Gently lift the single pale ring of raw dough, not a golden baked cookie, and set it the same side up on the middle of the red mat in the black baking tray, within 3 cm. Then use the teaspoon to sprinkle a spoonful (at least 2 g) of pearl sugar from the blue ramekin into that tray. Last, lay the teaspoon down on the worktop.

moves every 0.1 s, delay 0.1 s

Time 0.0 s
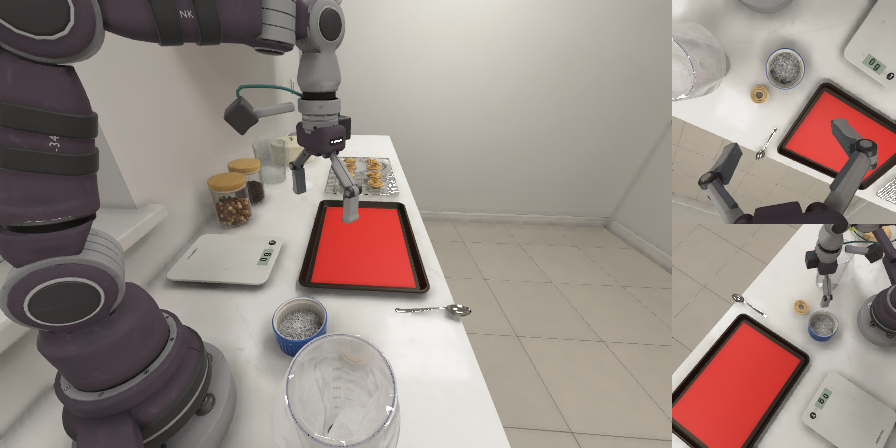C531 R494539328500600500435500576092e455492301

hold
R501503499498496500500
R502509497496490499496
R504517496493481499500
R505524494489473499495
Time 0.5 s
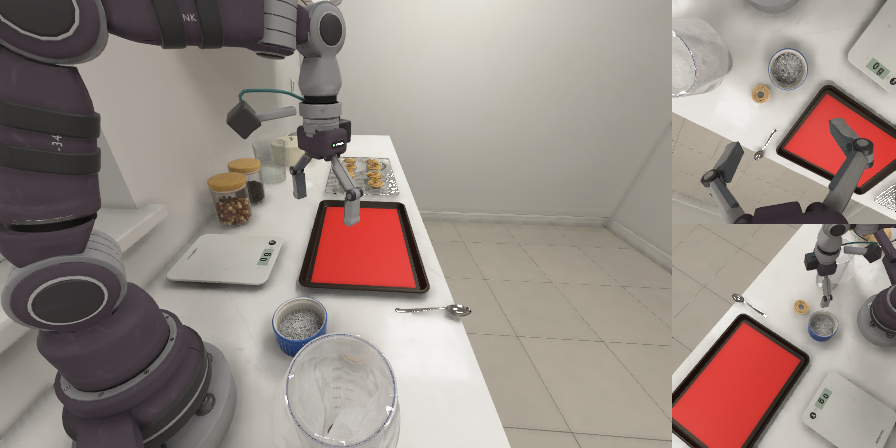C531 R494541328500600498430502571088e455492302

R506529493487467498500
R507532492485463498496
R508533491485462497500
R508533491485461497497
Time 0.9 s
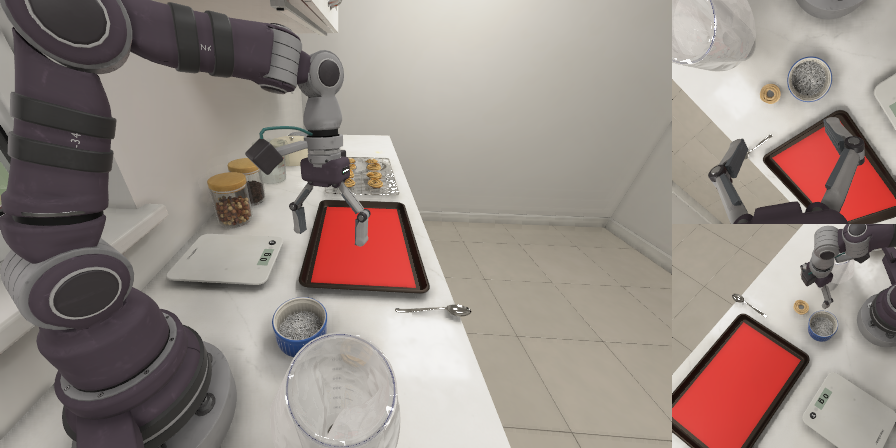C531 R496551326505599484409511541081e455493307

R508533491485461497500
R508533491484461498497
R508533491484461498500
R508532491484461498496
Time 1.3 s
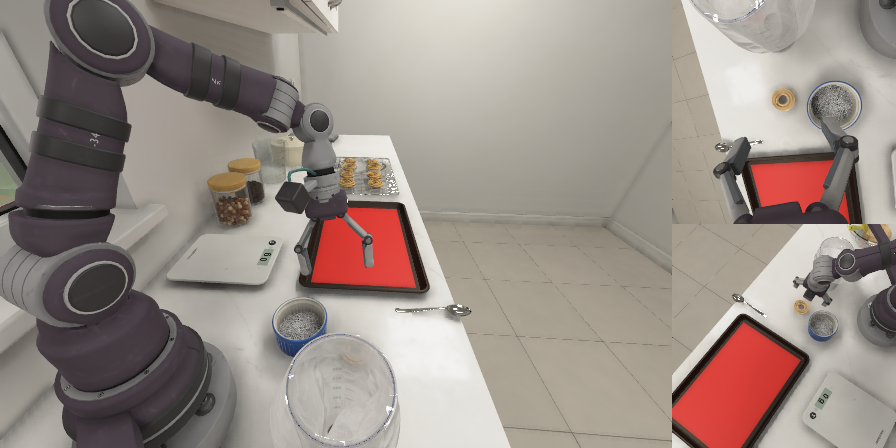C531 R499562323518595473402517496076e454495313

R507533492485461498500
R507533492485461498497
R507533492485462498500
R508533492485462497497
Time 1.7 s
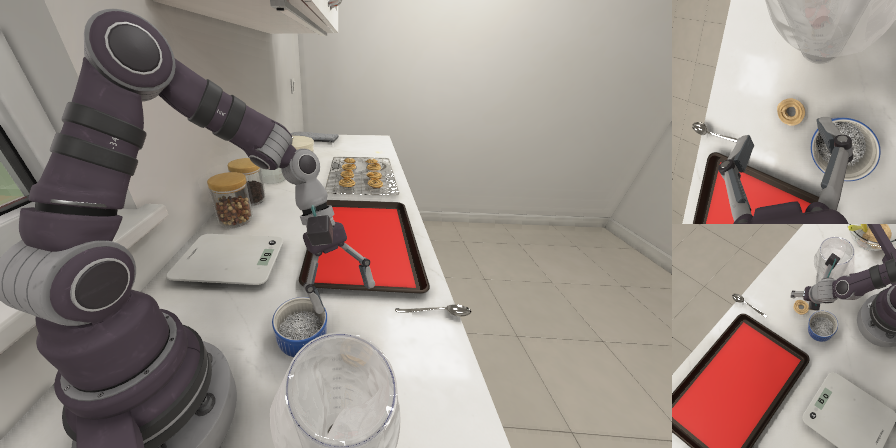C531 R502573320533589468414515452070e454499319

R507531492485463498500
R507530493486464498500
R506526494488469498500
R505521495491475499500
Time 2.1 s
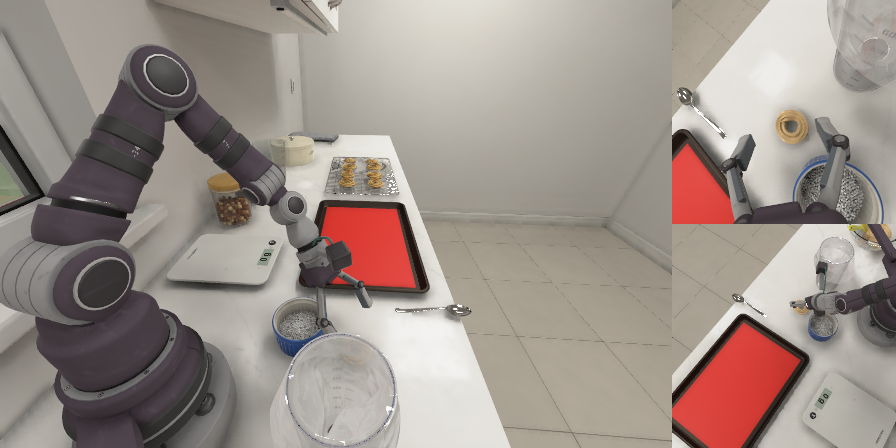C531 R504583317548582470441506419067e454504326

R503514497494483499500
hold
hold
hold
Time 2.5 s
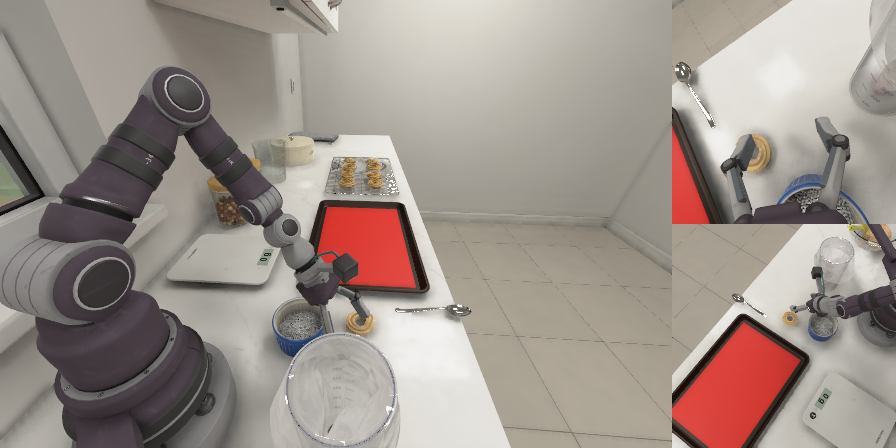C531 R505587316554580474457500410067e455509329

hold
R500500501
R502500509
R504500519
R506500529499500499500
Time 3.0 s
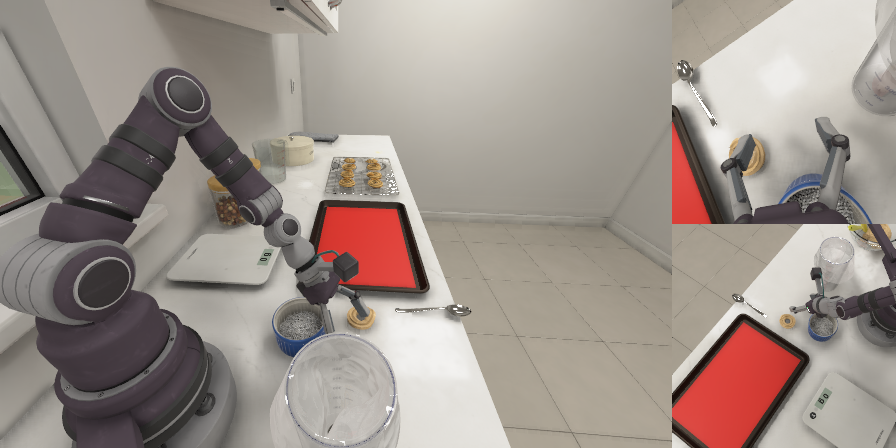C531 R505588318554580474457500410067e455509329

R508500535
R507500535
R506500530500499499500
R504500520
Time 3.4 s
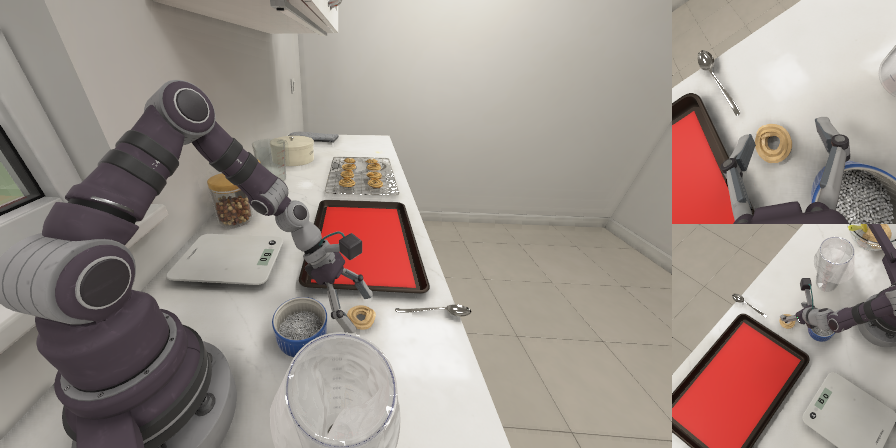C531 R508588328555579474457500410067e454512332

hold
hold
hold
hold
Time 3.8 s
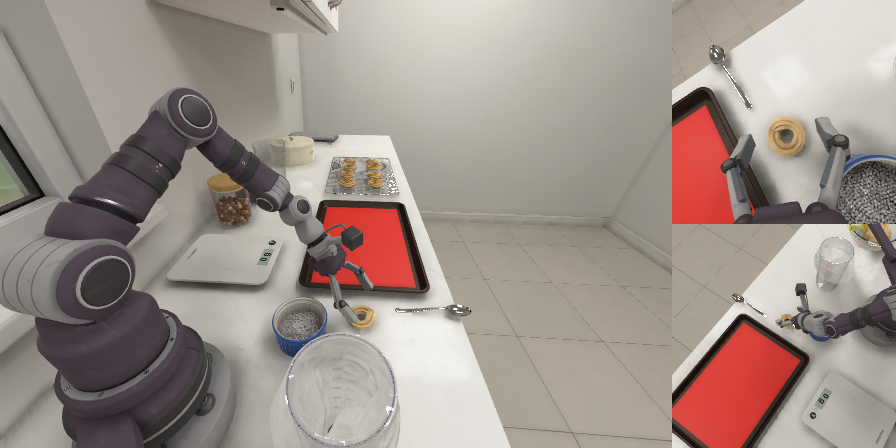C531 R509588332556579474458500409067e454514333

R500511501500500500496
R500521501500500500494
R500526501
R500523501
R500515501
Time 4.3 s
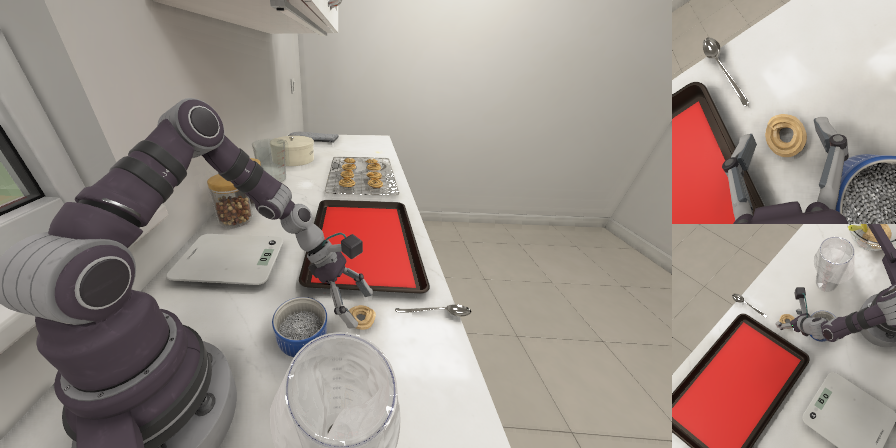C531 R509593332556579474458500409062e455518335

R500508500
hold
R500501500500500500485
hold
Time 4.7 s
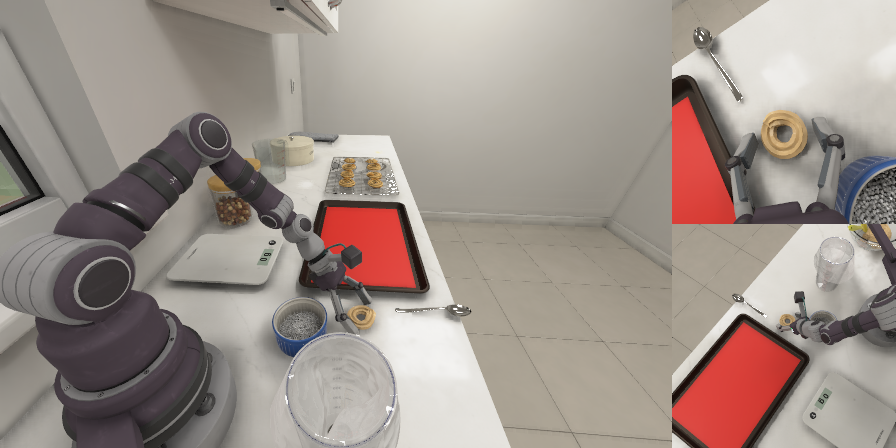C531 R509596333556579474458500409061e456521336

hold
hold
hold
hold
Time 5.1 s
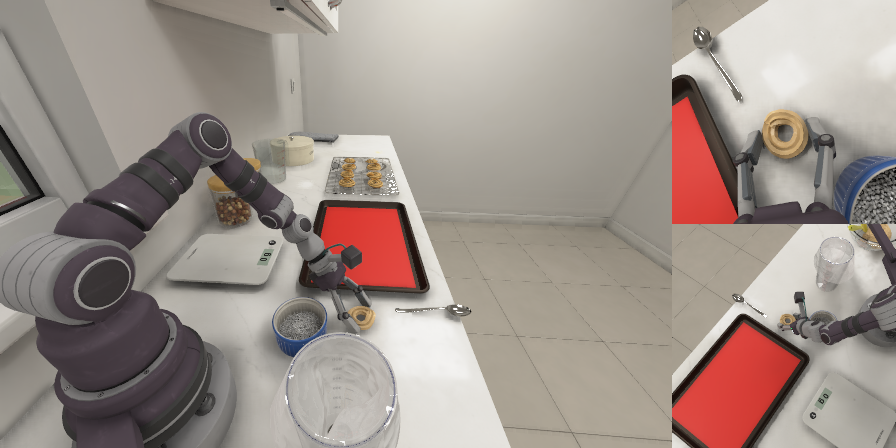C531 R509596333556579474458500409049e456521336

R500499500
R500497500
R500494500
R500488500
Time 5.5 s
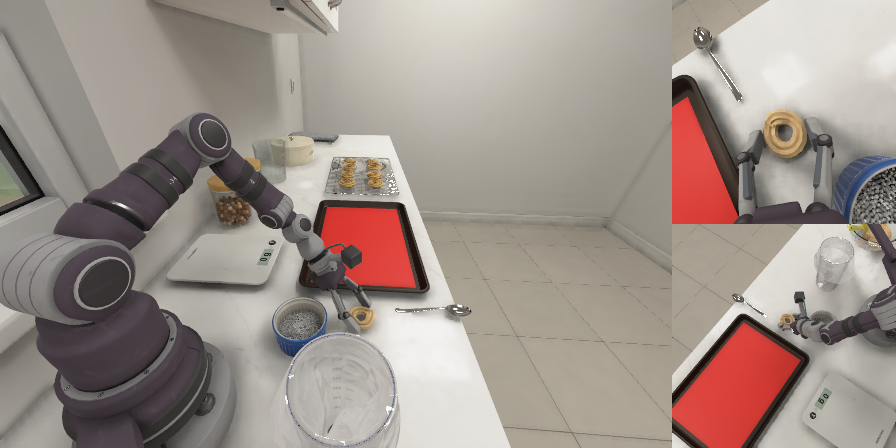C531 R509596333556579474458500409047e456520336

R500483500
R500480500
R500480500
R500485500
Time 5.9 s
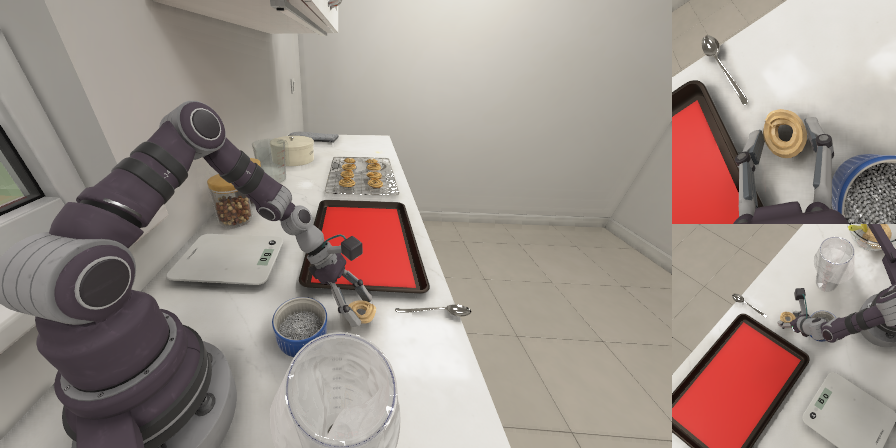C531 R509591333556579474458500409047e455517334

hold
hold
hold
hold
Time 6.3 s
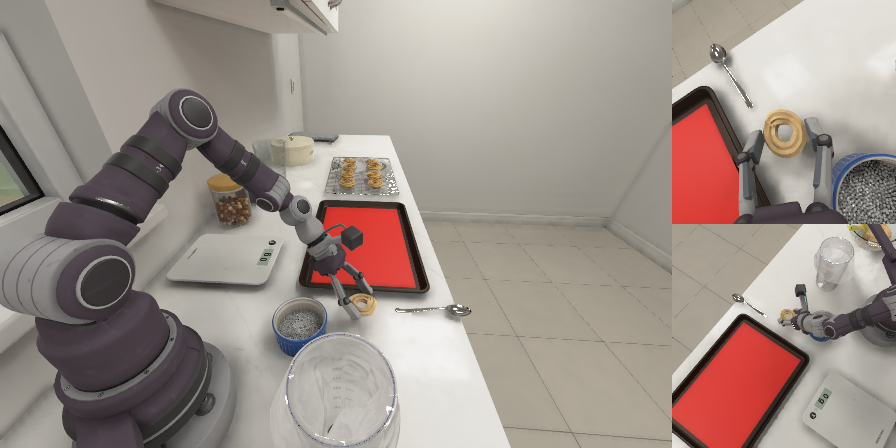C531 R509588333556579474458500409047e454514333

R501500510500494500500
R502499522500487499500
R503499537500477499500
R504499548501470499500
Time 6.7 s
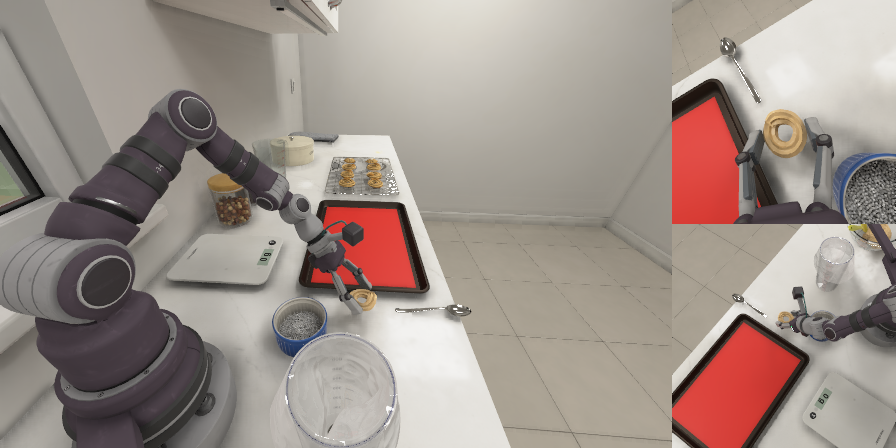C531 R509588336558579479465500406047e454514333

R504500556501465499500
R504500560501462498500
R504500562501461498500
R504499562501461498500
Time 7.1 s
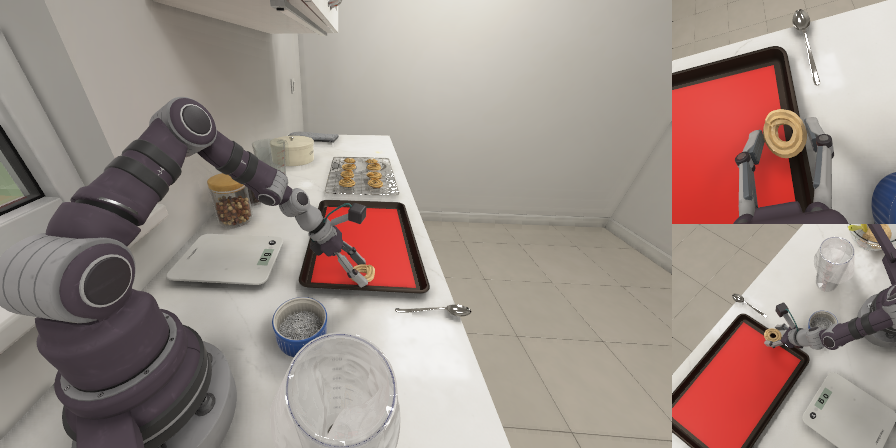C531 R510588354563578502503501400047e452517335

R504499562501460498500
R504499562501460498500
R504500562501461498500
R504503560501463498500
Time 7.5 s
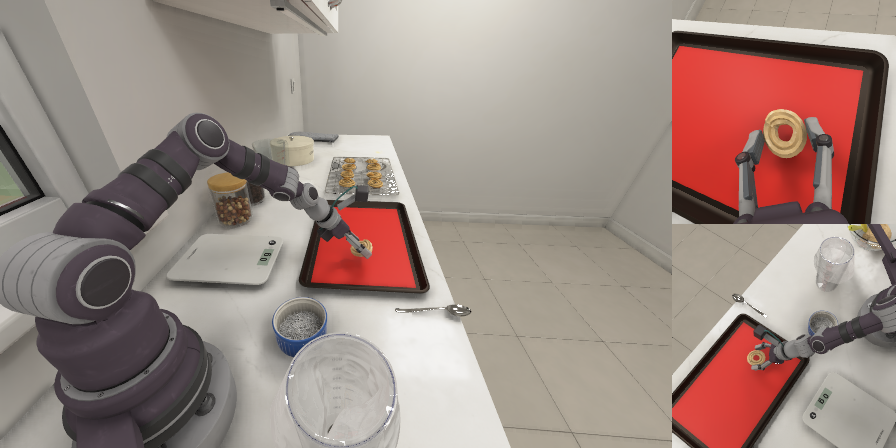C531 R512588374557577529545500411047e455521336

R505510552501468498500
R505518541501475499500
R504521527501484499500
R502519515501492500514
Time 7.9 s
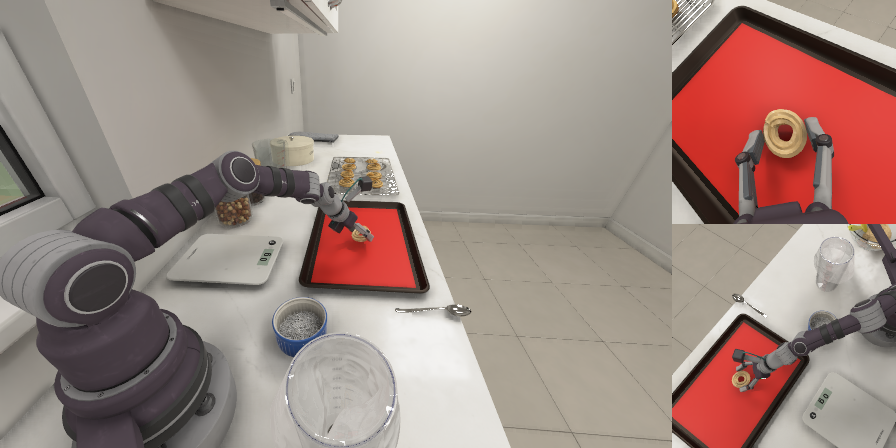C531 R513591391546576547572500430047e463533336

R501512506
R501506502
hold
hold
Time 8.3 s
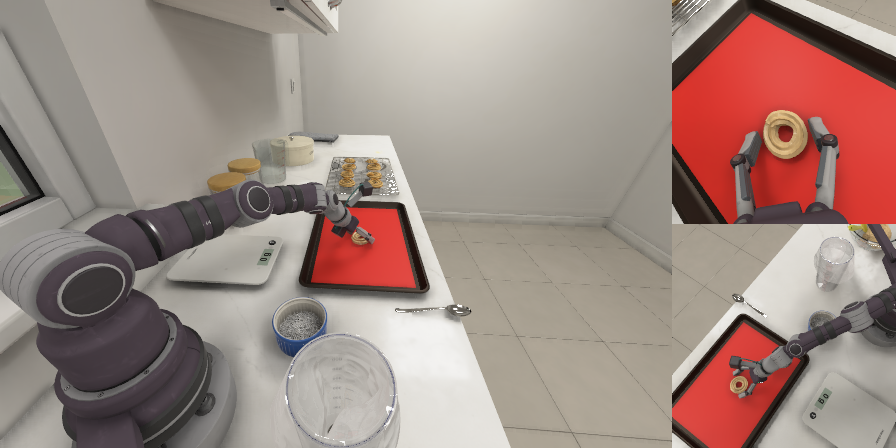C531 R514595393544575549575500434058e467542334

hold
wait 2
R498491498
R497481493499500500497
R500471482499504502500
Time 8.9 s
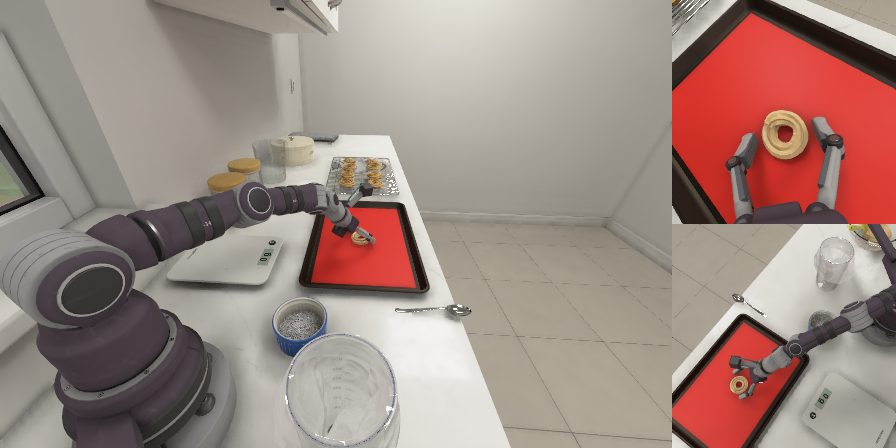C531 R514595393543575549575500434061e467541334

R505469470498510504490
R513477458497517507500
R521489449496523509492
R527499444496526511500
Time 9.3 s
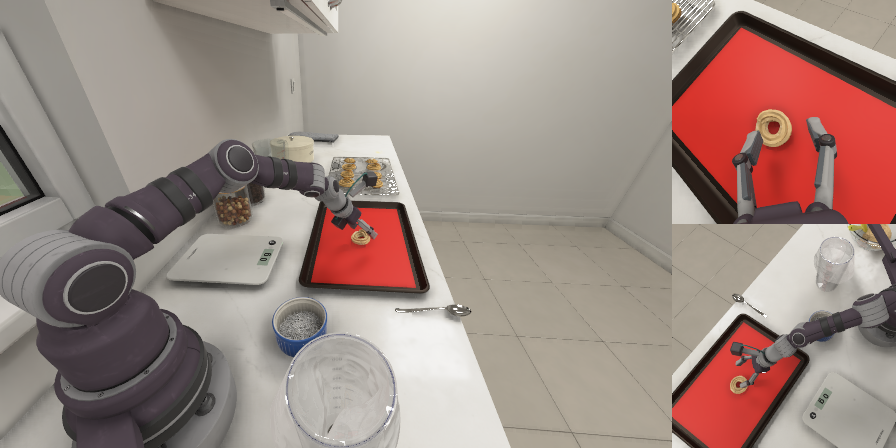C531 R515586385545578544569501428051e463527335

R529503442495528511491
R530504441495528511500
R530505441495528511490
R530505441495529511500
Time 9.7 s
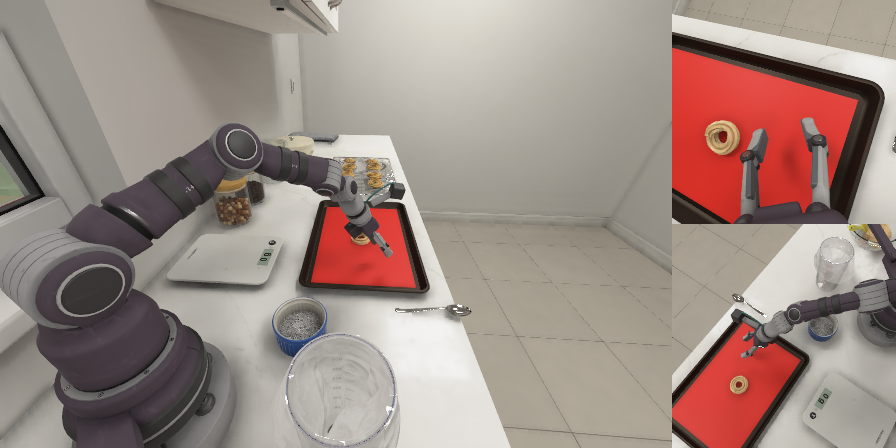C531 R524586367545585527545505411039e468523331

R530504442495528511492
R528504445495527511500
R525504450496524510496
R521503458496520508500
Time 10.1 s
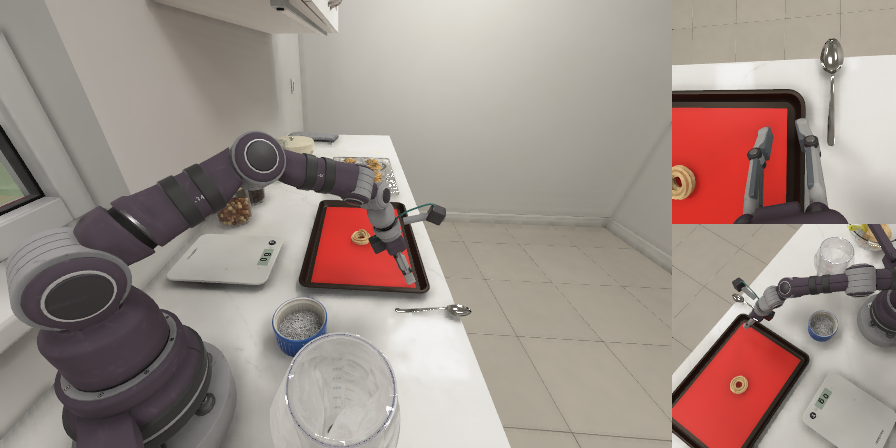C531 R533587348540591509514504401027e476524325

R516502467497516506500
R510501479498510504500
hold
hold
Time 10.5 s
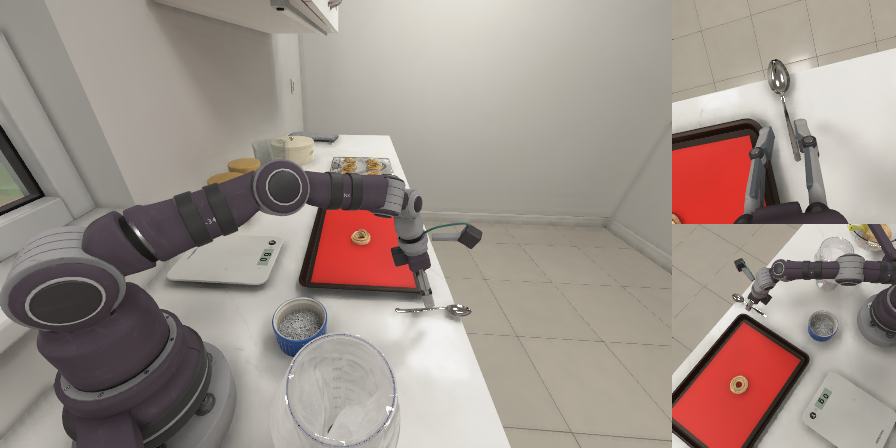C531 R539588337533594499495501400024e483529318

hold
hold
hold
R501511501500500500496
R501520501500500500495
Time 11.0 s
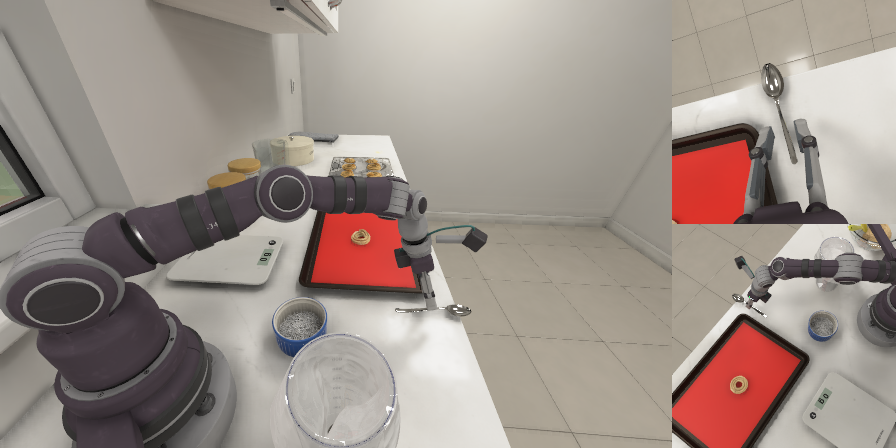C531 R540588336532595498493500400024e483530317

R500524501
R500520501
R500513500
hold
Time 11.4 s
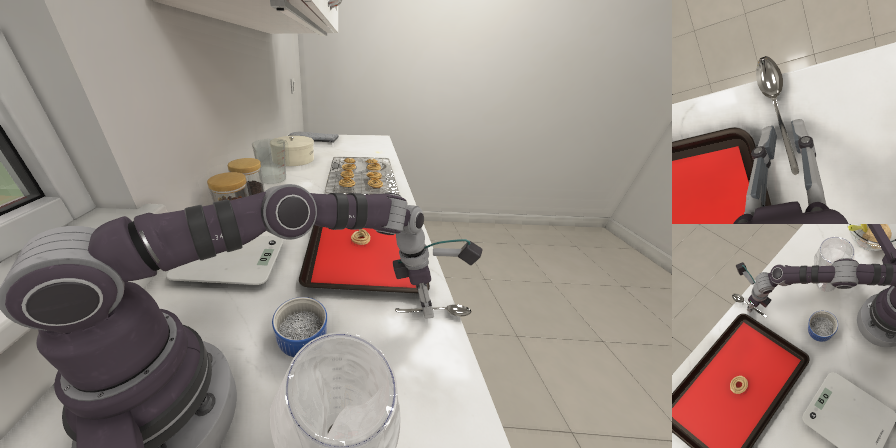C531 R540595336532595498493500400019e484535317

hold
R500501500500500500481
hold
hold
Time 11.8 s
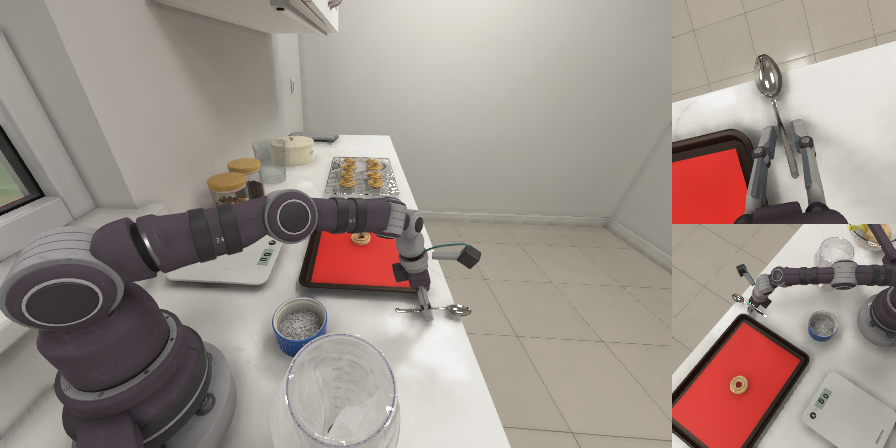C531 R540596336532595498493500400019e484537317

hold
hold
hold
hold
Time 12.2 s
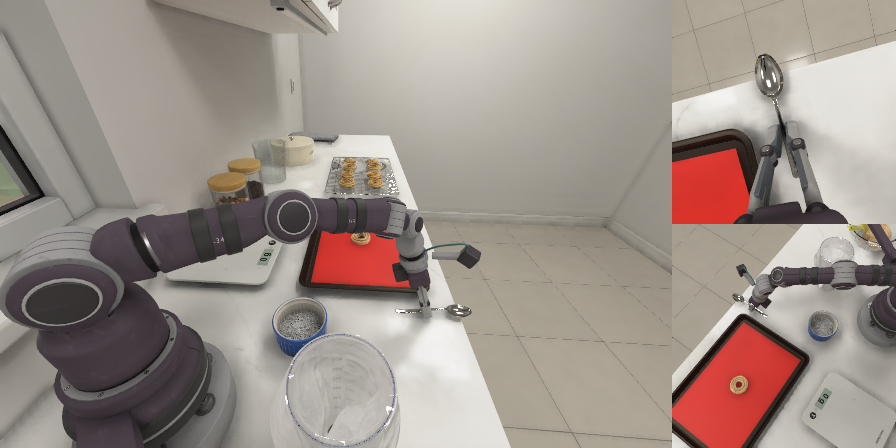C531 R540596336532595498493500400006e484537317

hold
R500499500
R500494500
R500488500
R500479500
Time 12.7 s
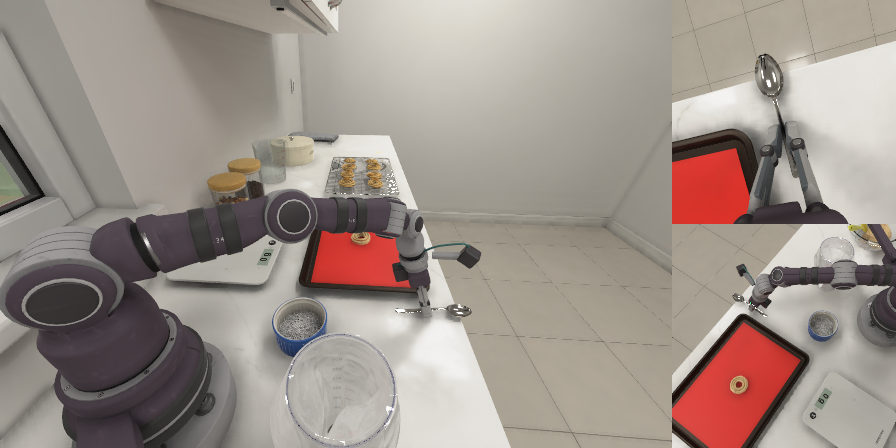C531 R540596336532595498493500400006e484536317

R500474500
R500478500
hold
hold
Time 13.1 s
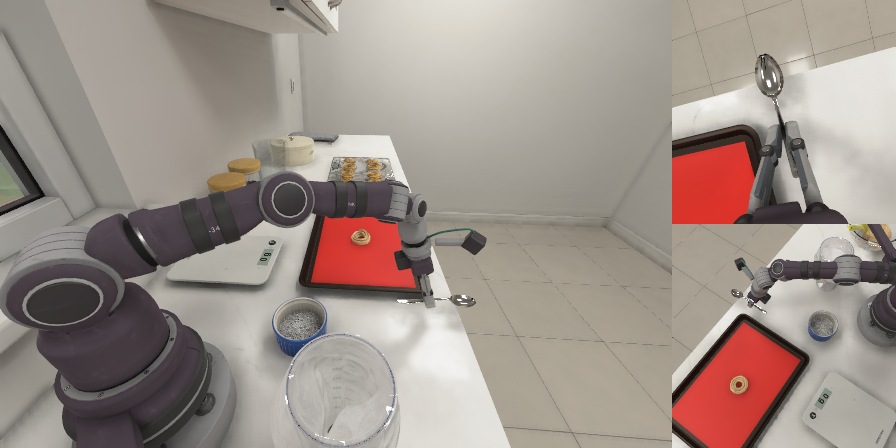C531 R540589336532595498493500400006e484531317

hold
hold
hold
R490498499500501501500
R479496498500501503500
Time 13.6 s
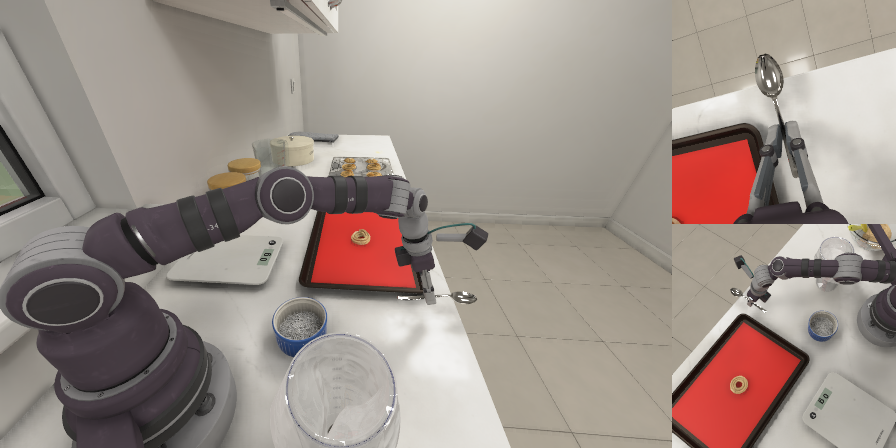C531 R540587336532595498493500400006e484530317

R463493496501503506500
R451491495502503509500
R442490494502504510500
R437489494502504511500e467457501
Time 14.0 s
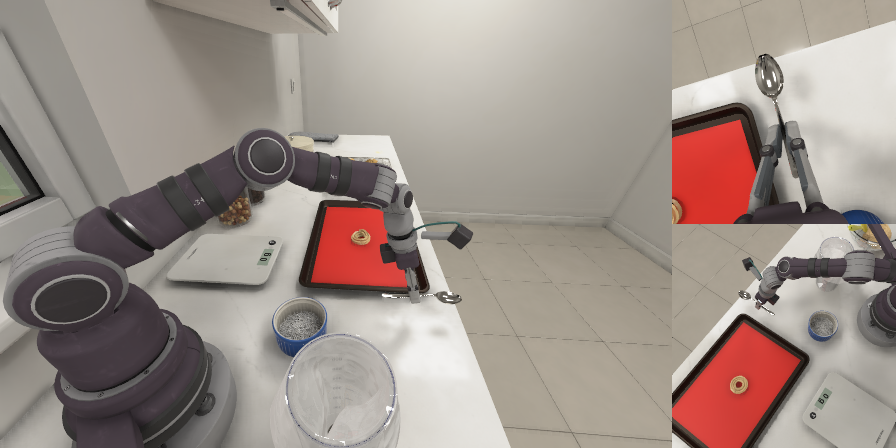C531 R531585335528596498491501400006e478520321

R435489493502504511500
R434489493502504512500
R434489493502504512500
R434489494502504512500
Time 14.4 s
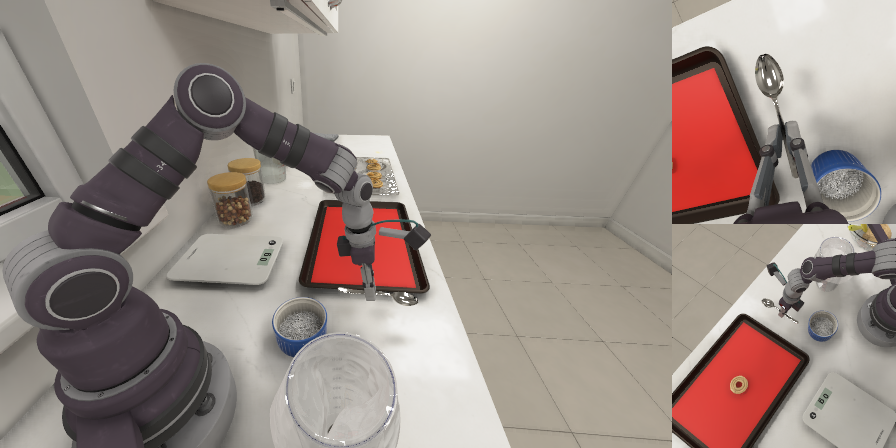C531 R510582333517599500486502401006e467507321

R434489494502504512500
R435489494502504512500
R439490494501504512500
R443490494501503511500
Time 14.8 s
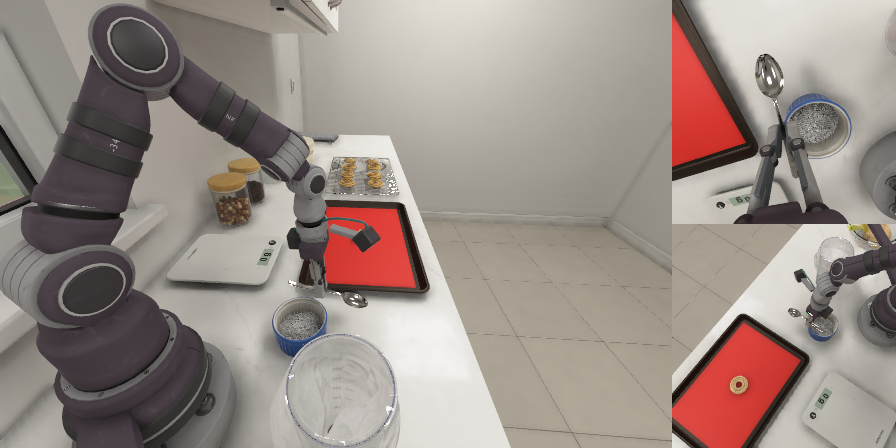C531 R489578331505600502481503402006e457497315

R452492495501503509500
R461493496501502507500
R475496497
hold
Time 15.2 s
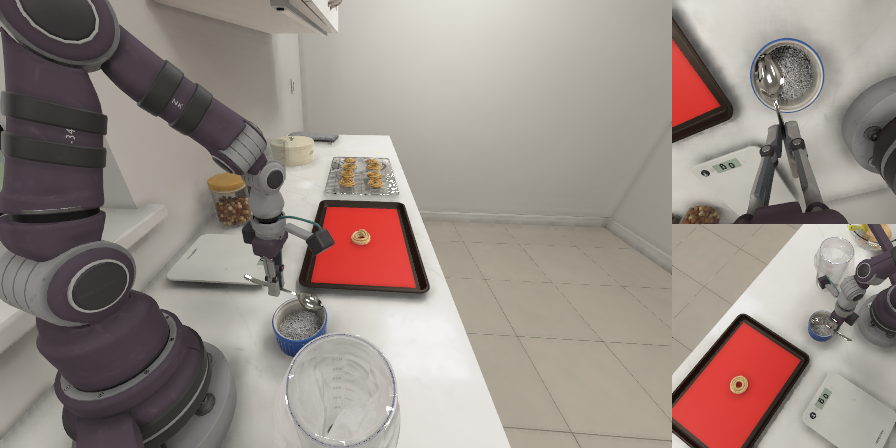C531 R473575330495600504477503403006e451493308

hold
hold
hold
R500502501502500508500
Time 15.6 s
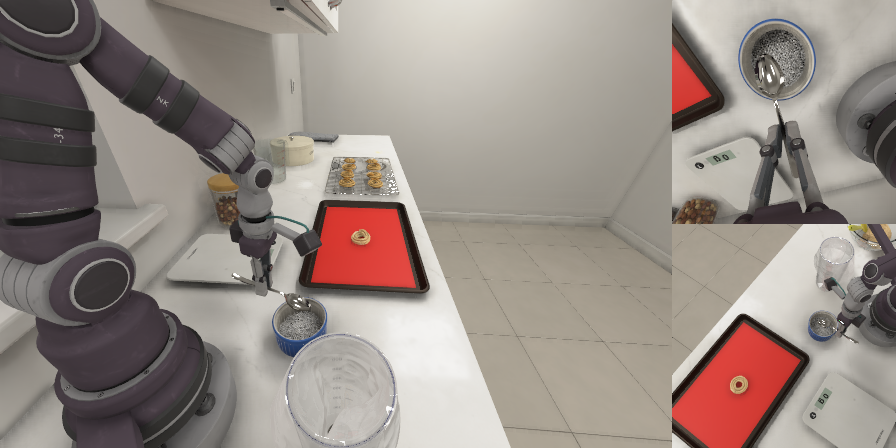C531 R470575329493600504477502403006e450492306

R500503502503500515500
R501504502504500518500
R502504501504500516500
R503504500504500515500
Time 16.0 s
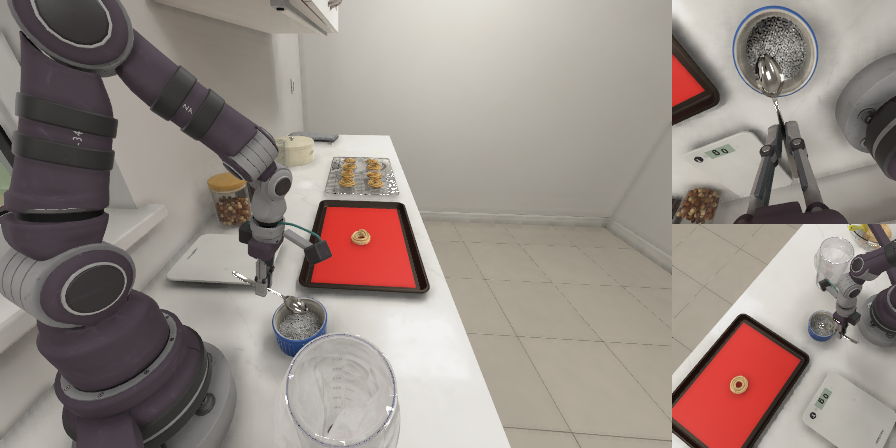C531 R470576330478597507477502403006e453494309

R503504500504500514500
R503504500504500514500
R504504500504500514500
R505504500504500515500
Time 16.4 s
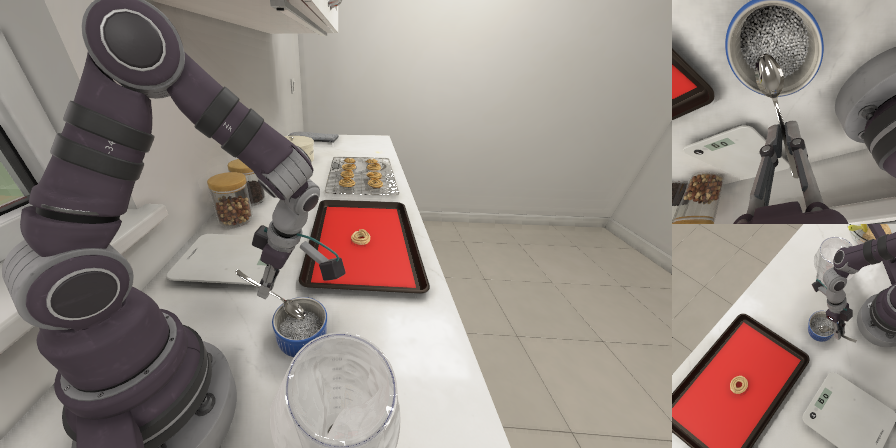C531 R470577330463592511476502403006e461498313

R505505500503500515500
R504506500503499513500
R503507499502497509500
R501508499500494500500
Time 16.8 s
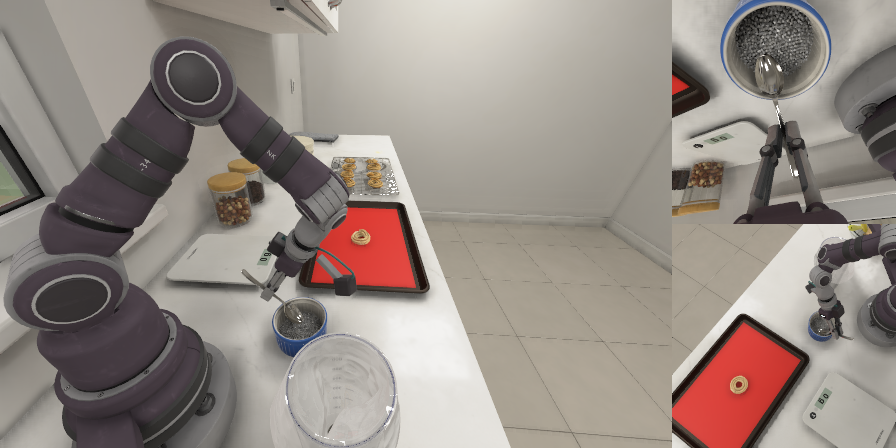C531 R472579330449585514477502403006e470504313

R499509500498492490500
R499509499498490483500
R499509497498489480500
R501508495498489482500
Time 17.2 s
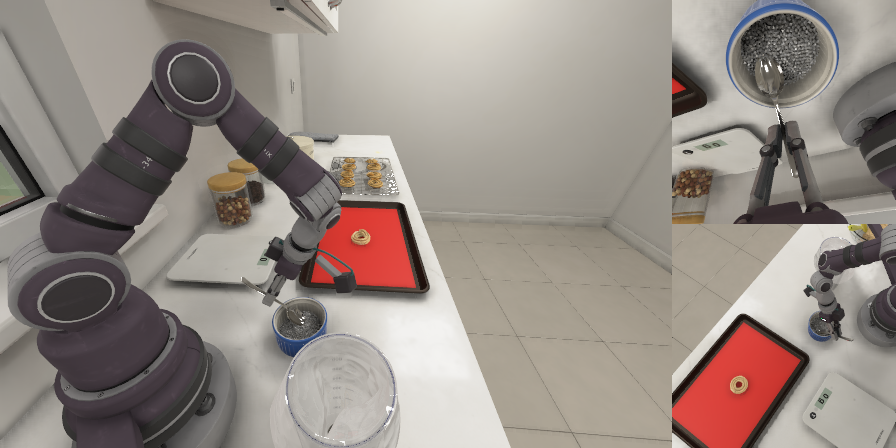C531 R472582330456590508486502401006e468504316

R503507494498490485500
R505505493499492490500
R507503493
R508501495500501497500
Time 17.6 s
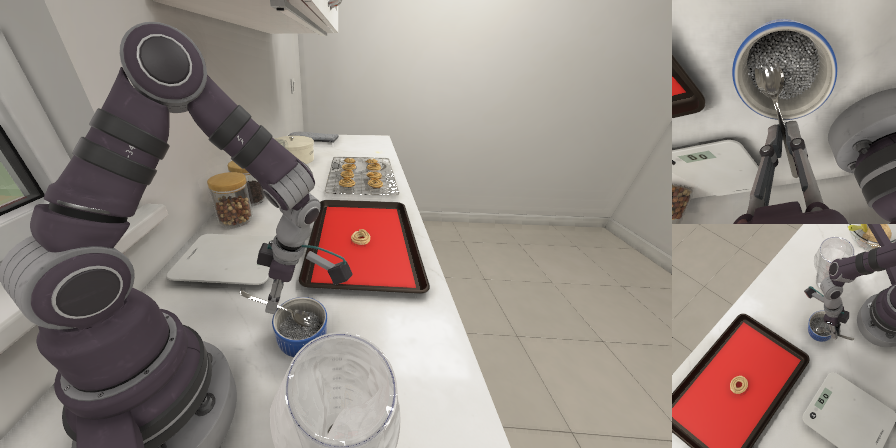C531 R473584328470595503497502400006e462501318

R507500497500506497500
R501497499499512494500
R494494500499515493500
R489491500500514498500
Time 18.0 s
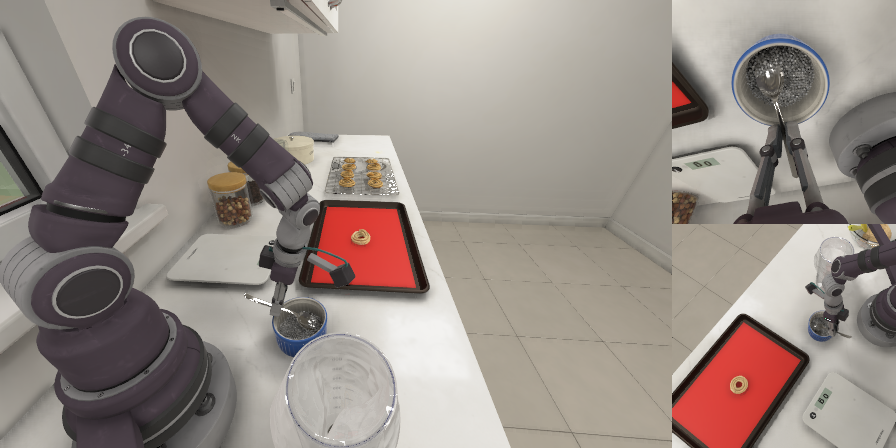C531 R474584327475597505489502401006e461500317

R487489500501512506500
R488491501502508513500
R490494501503504518500
R494499501504501518500
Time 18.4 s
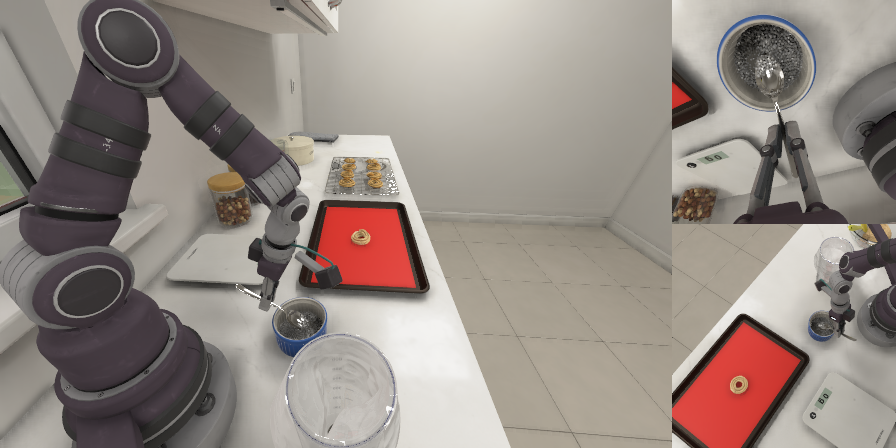C531 R470581327470595509477502403006e459497314

R499503500504500516500
R502505500502500507500
R503506499500500497500
R503507499498500489500
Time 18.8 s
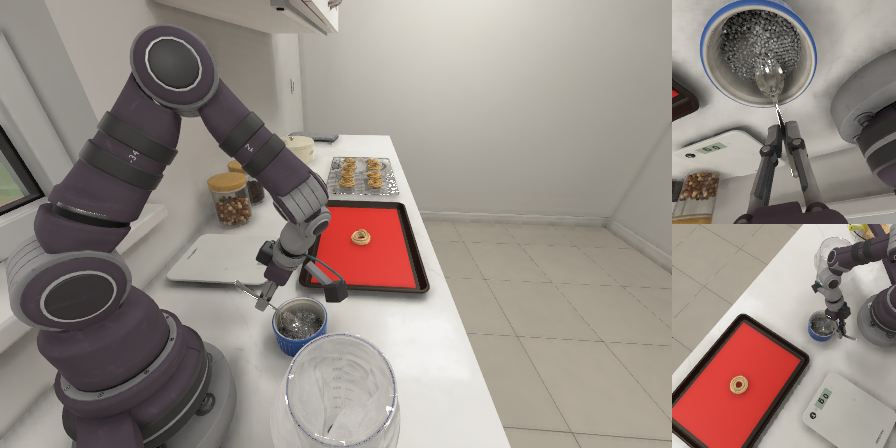C531 R470581327457589512476502403006e466502315

R504507499497500486500
R506506498497500488500
R508505498498500491500
R509503498498500494500
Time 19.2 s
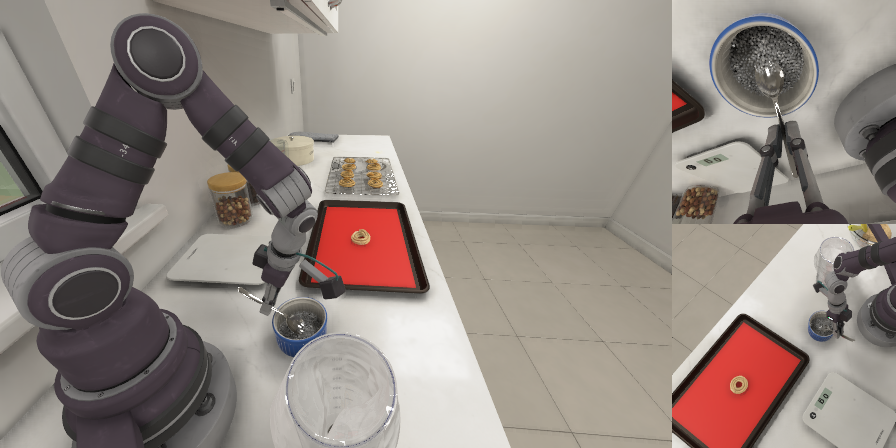C531 R471583327469595510476502403006e462500315

R509502498499500495500
R509502498499500496500
R508502498499500496500
R505500499499500495500
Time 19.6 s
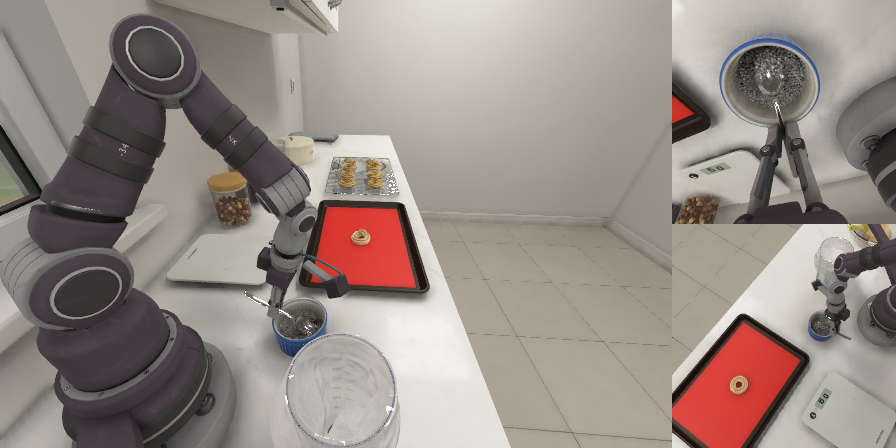C531 R474584326474596509477502403006e462500316

R500499500498500492500
R496498501497500487500
R493498502495500482500
R492497502495500479500
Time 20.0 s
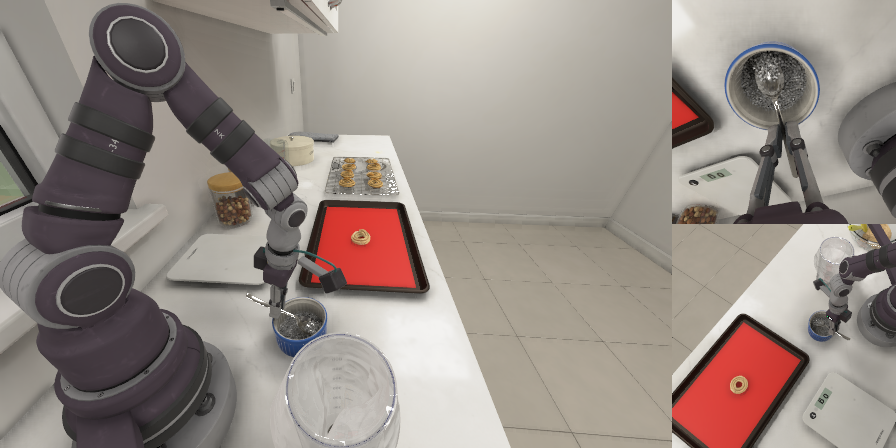C531 R474584326485599506477502403006e459498316

R491494502495500478500
R490489502496500480500
R489485502497500484500
R492487502498500490500
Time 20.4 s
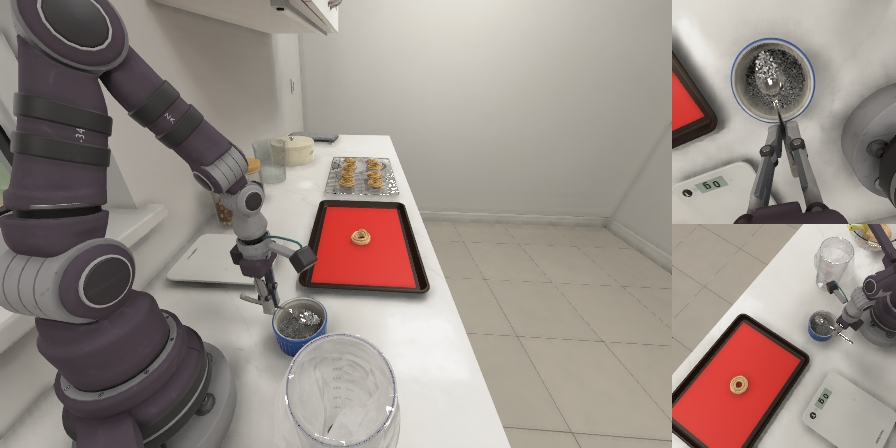C531 R471582327508600501477503403006e449494312

R495492501
hold
hold
hold
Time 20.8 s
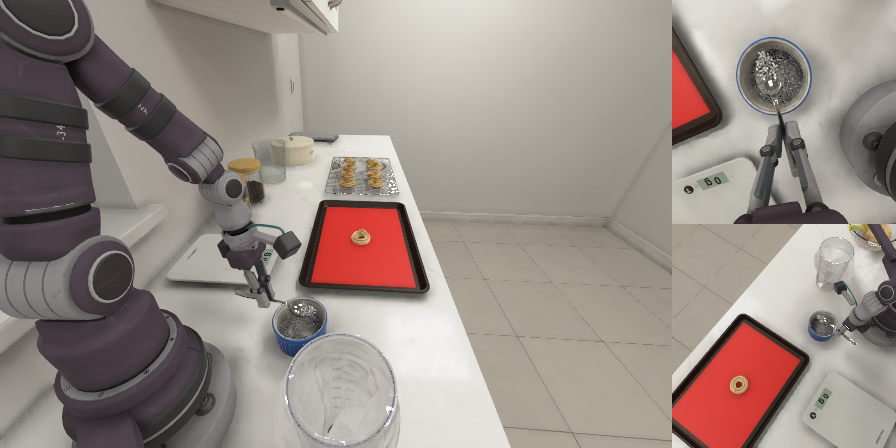C531 R470579327514599499477503403006e446492308

hold
hold
hold
R501501510499499497500
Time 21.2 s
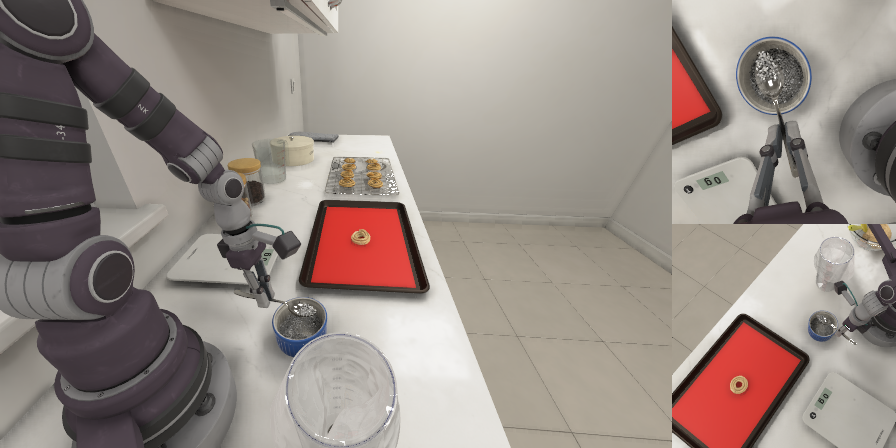C531 R470579327514599499477503403006e446492308

R503502520499498494500
R505503533498498492500e490511526
R506504542499497492500e489515531
R507504548502497494500
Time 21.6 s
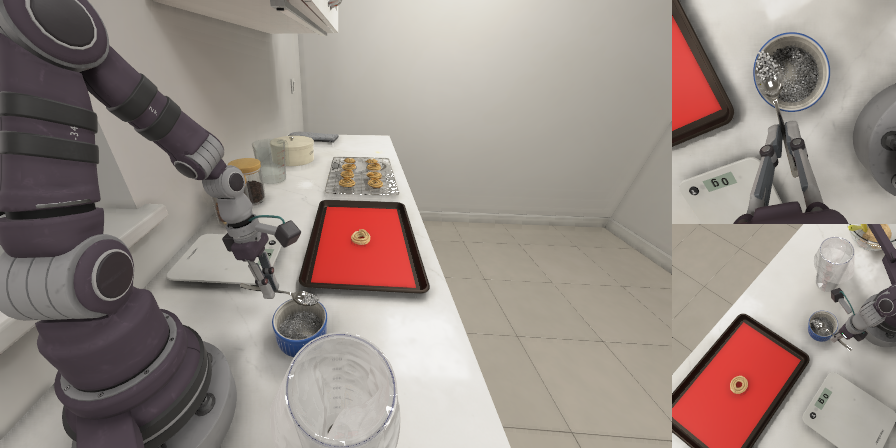C531 R471580334520598498479502402006e445494312

R508504550505497498500
R509504548508497504500
R511504545510497510500
R511504542512497514500
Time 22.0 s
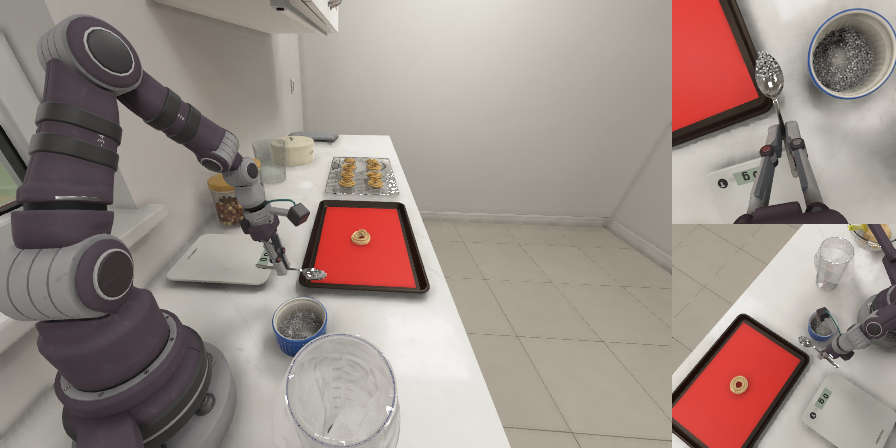C531 R473581350521598503482507402006e444499322

R511503537513498516500
R511500528514499518500
R512497520515501520500
R512495512515503521500
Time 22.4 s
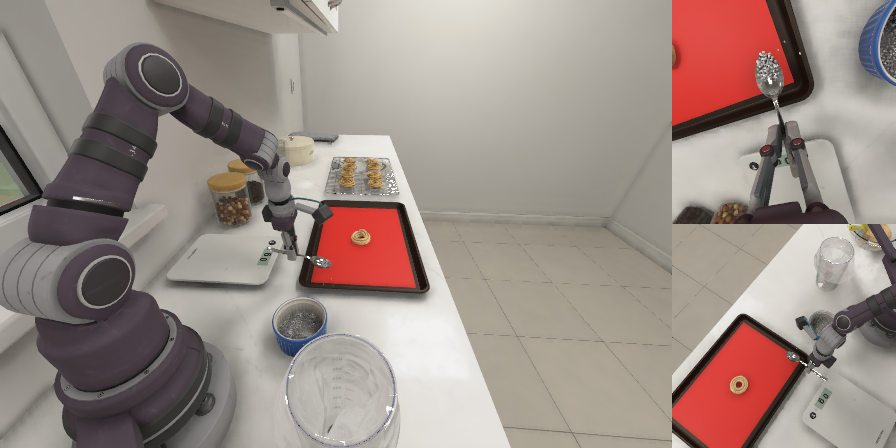C531 R476582361503599517482517403006e452504326

R513494508514505521500
R513492506513506521500
R513492504513507521500
R513491504513507521500
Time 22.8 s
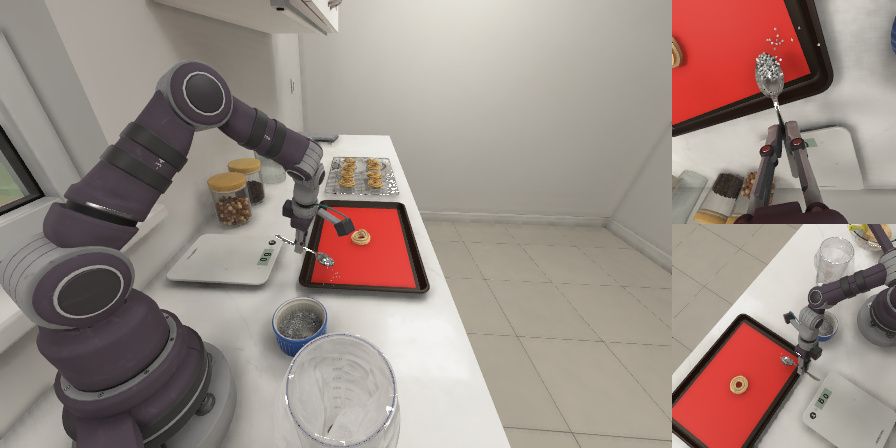C531 R480580364481593532472526408006e463507324

R514491504512508521500
R515491505511508521500
R516490505511508521500
R516489506511509521500
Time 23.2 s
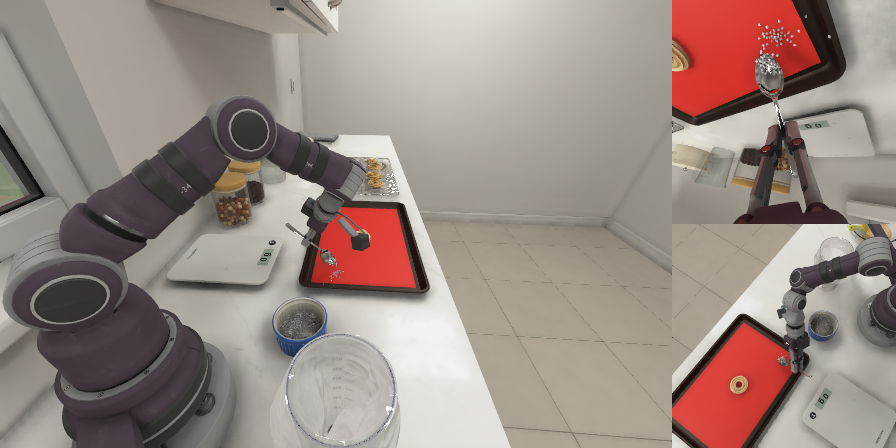C531 R485577365464581546457529414006e475513319

R517489506510509521500
R518490506509510521500
R518491506508510520500
R515494504506508515500
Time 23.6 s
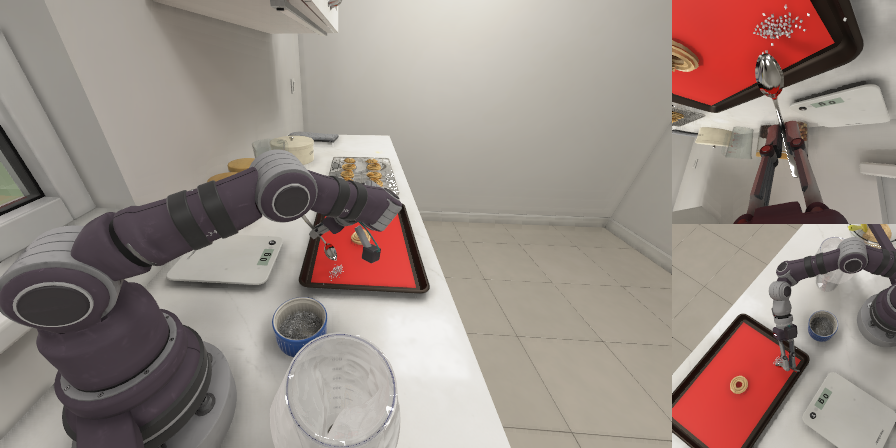C531 R490574368451565558443526422006e485526312

hold
R505498500
hold
R500500500500501500500
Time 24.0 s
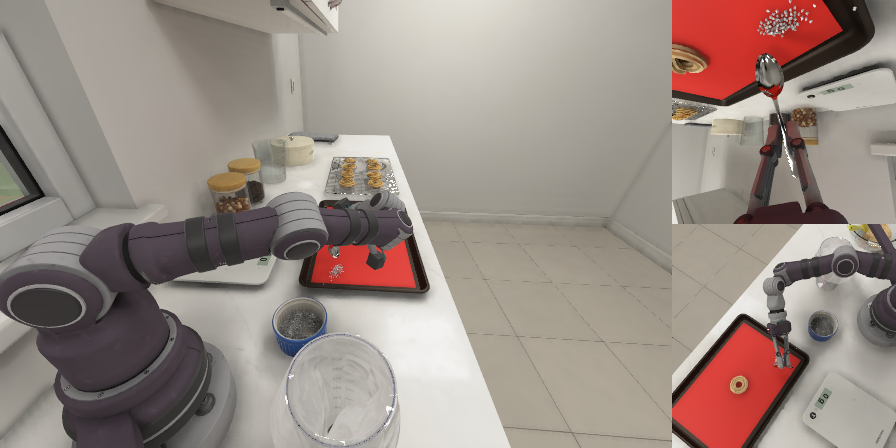C531 R493573368448558563436523427006e488535309

hold
hold
hold
hold
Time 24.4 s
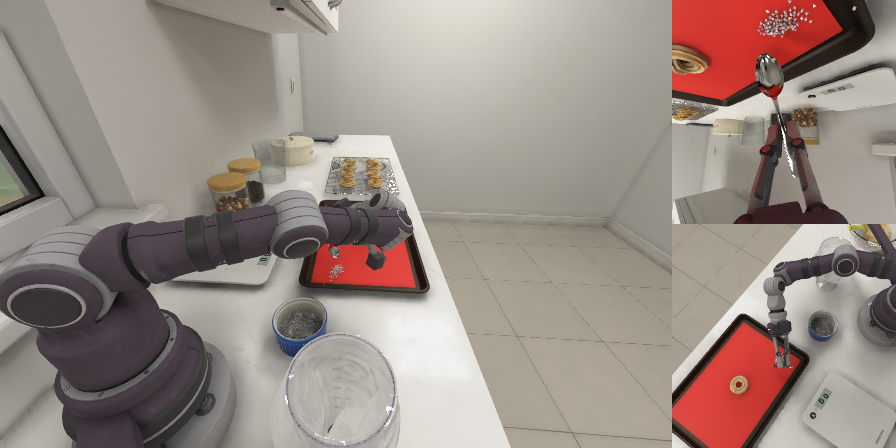C531 R493573368449558563435523427006e488535309

hold
Re501494497
Re501491494
Re501489493
R501499499499499499500
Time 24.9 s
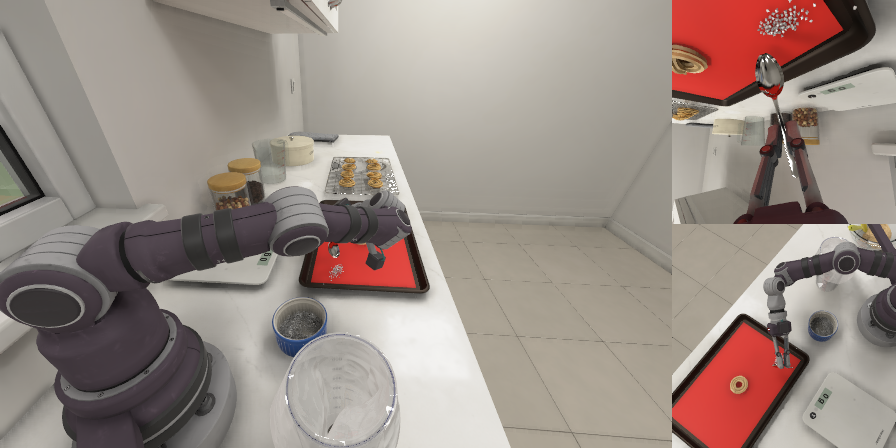C531 R493573368449558564435523427006e488534308

R505499495497498495500e500490495
R512499489494496490500
R519500482490494483500
R525501477486492478500
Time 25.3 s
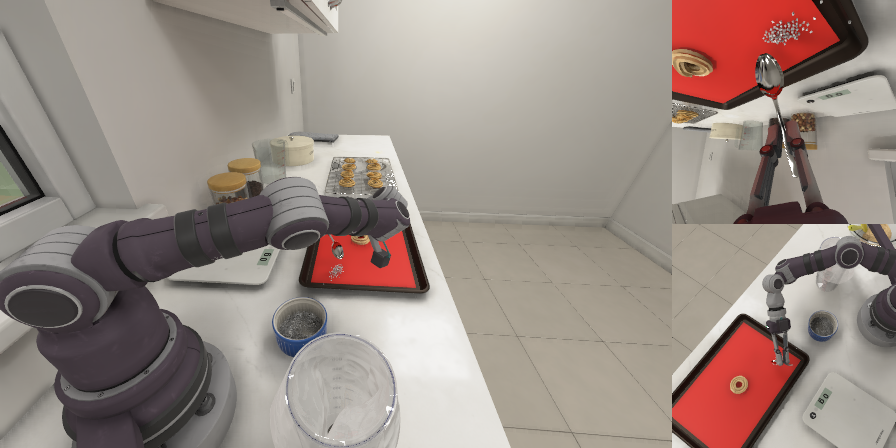C531 R495573366451563560439524424006e488530307

R529503473484490474500
R532506471483489472500
R533510470482489471500
R533513470482489471500
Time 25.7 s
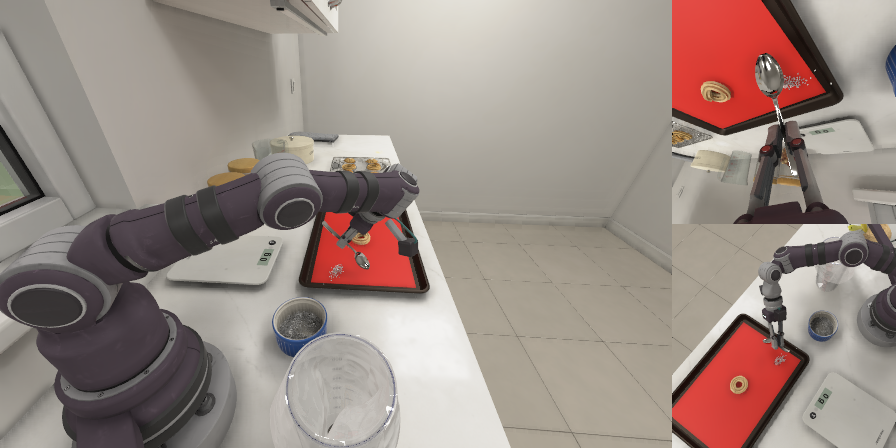C531 R504574358466584542455525414006e486525309

R534515470482489471500
R534517470482489471500
R534518470482489470500
R534518470482489470500
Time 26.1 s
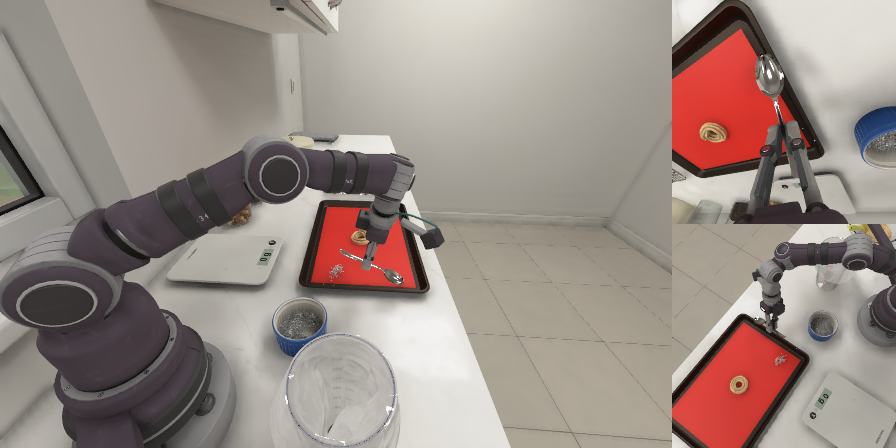C531 R515580348492597521473518405006e483521313

R534519470482489470500
R533522471483490472500
R527526476486492477500
R519529483490494483500
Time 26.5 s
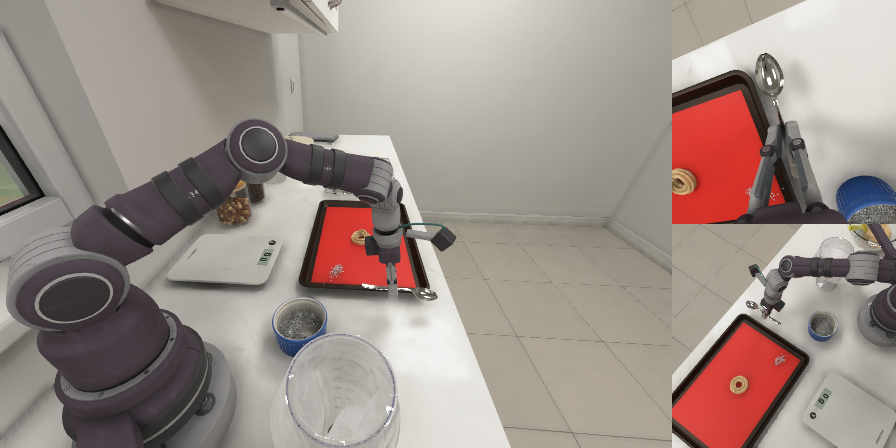C531 R525587339521598503488506401006e477520322

R511527491
R505522496497498495518
hold
R500507499
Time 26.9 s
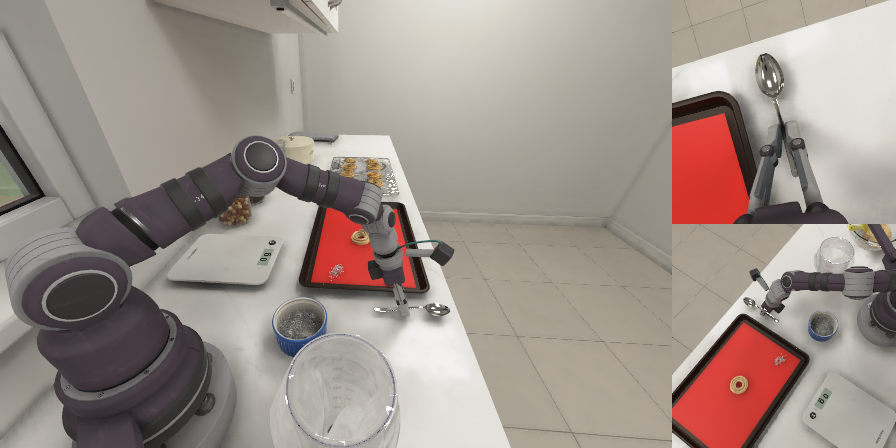C531 R529595335532595497493500400006e475526326

hold
hold
hold
hold
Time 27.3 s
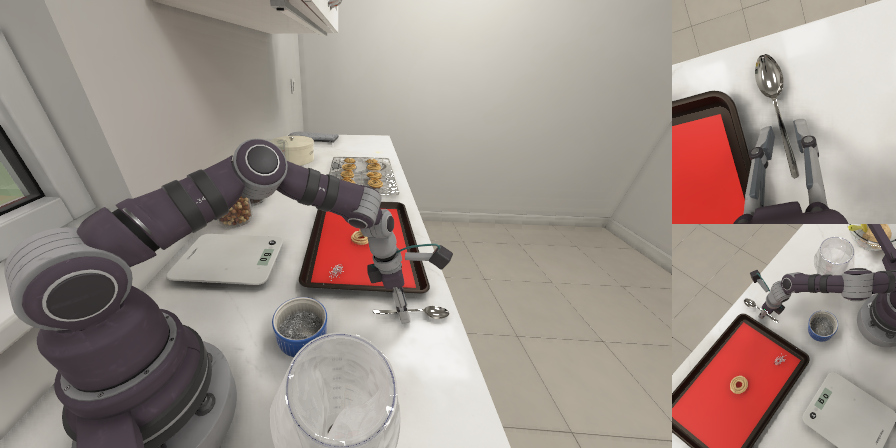C531 R529596335533594497493500400024e475527326

hold
R500490500501500500505
R500478500500500500529
R500463499
R501452497500500500540
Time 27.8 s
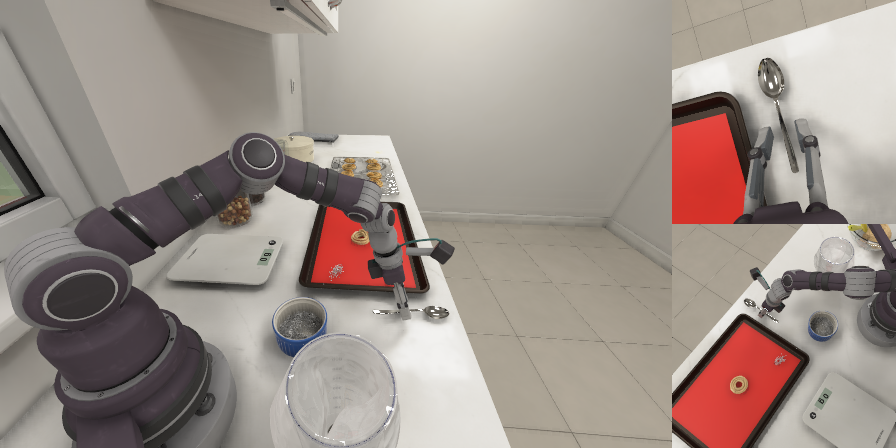C531 R529592335533594498493500400029e475525326

R501448495500500500540
R501449494500500501540
R501457494500500501540
R501465495500500500534
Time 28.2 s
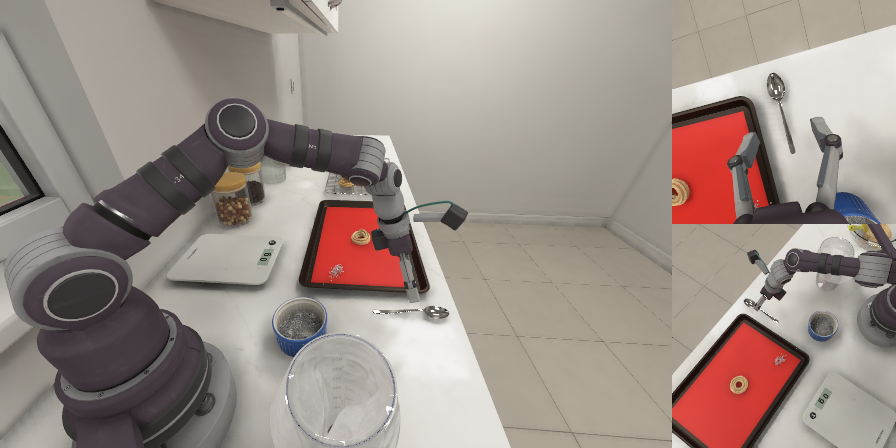C531 R529576334533595498493500400063e473516323

R501478497
hold
R500496499
hold
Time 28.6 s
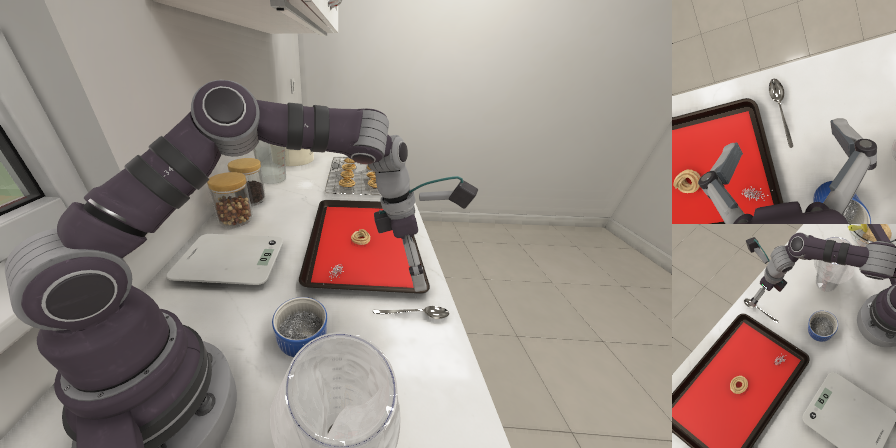C531 R530569333533594498493500400092e472512321

hold
hold
hold
hold
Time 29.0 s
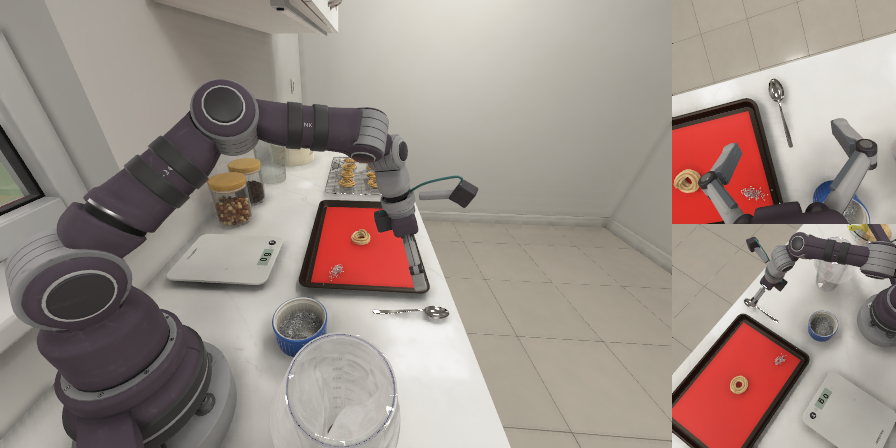C531 R530568333533594498493500400092e472511321

hold
hold
hold
hold
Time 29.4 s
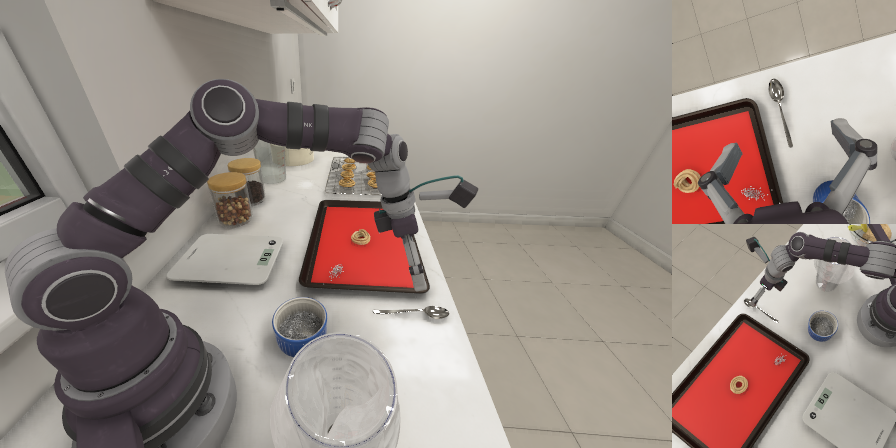C531 R530568333533594498493500400092e472511321

done
